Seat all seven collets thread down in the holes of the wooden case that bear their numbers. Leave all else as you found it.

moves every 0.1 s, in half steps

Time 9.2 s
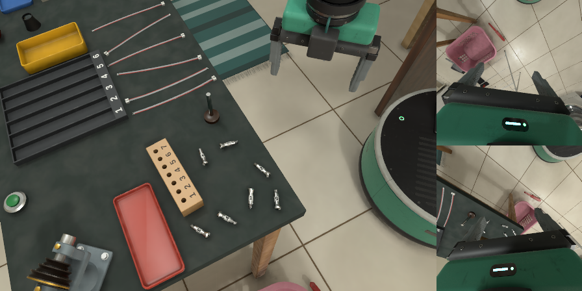C561 R531605335500600500595500469110e537572425 L618585240500600500595500469110e710542256

R502498502 L502498502
R502496502
Re498504496 L504496502e494504504
Re496512494 Le494508504
Re496518492 L504496500e492514506
R502496500e494520490 Le492516508
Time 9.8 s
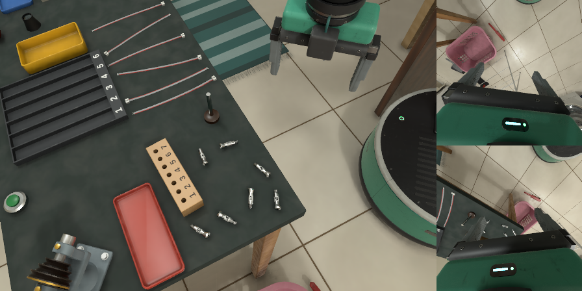C561 R531605335500600500595500469110e536575425 L618584240500600500595500469110e709543257

Re495526488 Le490518508
Re495526488 Le490518510
Re495528486 Le489520512
Re493530486 Le487522511
Re495528486 Le487522511
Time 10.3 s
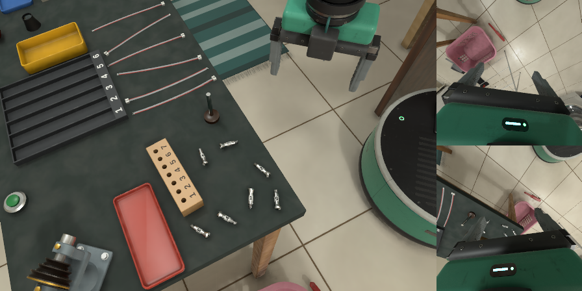C561 R531605335500600500595500469110e535583422 L618585240500600500595500468110e708548259

Re495524486 Le487520511
Re495522488 L502500502e488520509
R502498500e497518488 Le490516510
Re496514492 Le490512508
R504500502e498510494 L504500502e492510506
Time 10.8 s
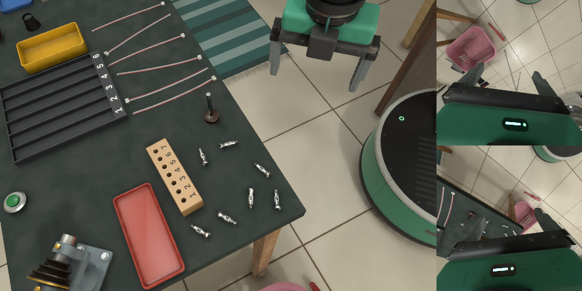C561 R531605335500600500595500469110e534589419 L618585240500600500595500469110e706553261

Le494508504
hold
hold
R497500488
R491504470502500500477
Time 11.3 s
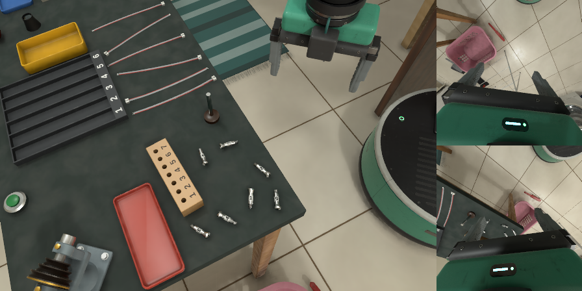C561 R530605334500600500595500469110e534589418 L618585240500600500595500469110e706553261

R484512447508496500500
R479522431514490501460
R477532423520486499468e486424413
R477536425526484499464e494404404
R477538429530482499500e505394386
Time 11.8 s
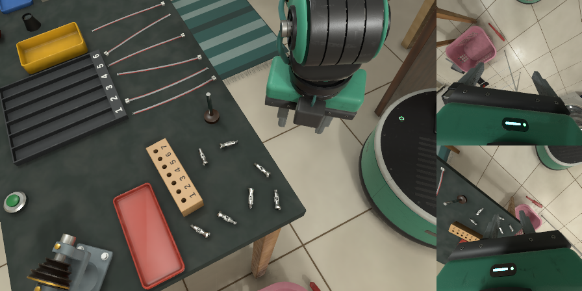C561 R525611318501599513597502477045e530571399 L618585240500600500595500469110e706553261

R477542433532482497500e518394373
R477546435532482495500e528408353
R479546439532482493500e541426344
R482544447528484495500e544454354
R486538457520486497500e537486382
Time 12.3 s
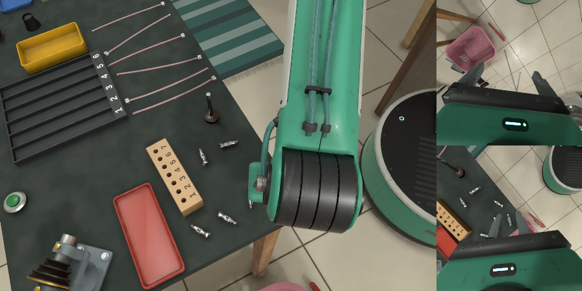C561 R518624299501589545600502495030e538550363 L618585240500600500595500469110e706553261

R491528474512492497500e521508425
R497518486e510514458 L502496504
R500508496
hold
hold
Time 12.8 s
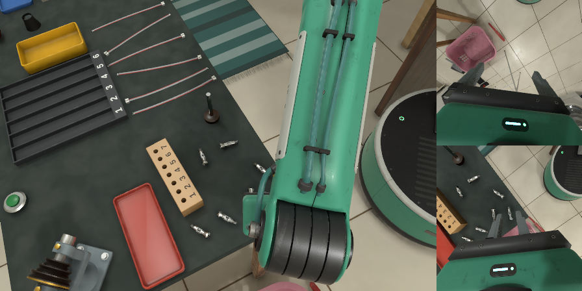C561 R517629295501587550600500499030e541551353 L618585240500600500595500469110e706553262

hold
hold
hold
R504496502
R504494504
hold
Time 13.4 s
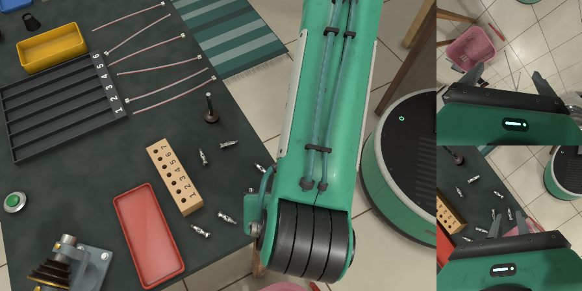C561 R517628295501587550600500498030e541551353 L618585240500600500595500469110e706553262

hold
hold
R502500500500498500500
R502504500502496500500
R502510500502496500500
R502516498500496500494
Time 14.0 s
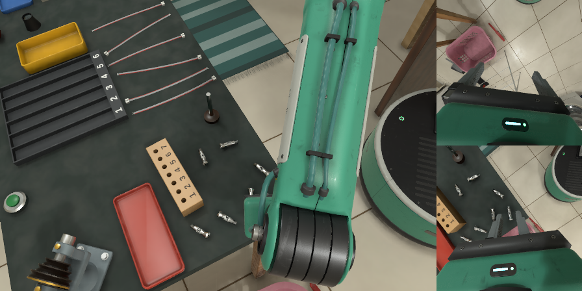C561 R517630295500586550600500501030e541551352 L618585240500600500595500469110e706553262

R502520500
R502520500500498500500
R502516502
R504510500
R504506502
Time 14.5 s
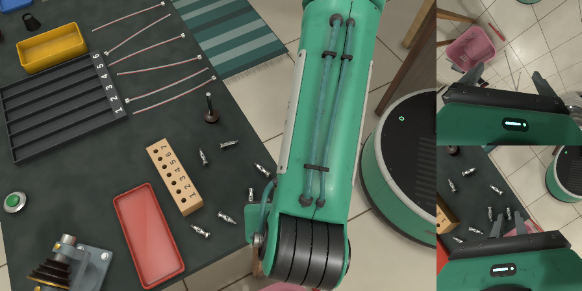C561 R517635295499586551600500502024e541553351 L618585240500600500595500469110e706553262

hold
hold
R502498500500500502476
hold
hold
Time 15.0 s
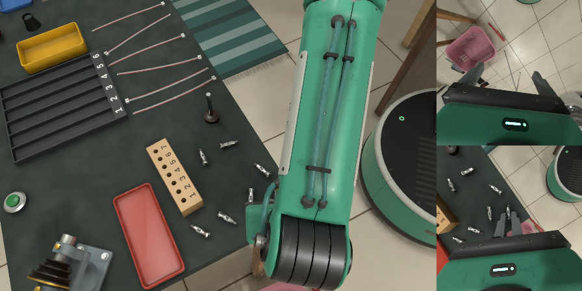C561 R517636295499586550600500502011e541553351 L618585240500600500595500469110e706553262

hold
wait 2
R494486506498502502500
R484474509494504508500
R465466514481512521500
R453466520470522537500
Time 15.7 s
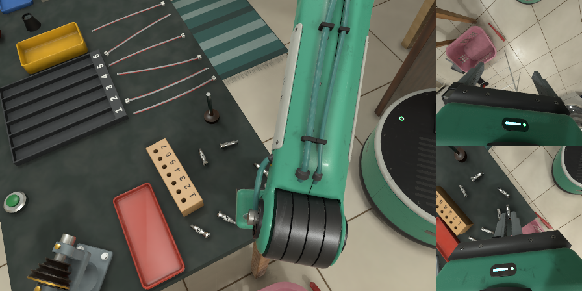C561 R511631297492590542599511495010e540551356 L618585240500600500595500469110e706553262

R445468522462530542500
R443472522456532544500
R441476521454534544500
R441478521450534542500
R443480522448532538500
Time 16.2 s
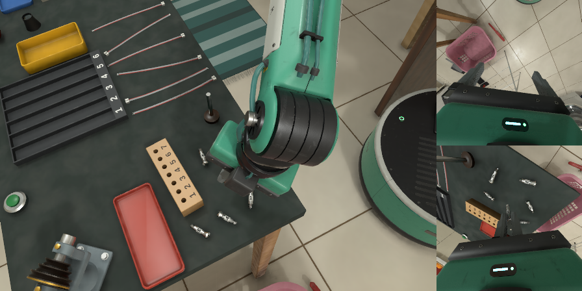C561 R495625302463592510581538455010e536549382 L618585240500600500595500469110e706553262

R443480522444532536500
R441482521443532532500
R441482519441530529500e486602597
R445484518443526526500e488634584
R449488516445522522500
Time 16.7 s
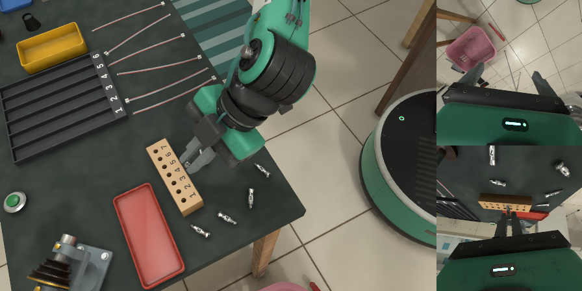C561 R479621307438575478555521419010e532573409 L618585240500600500595500469110e706553262

R451488516449520518500e508682542
R453490516455518516500
R461494518467512513500
R475498515482506507500
R485502511492504504500
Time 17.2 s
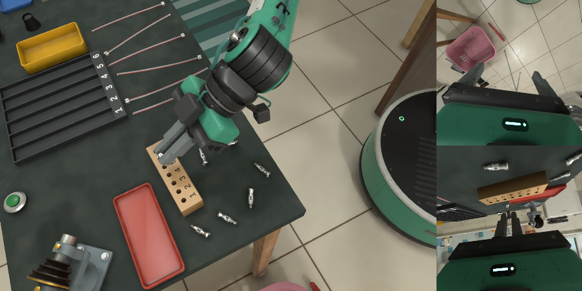C561 R469620310428560464544499410010e536609416 L618585240500600500595500469110e706553261

R494504506
R500504502 L504498500
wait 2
L502498502
hold
R502500504
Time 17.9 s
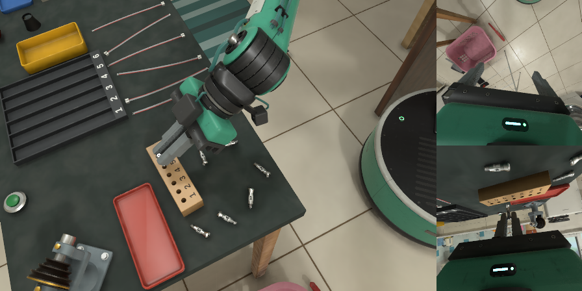C561 R468621310428559464544499410010e536610417 L618585240500600500595500469110e706553261

R502504504
R502506502
R502506502
R502506502
R502508502
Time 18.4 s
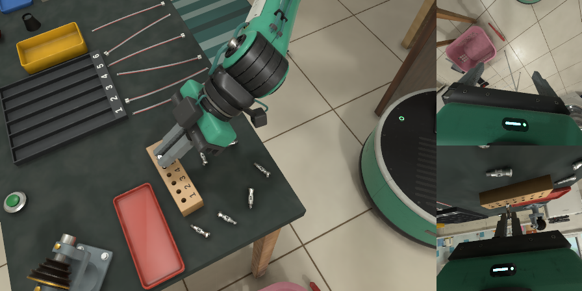C561 R468623311428559464544499410010e536611417 L618585240500600500595500469110e706553261

R502508502
R502508502
R504506502
R504506502
R502508502
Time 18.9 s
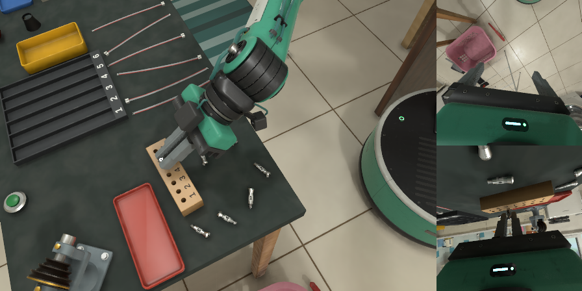C561 R468626311428559464544499410010e537612417 L618585240500600500595500469110e706553261

R502508502
R502504502
hold
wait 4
R504496500
hold
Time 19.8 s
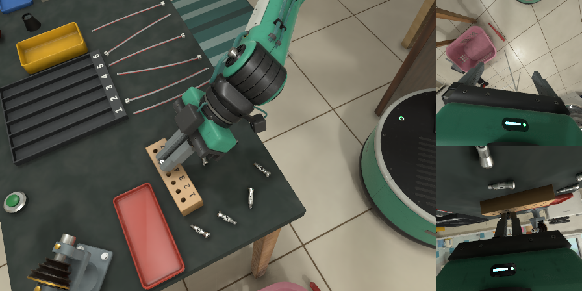C561 R468628311428559464544499410010e537613417 L618585240500600500595500469110e706553261

hold
hold
R502496502500500500510
R502496502500500500506
hold
R508490498498500498500
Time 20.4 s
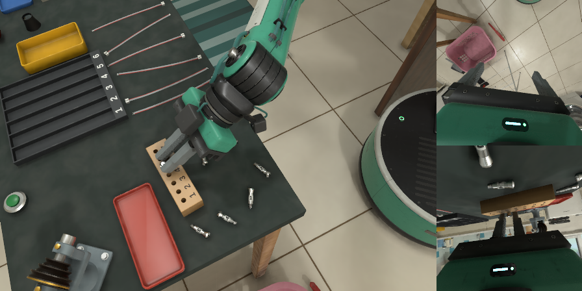C561 R468628311428559464544499410016e537613417 L618585240500600500595500469110e706553261

R516480497496502490500
R526476489491506470500
R537482480486512445514e477436475
R535490478487512439500
R527494485492512450500
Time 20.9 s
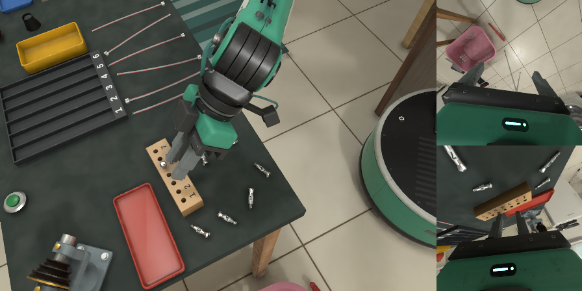C561 R475624306448577463533478408030e533602413 L618585240500600500595500469110e706553262

R520498491494510460500e489474474
R518496493494510464500e495524466
R523502489494512460500e496548450
R525500483496516452500
R529502479497518442500
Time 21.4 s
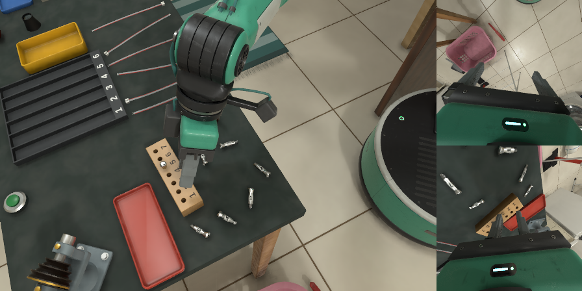C561 R480624303477590463510464407030e531605403 L618585240500600500595500469110e706553262

R533504475499520434500
R535506474503524426500
R539506470509524420500
R539510470514524419500e504490400
R535510472515522427500e503472420
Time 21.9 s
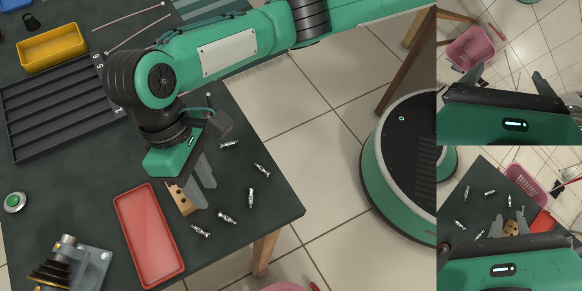C561 R489627295535587466467477408030e532611376 L618585240500600500595500469110e706553261

R529510479515520441500e503476430
R525510483512514456500e509490440
R519512487507506474500e508496456
R512508493505502488500
hold
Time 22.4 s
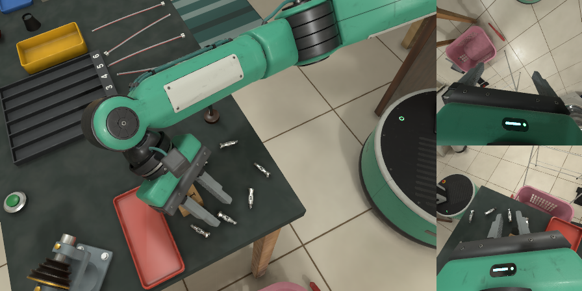C561 R494630290560573468454499411030e533608364 L618585240500600500595500469110e706553261

hold
hold
R502504502498502502500
R502510504498502502494
R502514504
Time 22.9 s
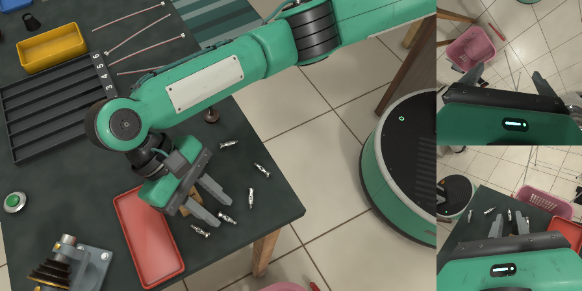C561 R494632290560573467453499412024e533609365 L618585240500600500595500469110e706553261

R502514504
R502512502
R502508502
R504504502
hold
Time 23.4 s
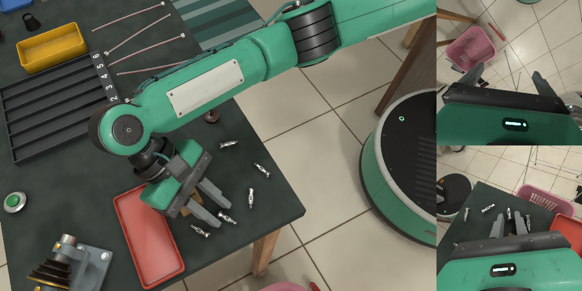C561 R494635290560573467453499412024e533610366 L618585240500600500595500469110e706553261

hold
R502498502500500500476
hold
hold
hold
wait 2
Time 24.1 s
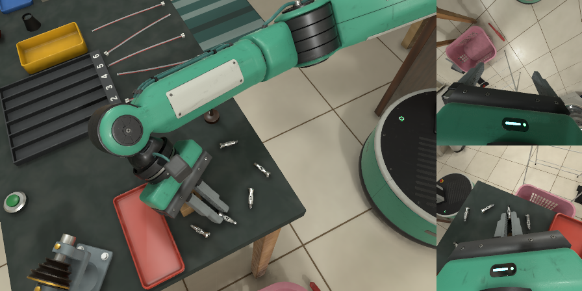C561 R494635290560573467453499412010e533610366 L618585240500600500595500469110e706553261

R502482502500500502500
R498468506502500508500
R487458513503496526500 L504498502
R479454521506492546500
R473458525509490560500
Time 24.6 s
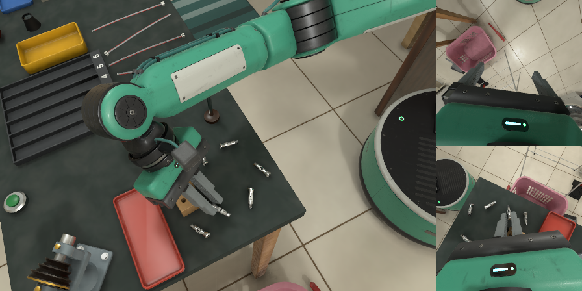C561 R491628293546584471456493410010e532607370 L618585240500600500595500469110e706553261

R471466525513488567500
R471474525515486569500
R469476525517484569500
R469480527521484569500
R469482527523484569500
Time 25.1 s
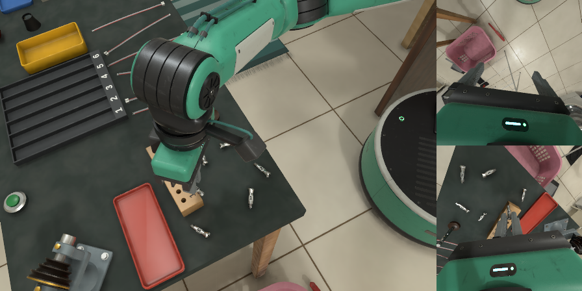C561 R482621299488599488476486404010e530602382 L618585240500600500595500469110e706553261

R467484527525486569500
R467486527525486565500
R471490523524488557500
R475494521520492545500e499492518
R483502515515496529500
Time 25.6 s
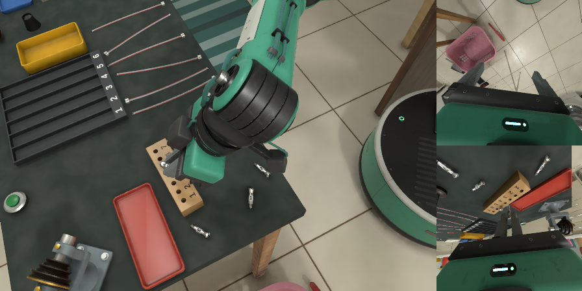C561 R473619306438579504492499400010e529599391 L618585240500600500595500469110e706553261

R492506510507498514500
R498508506
R500506502500500502500
hold
hold
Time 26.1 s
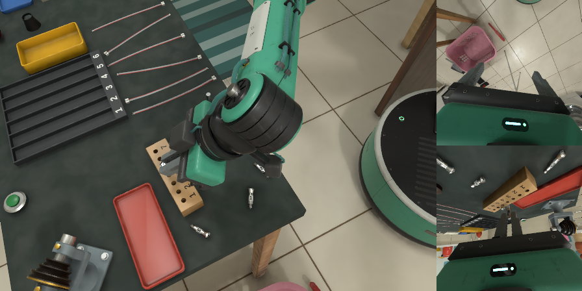C561 R471621307433574507493502400010e529599392 L618585240500600500595500469110e706553261

hold
R504500502
R504504502
R504506502
R504506502
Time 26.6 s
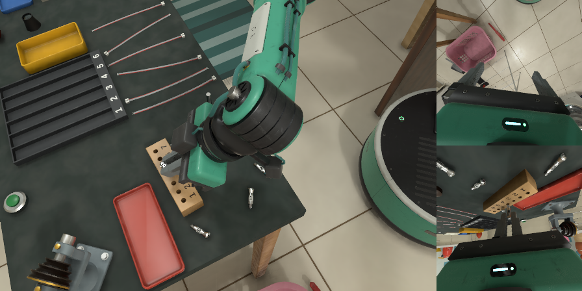C561 R472622307433574507493502400010e529599393 L618585240500600500595500469110e706553261

R504508502
R502508502
R502506502
R502506502
R502508502
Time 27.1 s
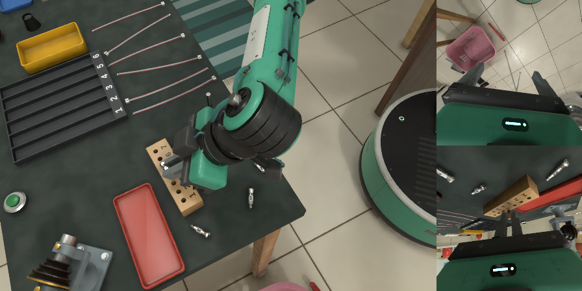C561 R472625307433574507493502400010e529599393 L618585240500600500595500469110e706553261

R502508502
R502508502
R504506502
R504504502
hold
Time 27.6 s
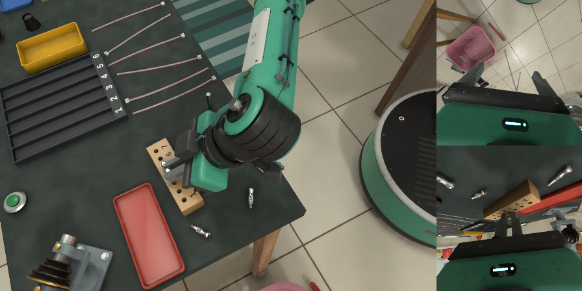C561 R472628307433574507493502400010e529600394 L618585240500600500595500469110e706553261

R502498500
hold
hold
hold
R502496502500500500510
R502496502500500500506
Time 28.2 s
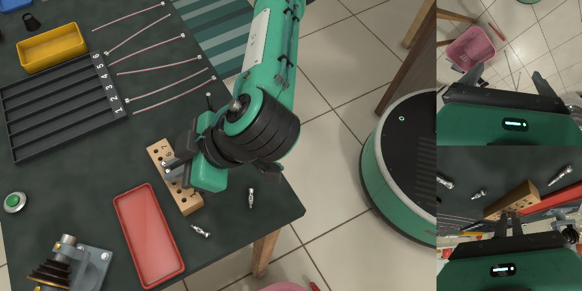C561 R472628307433574507493502400020e529600394 L618585240500600500595500469110e706553261

hold
hold
R504492500502498500500
R508478496504496500500
R512470491516484499500
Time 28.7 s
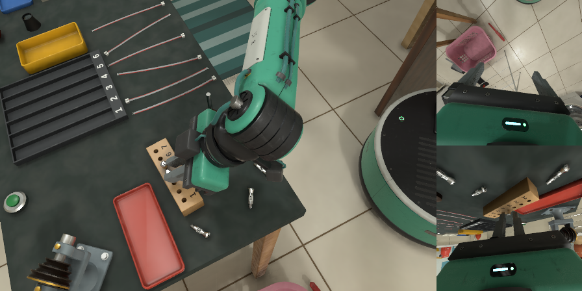C561 R472626307433574507494504400016e529600393 L618585240500600500595500469110e706553261

R519472483540464496500
R521478477558448491500
R521486475567440489500
R521492477569436487514
R519496477571436485500
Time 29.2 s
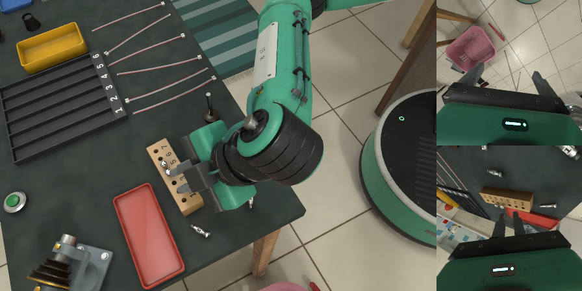C561 R477622300435575515545553429029e529600383 L618585240500600500595500469110e706553261

R517498477571436483500e502490452
R517500477569434481500
R517500477567434479500
R517504477567434477500
R517506475567436477500
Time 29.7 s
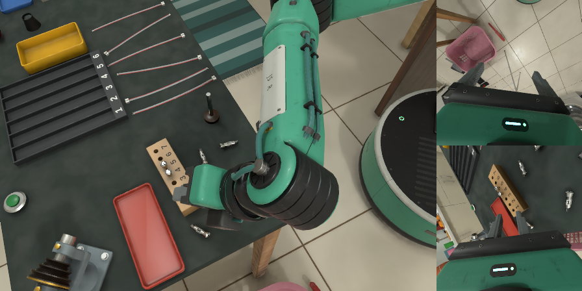C561 R481623293439575525578561509030e530598372 L618585240500600500595500469110e706553261

R517508475567436475500
R517510473567436473500
R515512473565436471500
R515512473559440473500
R515514477549450476500
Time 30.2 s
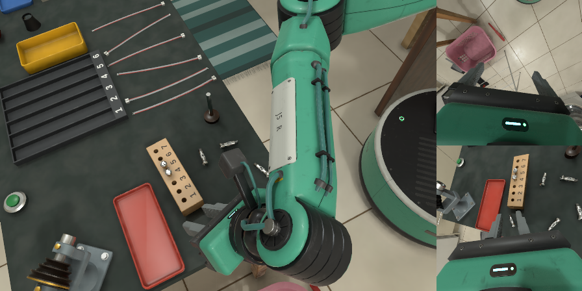C561 R485627286441573534563516576030e532596360 L618585240500600500595500469110e706553261

R513516481537464482500
R509514486521480489500
R506512494508490494500
hold
hold
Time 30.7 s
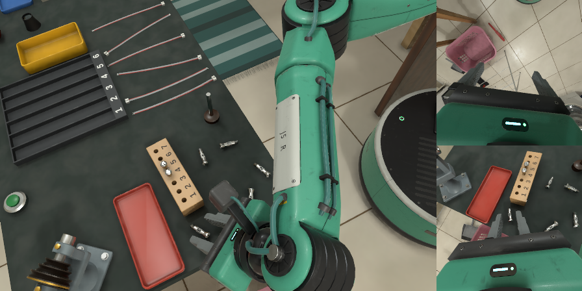C561 R486630283442573536552500585030e534596355 L618585240500600500595500469110e706553261

hold
hold
R504502500
R504508500500502502494
R504512500
R502514502
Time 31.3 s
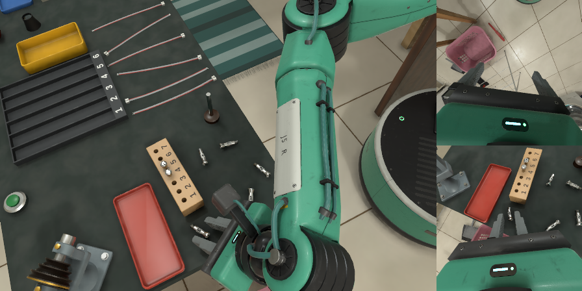C561 R486633283442573536553500585024e534597355 L618585240500600500595500469110e706553262

R502512502
R502508502
R504504500e502498496
hold
R502498502
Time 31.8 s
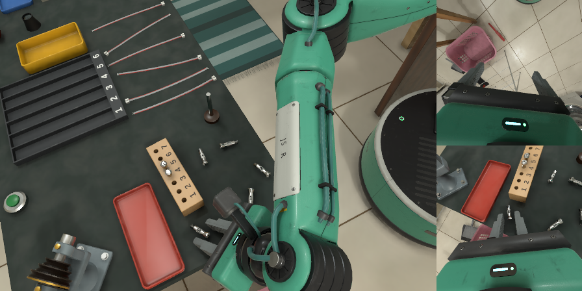C561 R486635283442573536553500585024e534597355 L618585240500600500595500469110e706553261

hold
R502498502498500500476
hold
R502496502500500500500
hold
R502496500
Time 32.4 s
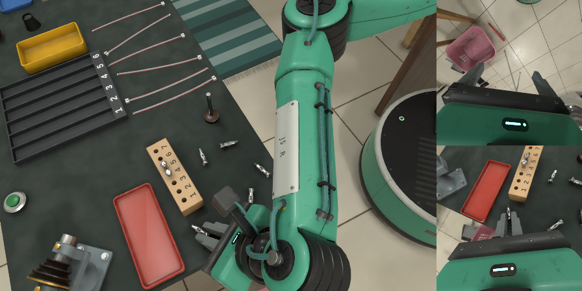C561 R486635283442573536553500585010e534598356 L618585240500600500595500469110e706553261

hold
hold
R502482504498502502500
R498468508492508506500
R493460518471528515500
R491460524453546524500
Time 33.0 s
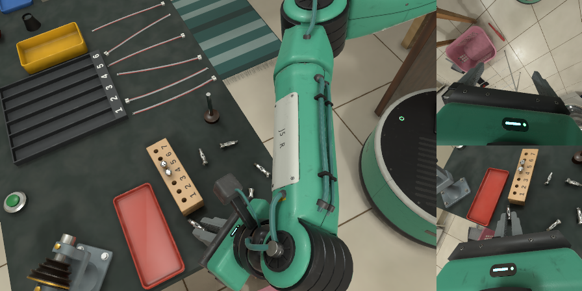C561 R485630285441573535561511579010e533597358 L618585240500600500595500469110e706553261

R489464528443558528500
R489472528439564529500
R489476526435566529500
R489480526433566529500e493504532
R489482524433566527500
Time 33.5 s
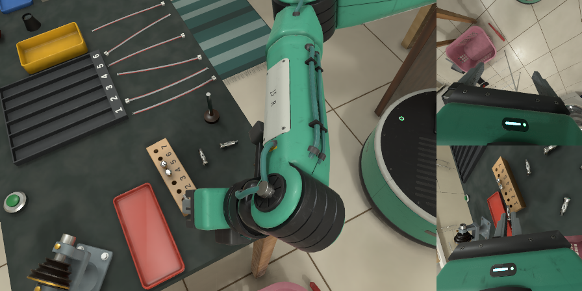C561 R482623291439575526579560513010e531598368 L618585240500600500595500469110e706553261

R489484524433568525500
R489486524431568523500
R489486522431568523500
R489488522429568521500
R489490522429568519500
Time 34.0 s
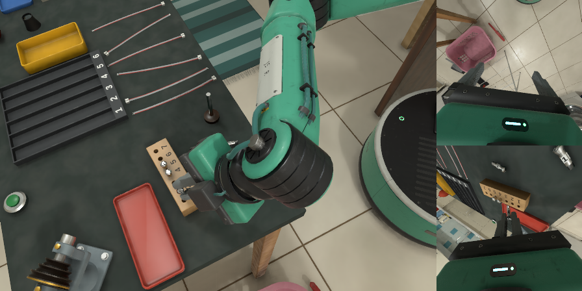C561 R478620297436575518546556431010e530601377 L618585240500600500595500469110e706553262

R487490521429566517500
R487490521431564515500e499502530
R489494520437558513500
R489498518450546510500
R493502512468530505500
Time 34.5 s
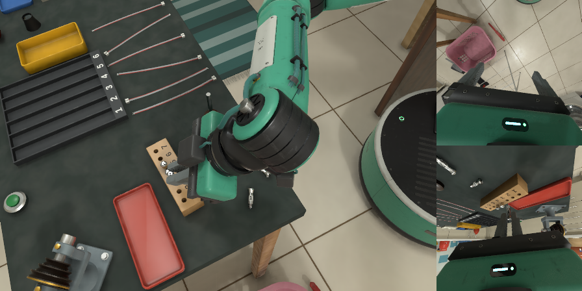C561 R475619302433574510496510401010e530602385 L618585240500600500595500469110e706553261

R496504508482516503500
R500508506
R502506504498502500500
R502502502
hold
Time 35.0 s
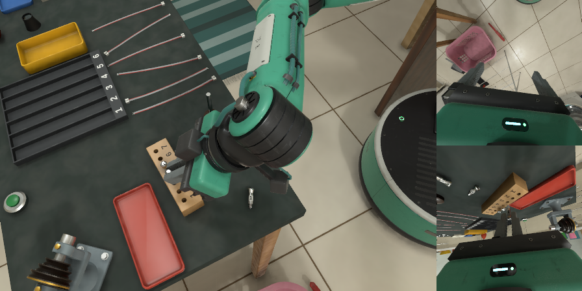C561 R474621303433574509485498401010e530602387 L618585240500600500595500469110e706553261

hold
R502498500
R504502500502500496500
R504504498504500492500
R504506500
R502506502
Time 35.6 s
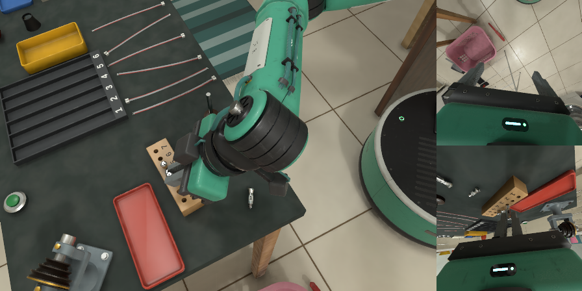C561 R474623303436576510485501401010e530603386 L618585240500600500595500469110e706553261

R502506502
R502506502
R502506502
R502506502
R502506502
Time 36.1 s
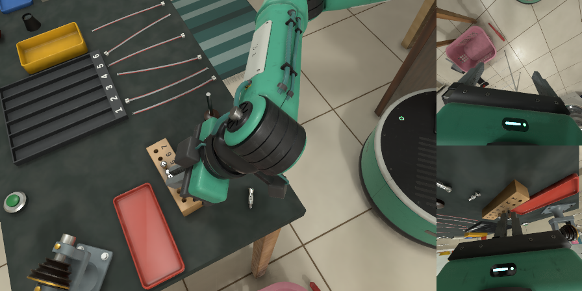C561 R474625303436576510485501401010e530603386 L618585240500600500595500469110e706553261

R502506500
R504506500
R504506502
R502502502
hold
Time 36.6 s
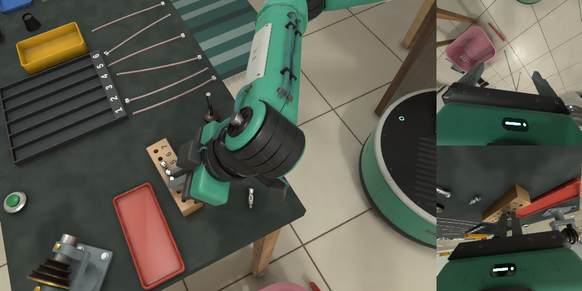C561 R474628303436576510485500401010e530604387 L618585240500600500595500469110e706553261

hold
R502498502500500500510
R502498502500500500506
hold
hold
R504494500
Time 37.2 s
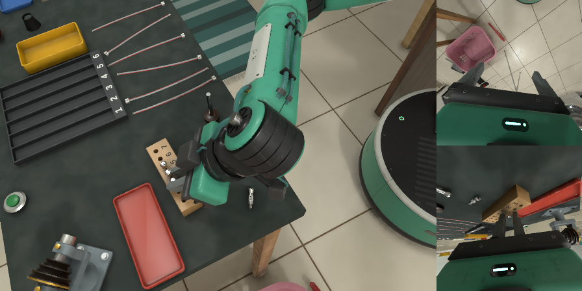C561 R474628303436576510485501401016e530604387 L618585240500600500595500469110e706553261

R512486501504496500500
R522478503512490499500
R534478507530472493500
R544484510549454488500
R548490510561444483500
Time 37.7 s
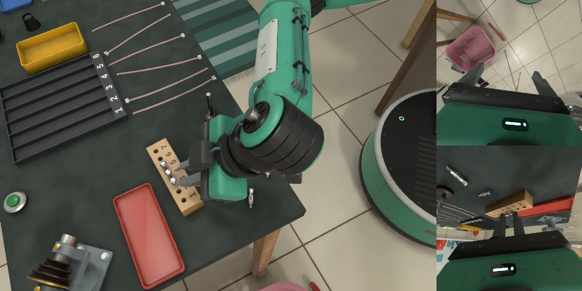C561 R480624304437577514505522403016e530602386 L618585240500600500595500469110e706553261

R548494510565442481514
R546498510565440479500
R544498512565440477500
R544500510563440475500e499482488
R544500508561440473500e495454486
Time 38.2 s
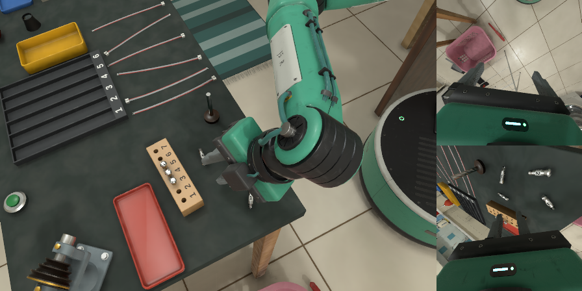C561 R492624306442577527559562449030e529599383 L618585240500600500595500469110e706553261

R542500510561440471500e494440492
R540502510559440469500e497436486 Le494504502
R542506508560440465500e499438480 Le494504502
R542508508560440463500e501444476 Le494508502
R542508508558442462500e503452474
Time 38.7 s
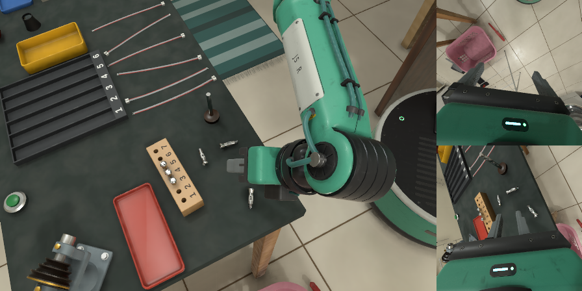C561 R503626308448576539585546525030e529583380 L618585240500600500595500469110e706554261

R542508508556444462500e505456472
R540512506550450464500e505466474
R534510505539460470500e505478476
R528510505525474479500e503486484
R520510505513486489500e503492488
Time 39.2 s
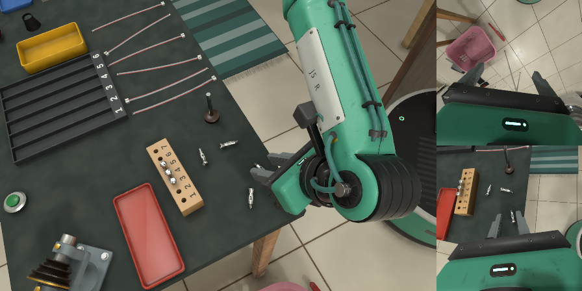C561 R512629310452573548572503569030e529575375 L618585240500600500595500469110e706554261

R510506502e503496488
Re500502494
hold
hold
hold
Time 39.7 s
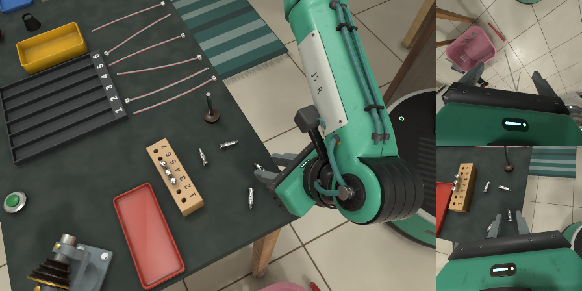C561 R513630310452573548571500571030e530575375 L618585240500600500595500469110e706554261

hold
R502502500
R502508500500500500494
R502514502
R502516502502498502500
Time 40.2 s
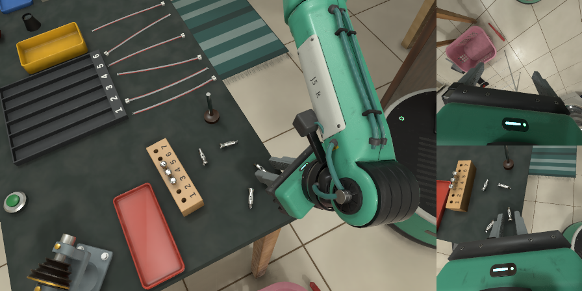C561 R513632310452573548571500570024e530575374 L618585240500600500595500469110e706554261

R502514502
R502510500500500500500
R502504500
hold
R504498502
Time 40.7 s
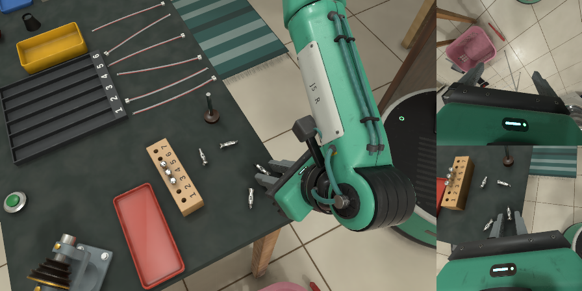C561 R513635309452573549571500571024e530576374 L618585240500600500595500469110e706554261

R504498502500500500476
hold
hold
hold
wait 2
R496486500496504504500
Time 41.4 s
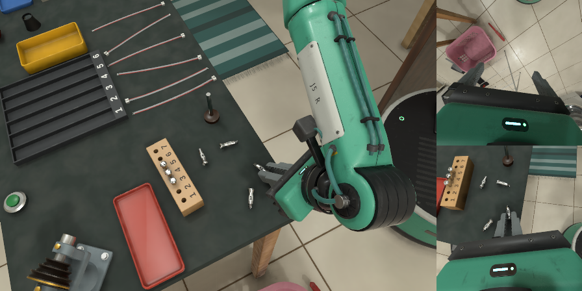C561 R513635310452573549571500571010e530576374 L618585240500600500595500469110e706554261

R488474497490510510500
R476466495473526521500
R468468495457542532500
R464472494446552538500
R462476492442556540500
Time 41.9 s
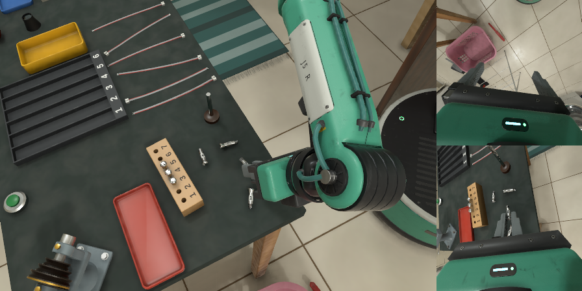C561 R504628308448575540584539536010e529576378 L618585240500600500595500469110e706554261

R462478490440560537500e499500514
R464480490440560535500
R464480490438560533500
R464482490436560533500
R464484490435562529500
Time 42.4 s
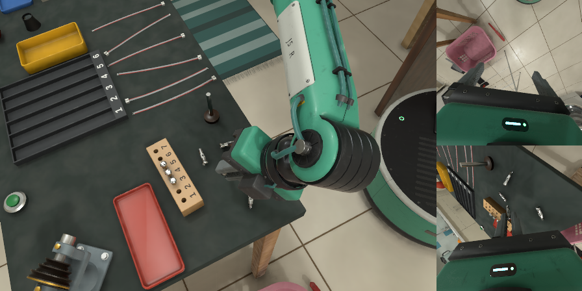C561 R494623305442577527566564459010e529578383 L618585240500600500595500469110e706554261

R464486488435560527500
R462486488433560525500e499502512
R462486488433562523500
R462486488431560519500
R463488486433558517500
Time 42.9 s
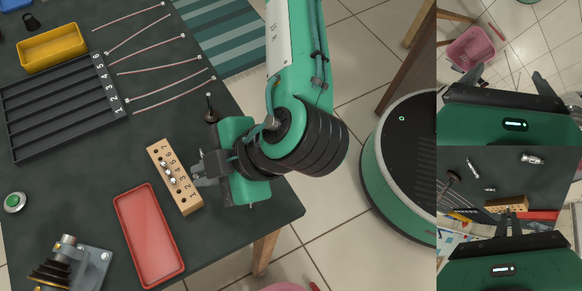C561 R483621302437577513514528405010e528579387 L618585240500600500595500469110e706554261

R464488488441550513500
R470490491451540512500
R476496493468528507500
R486500495482514503500
R494502498
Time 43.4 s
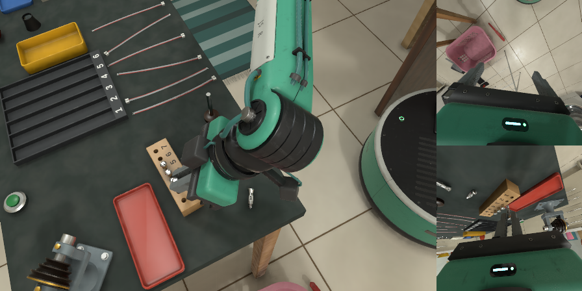C561 R477620299435576507486496401010e528581388 L618585240500600500595500469110e706554261

R500504502498502502500
hold
hold
hold
R502498500500500498500
R500502500502500494500
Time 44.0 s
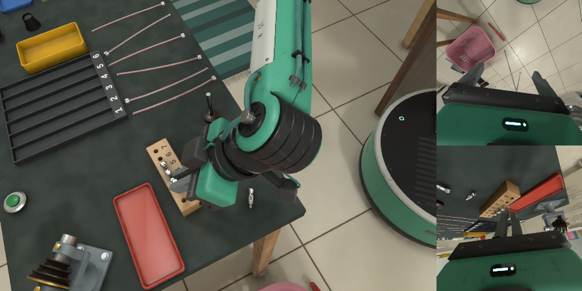C561 R476621299435576507485495401010e528581388 L618585240500600500595500469110e706554261

R500506500504500494500
R502508500
R502508502
R502506502
R502506502
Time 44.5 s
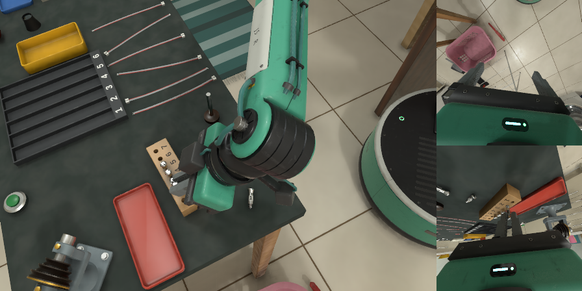C561 R476624299437577508485498401010e528582386 L618585240500600500595500469110e706554261

R502506502
R502508502
R502508502
R502506502
R502506500
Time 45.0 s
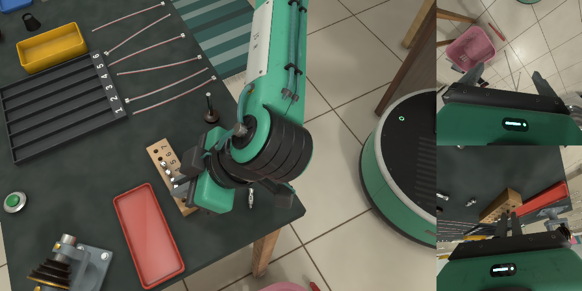C561 R476626299437577508485498401010e528582387 L618585240500600500595500469110e706554261

R504504500
Re500496494
R502498502
hold
hold
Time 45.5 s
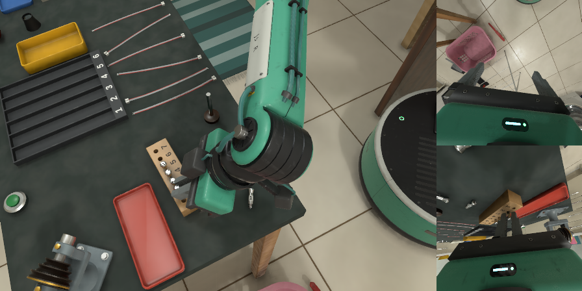C561 R476627299437577508485498401010e528582386 L618585240500600500595500469110e706554261

R502496502500500500510
R502496502500500500506
hold
hold
R506492500498500500500
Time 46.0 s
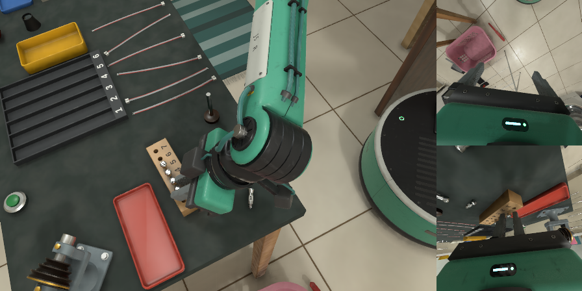C561 R476627299437577508485498401016e528582387 L618585240500600500595500469110e706554261

R512482501494502498500
R524476501480512493500
R536480502461522484500
R542488502447532478514
R542494502441538471500
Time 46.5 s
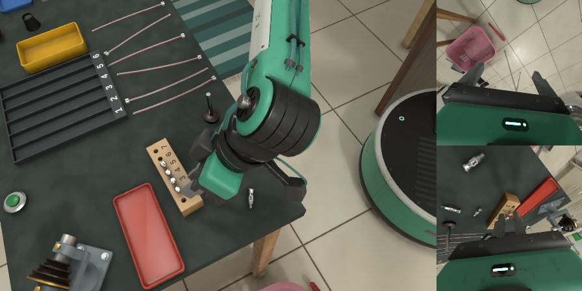C561 R481624299444583498473479406020e529582394 L618585240500600500595500469110e706554261

R540498500441540467500
R540500502442540463500
R540502502444540462500
R538502502448540458500
R538504502450540454500
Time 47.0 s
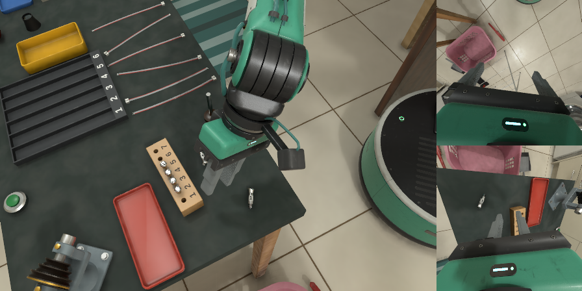C561 R492624299465588469432453444030e531585408 L618585240500600500595500469110e706554261

R538506504452540452500
R538508504456540450500e514510549
R538510506458538446500e514512547
R536510504462532448500e514514541 Le496496504
R530510503470526455500
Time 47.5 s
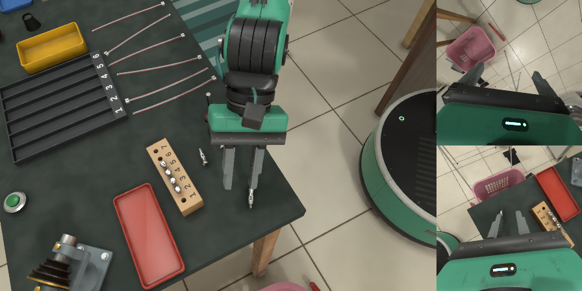C561 R501627300488580441403479491030e535587422 L618585240500600500595500469110e706554262

R524510503479518467500
R520514505489510481500
R514508503494504492500
hold
hold
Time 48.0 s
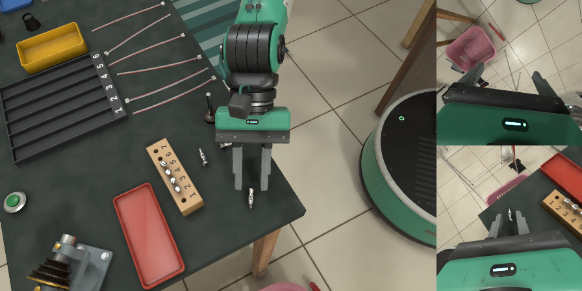C561 R506630300497573432400501505030e537588426 L618585240500600500595500469110e706553261

hold
R502502500
R502510500500502502494
R502516500
R502516500502502500500
R502512500
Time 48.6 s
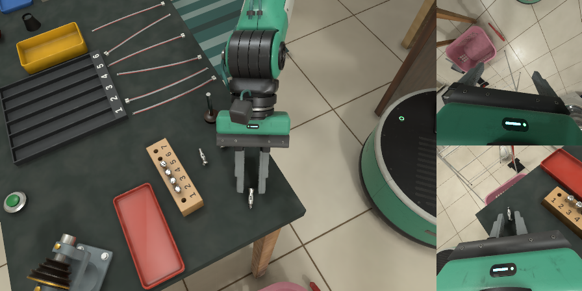C561 R506634300496573432400500506024e537588426 L618585240500600500595500469110e706553261

R502510502
R502506502
R502502502
hold
R502498500500500500476
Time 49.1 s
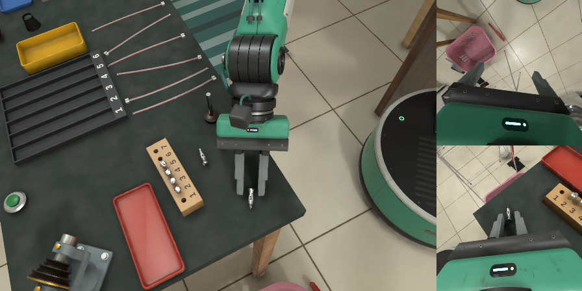C561 R506636300496573432400500506024e536588426 L618585240500600500595500469110e706553261

hold
hold
R502496502
hold
hold
hold
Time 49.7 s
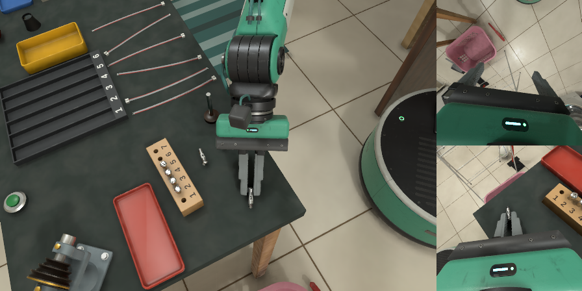C561 R506636300496574432400500506010e536588426 L618585240500600500595500469110e706553261

R500484500500498504500
R494468500504496508500
R484460497515488525500
R476458493526476541500
R472462491534468552500
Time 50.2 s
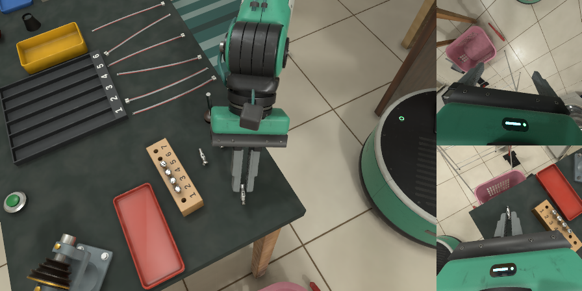C561 R502628299489579439402483495010e535587422 L618585240500600500595500469110e706553261

R470468493540464556500
R468474495544462556500
R468478495548462554500
R468482495550462550500
R468484495554460546500
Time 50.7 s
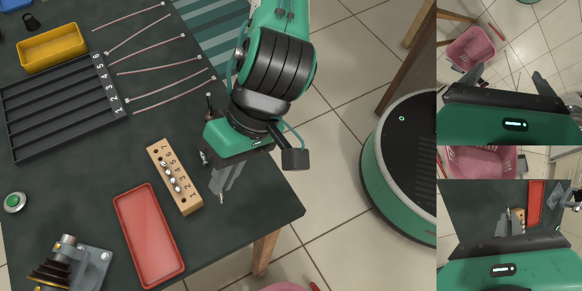C561 R492622297462587469433451444010e530584407 L618585240500600500595500469110e706553261

R468484495556460544500
R466484495558460541500
R466488497562460537500e495484432
R468490497563462533500e497484434
R470492497557470527500e499488440
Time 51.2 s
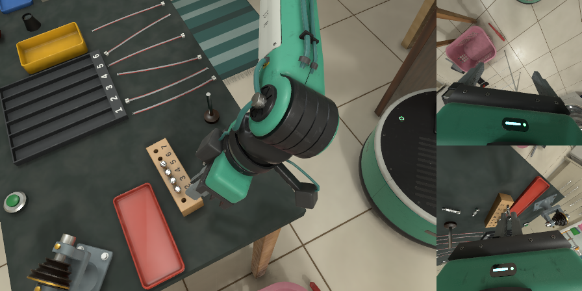C561 R483619296441581496471475408010e528581390 L618585240500600500595500469110e706553261

R474496499547476520500e500494450
R482502499529484513500e501492470
R490506500514492507500e501498482
R496506500506498502500
R500506502
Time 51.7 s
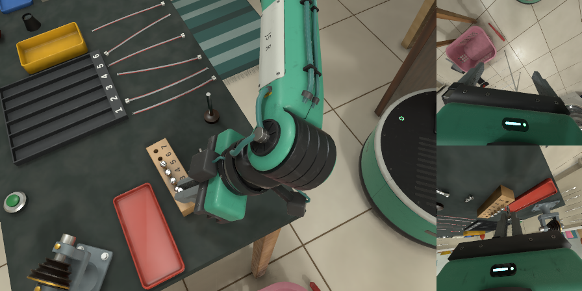C561 R479621295433574509484497401010e528580383 L618585240500600500595500469110e706553262

R502502500
hold
hold
hold
R502500502498500498500
R500504504498500494500
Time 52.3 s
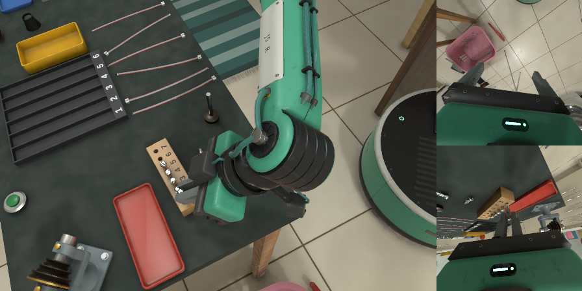C561 R478622295434575508484496401010e529580383 L618585240500600500595500469110e706553262

R498506504498500492500
R500508502
R502508502
R502508502
R502508502
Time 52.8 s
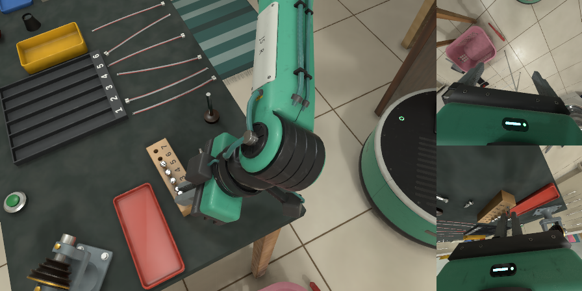C561 R478624296436577508484496401010e528581384 L618585240500600500595500469110e706553262

R502508500
R502506500
R502506502
R504506502
hold
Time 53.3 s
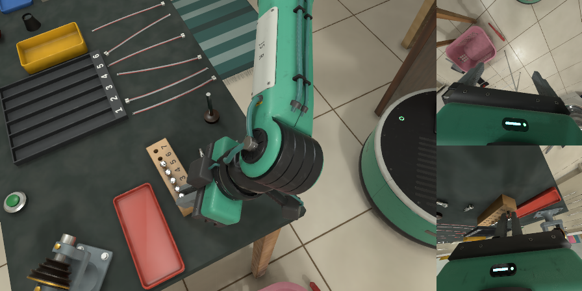C561 R478627296436577508484496401010e528582383 L618585240500600500595500469110e706553262

hold
hold
R502496502500500500510
R502496502500500500506
hold
hold
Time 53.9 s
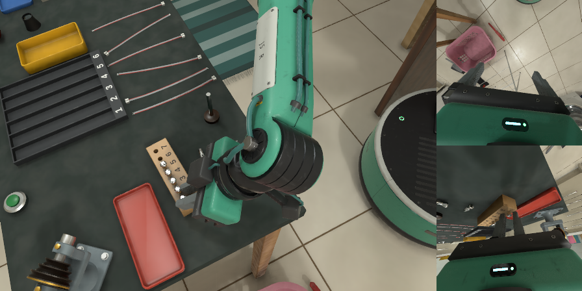C561 R478627296436577508484497401016e528582384 L618585240500600500595500469110e706553262

R504490502502498500500
R506476504506496498500
R509468512518484493500
R513470521539466484500
R515480529555450476508
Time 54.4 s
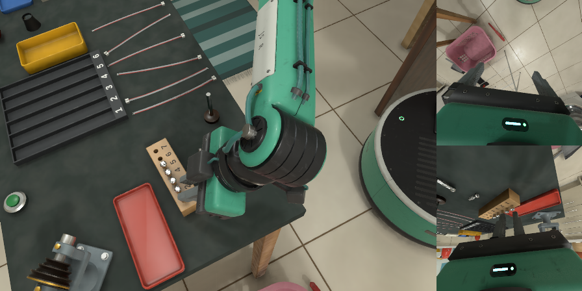C561 R480622298440579511498512401016e528580384 L618585240500600500595500469110e706553262

R515490529561442471500
R513496529562438467500e503482484
R511500528560438463500
R511500528558436460500
R511504528554436458500
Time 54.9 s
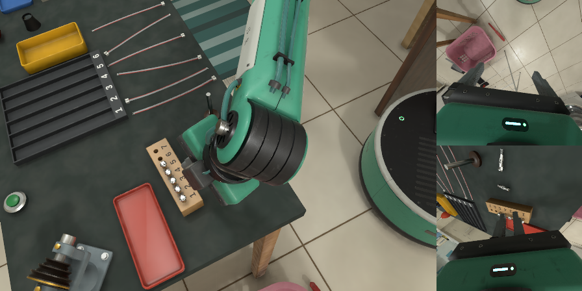C561 R482622305455585526553549431016e529577381 L618585240500600500595500469110e706553262

R509506528552436456500
R509508526548436454500
R509512524544436452500
R507514526542436448500
R507516526536442452500e501498474
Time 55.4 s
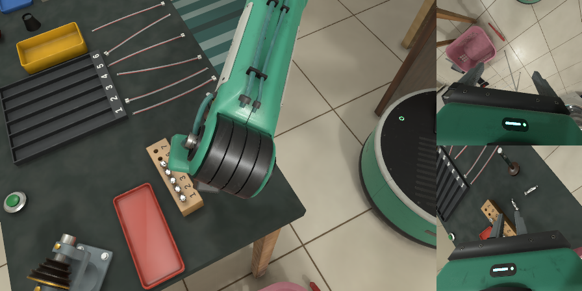C561 R484625312472586542595532498024e529577376 L618585240500600500595500469110e706553262

R507516522528452457500e501496476
R507516516519466469500
R505518512511480482500
R504512508504492492500
hold
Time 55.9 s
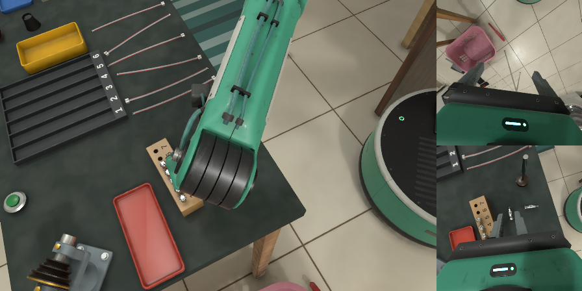C561 R485630316482584552594500533024e529577374 L618585240500600500595500469110e706553261

hold
R504498500500500502500
hold
hold
R502496502
hold
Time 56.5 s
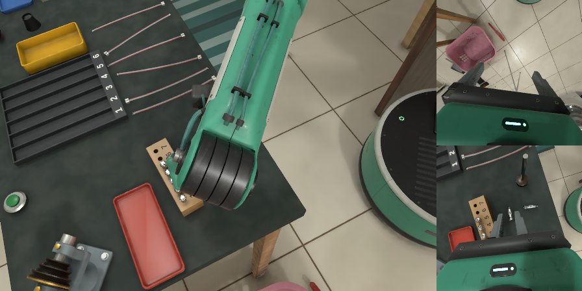C561 R485631316482584552594500533024e529577374 L618585240500600500595500469110e706553261

R502502502500498500500
R504508502500496500500
R504514502500496500500
R504514502498496500500
R502512502
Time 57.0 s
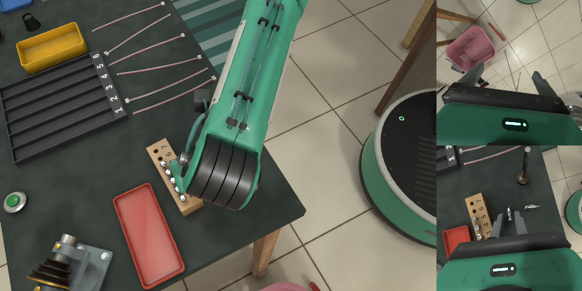C561 R485634316480584551593500536024e529578375 L618585240500600500595500469110e706553261

R502508502
R502504500
hold
R502498500
R504498502500500500476
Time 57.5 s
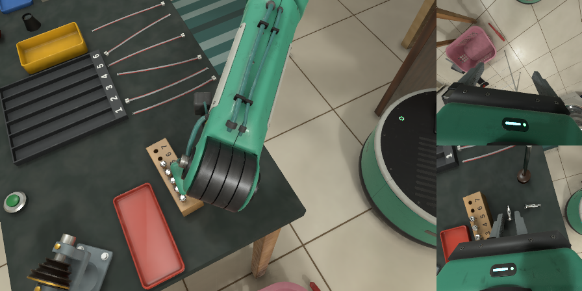C561 R485635316481584551593500536024e529579375 L618585240500600500595500469110e706553261

hold
hold
hold
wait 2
R498482500498502502500
R494464500490504504500
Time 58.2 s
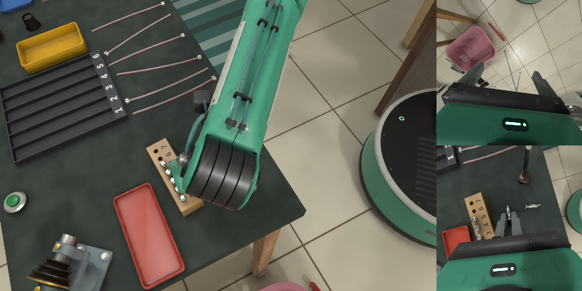C561 R485634316480584550593500536010e529579375 L618585240500600500595500469110e706553261

R486454501466510505500
R476452501442516507500
R470456503424522507500
R468464501416524504500
R468472499414526500500
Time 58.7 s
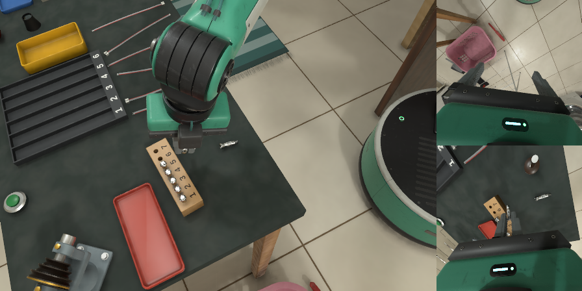C561 R477623316480598496597521511010e529581398 L618585240500600500595500469110e706553261

R468474497412526494500
R468478495412526488500
R468480497415524486500e528532589
R472486499423518487500e525532569
R476492499436514487500e520524547
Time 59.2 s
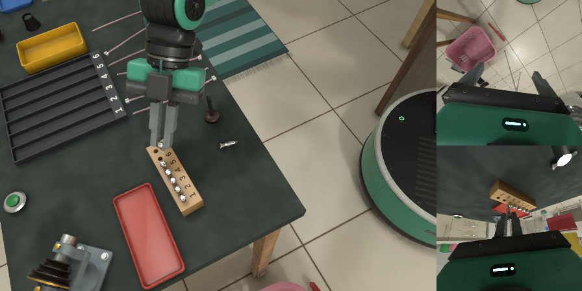C561 R469619315481576438598508480010e535589423 L618585240500600500595500469110e706554262

R482500497458508490500e511514523
R490506500478504493500
R496510502490502498500
R500508502
hold
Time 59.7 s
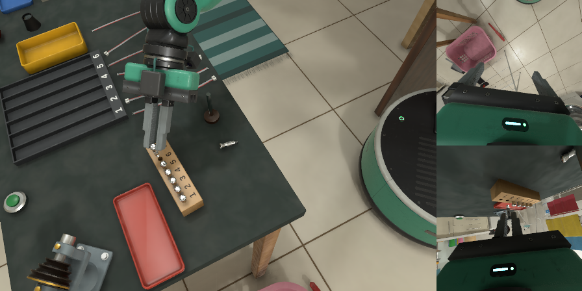C561 R466621315482562424597498475010e537592427 L618585240500600500595500469110e706553261

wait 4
R504496498
hold
hold
hold
R502500502
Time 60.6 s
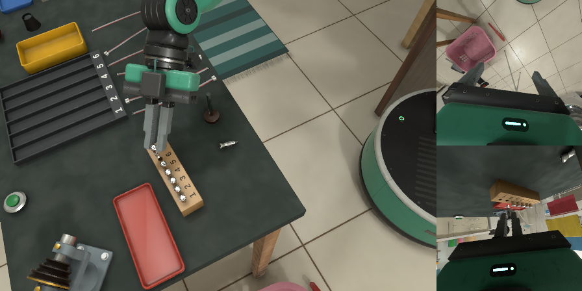C561 R466621314482562424597498475010e537591427 L618585240500600500595500469110e706553261

R504504502
R504506502
R504506502
R502506502
R502508502
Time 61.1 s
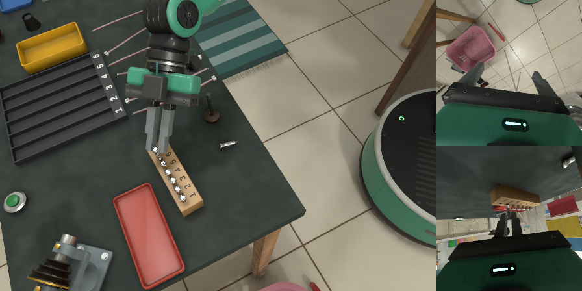C561 R467624315482562424597498475010e537592427 L618585240500600500595500469110e706553261

R502508502
R502506502
R504506502
R504508502
R502508502
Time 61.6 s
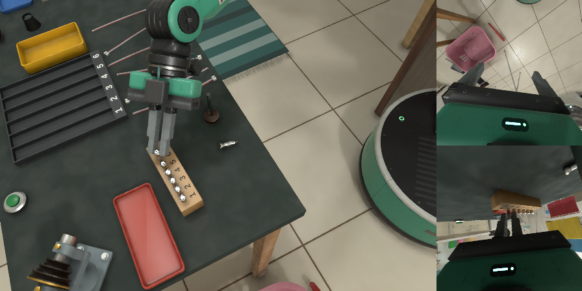C561 R467626315482562424597498475010e537592428 L618585240500600500595500469110e706553261

R502506500
R502504500
hold
hold
hold
R504496502500500500510
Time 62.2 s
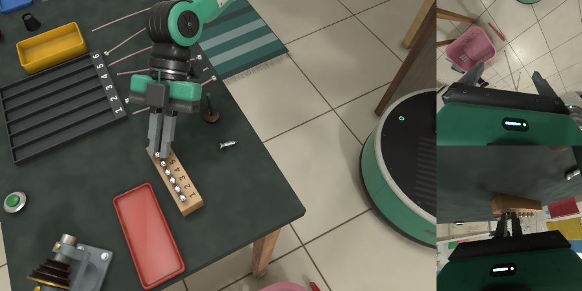C561 R466628315482562424597498475010e537592428 L618585240500600500595500469110e706553261

R504496502500500500506
hold
R502496500
hold
hold
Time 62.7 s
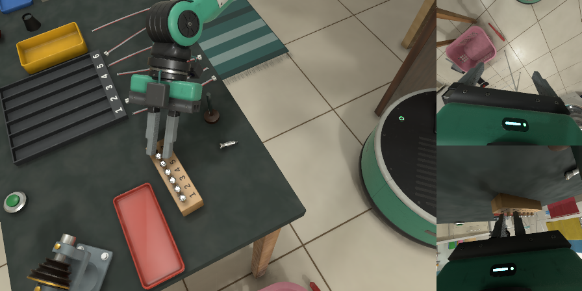C561 R467628315482562424597498475019e537591428 L618585240500600500595500469110e706553261

hold
hold
R506492504502500498500
R512482507504502494500
R522476511511508482500
R533480515524516465500
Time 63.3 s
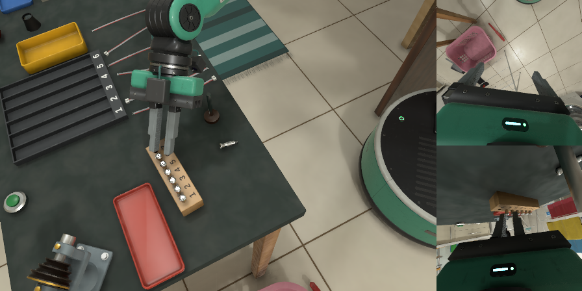C561 R468626316483565426596495474016e537591428 L618585240500600500595500469110e706553261

R543488516536522452514
R545496514542526446500
R545502514546530446500
R545504514550534448500
R543506514552536452500
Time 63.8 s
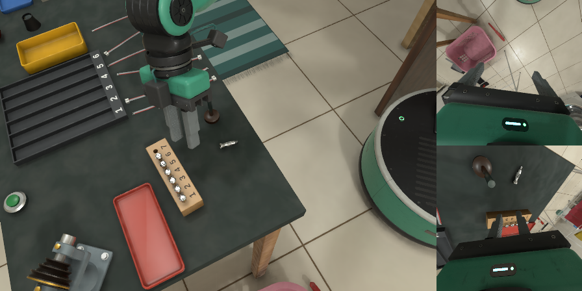C561 R480625320507591459575468442030e533586416 L618585240500600500595500469110e706553261

R544506512554536456500
R544508512556536460500
R544510512560536465500
R542512512555534470500e491480422
R538512510547528476500
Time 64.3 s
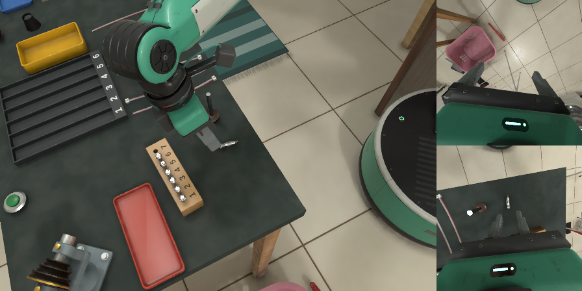C561 R490628323534594500540486409030e529581397 L618585240500600500595500469110e706553261

R530508507535518484500
R522512505522510491500
R512508505
R506502504502502500500
hold
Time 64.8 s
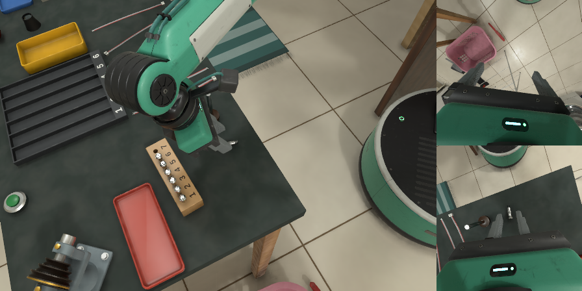C561 R495631324542590513530500404030e529581391 L618585240500600500595500469110e706553262

hold
R502504500500498500500
R502510500500498500494
R502516500
R502516500
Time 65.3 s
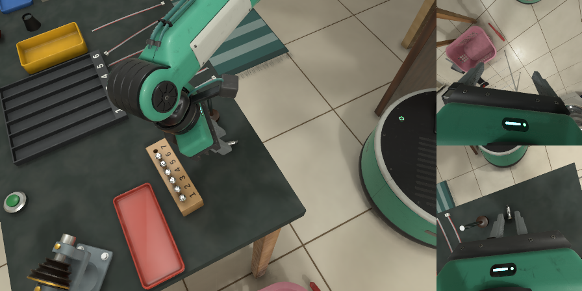C561 R495633324542590513530500405024e529581391 L618585240500600500595500469110e706553262

R502514500
R502510500
hold
R504500502
R504498502500500500476
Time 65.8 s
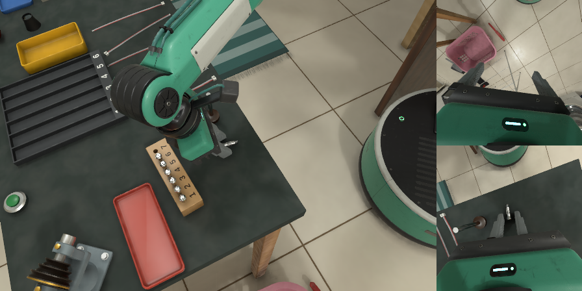C561 R495636324542590513530500405024e528582390 L618585240500600500595500469110e706553262

R502498502
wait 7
R502498502
hold
hold
R498486502496498502500
R490474500488494503500
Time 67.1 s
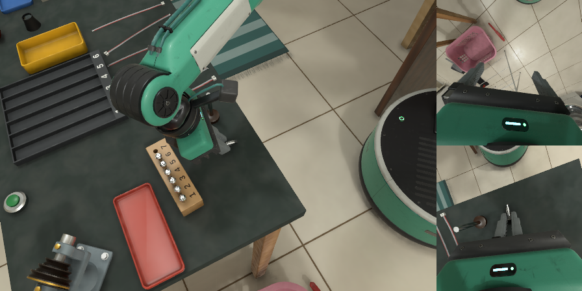C561 R494636324542590513531500405010e528582391 L618585240500600500595500469110e706553262

R478464497470482511500
R466462495453472518500
R460466494443466526500
R460470492439462529500
R458474492438462535500
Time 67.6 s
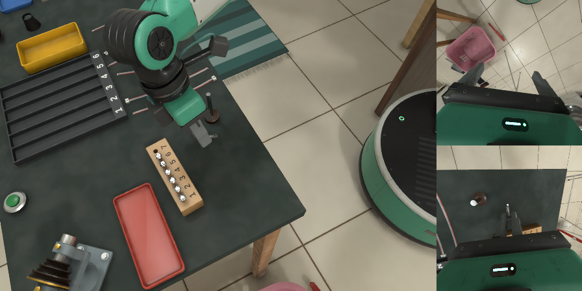C561 R485627322525595482557470423010e530583404 L618585240500600500595500469110e706553262

R458476492440462539500
R458478492444462544500
R458480490446464548500
R458482490446468552500
R458482490450470554500
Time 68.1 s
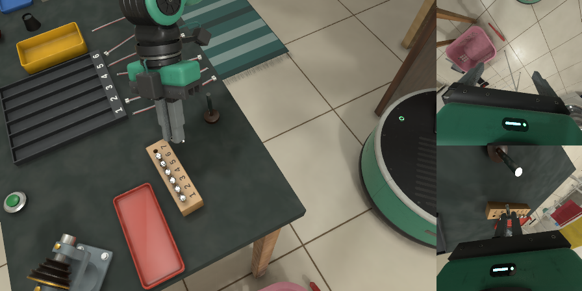C561 R474623320504582444587470462010e535588421 L618585240500600500595500469110e706553262

R460486492458476548500e515518531
R466490495466482541500
R476494495477490529500
R484498497487496517500
R494502500
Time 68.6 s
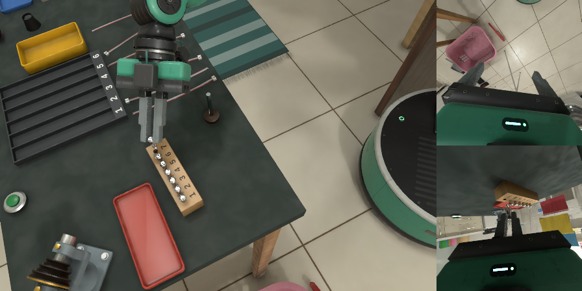C561 R465621318489560421599496484010e537591427 L618585240500600500595500469110e706554262

R502506500
hold
hold
hold
R502498502
R502500502
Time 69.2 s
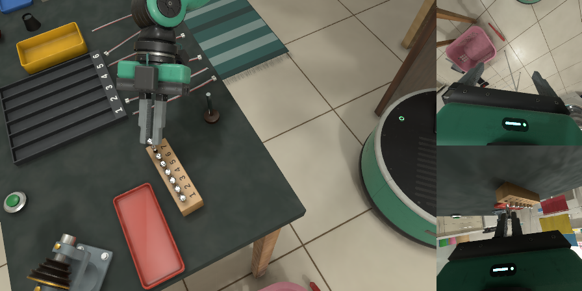C561 R464622318489559420599498484010e537591427 L618585240500600500595500469110e706554262

R502502500
R502504500
R504504502
R504504502
R502504502
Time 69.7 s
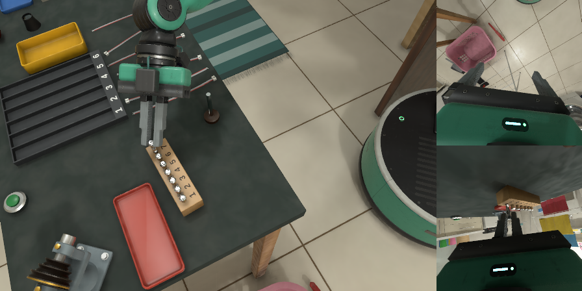C561 R464624318489559420599498484010e537591427 L618585240500600500595500469110e706554262

R502506500
R502504502
R504502502
R504500504
R504500504
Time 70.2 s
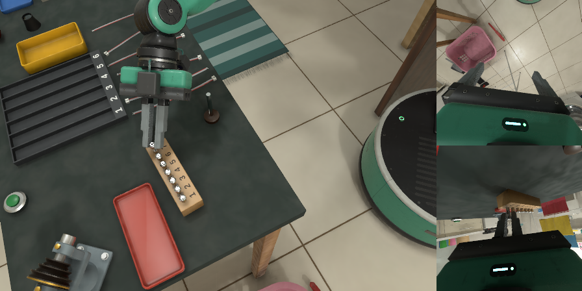C561 R464625318489559420599498484010e537591427 L618585240500600500595500469110e706554262

R502500504
R502504502
R502508502
R502506500
R504504500
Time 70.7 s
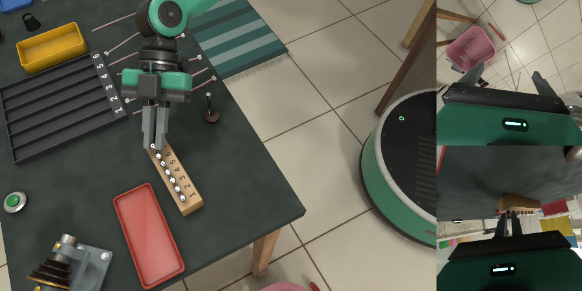C561 R464627318489559420599498484010e537591427 L618585240500600500595500469110e706554262

R504500502
hold
hold
hold
R502496500500498500510
R502496500500498500506
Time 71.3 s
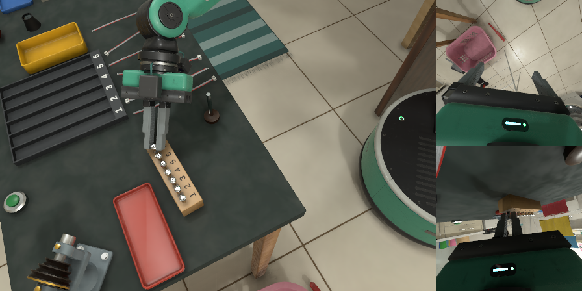C561 R464628318489559420599498485014e537591427 L618585240500600500595500469110e706554262

R502498502500500500500
hold
R504492502
R504474506
R505452516500500500534
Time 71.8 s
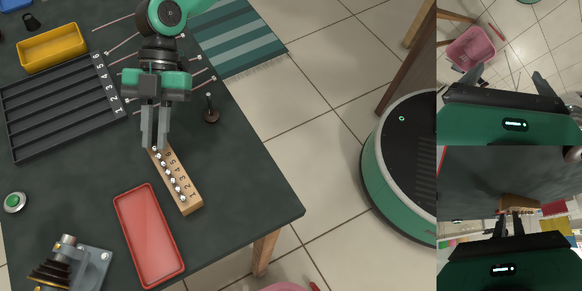C561 R464626319489559420599498485016e537591428 L618585240500600500595500469110e706554262

R507424532
R508408548e511512521
R510412554
R510430550
R506454536
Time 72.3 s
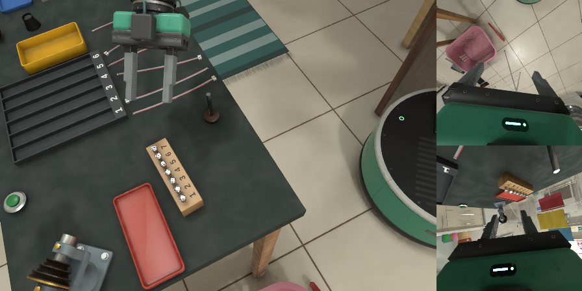C561 R466606330489559420599497485050e541593434 L618585240500600500595500469110e706553261

R505472520
R504486508
hold
hold
hold
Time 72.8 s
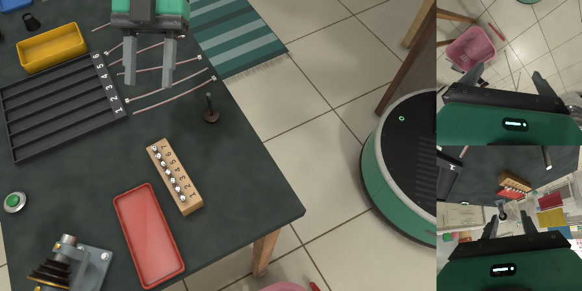C561 R466603333489559420599497485050e541594435 L618585240500600500595500469110e706553261

hold
hold
hold
hold
hold
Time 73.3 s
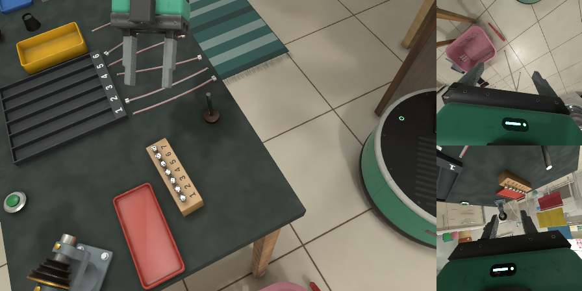C561 R466603333489559420599497485050e541594435 L618585240500600500595500469110e706553261

done
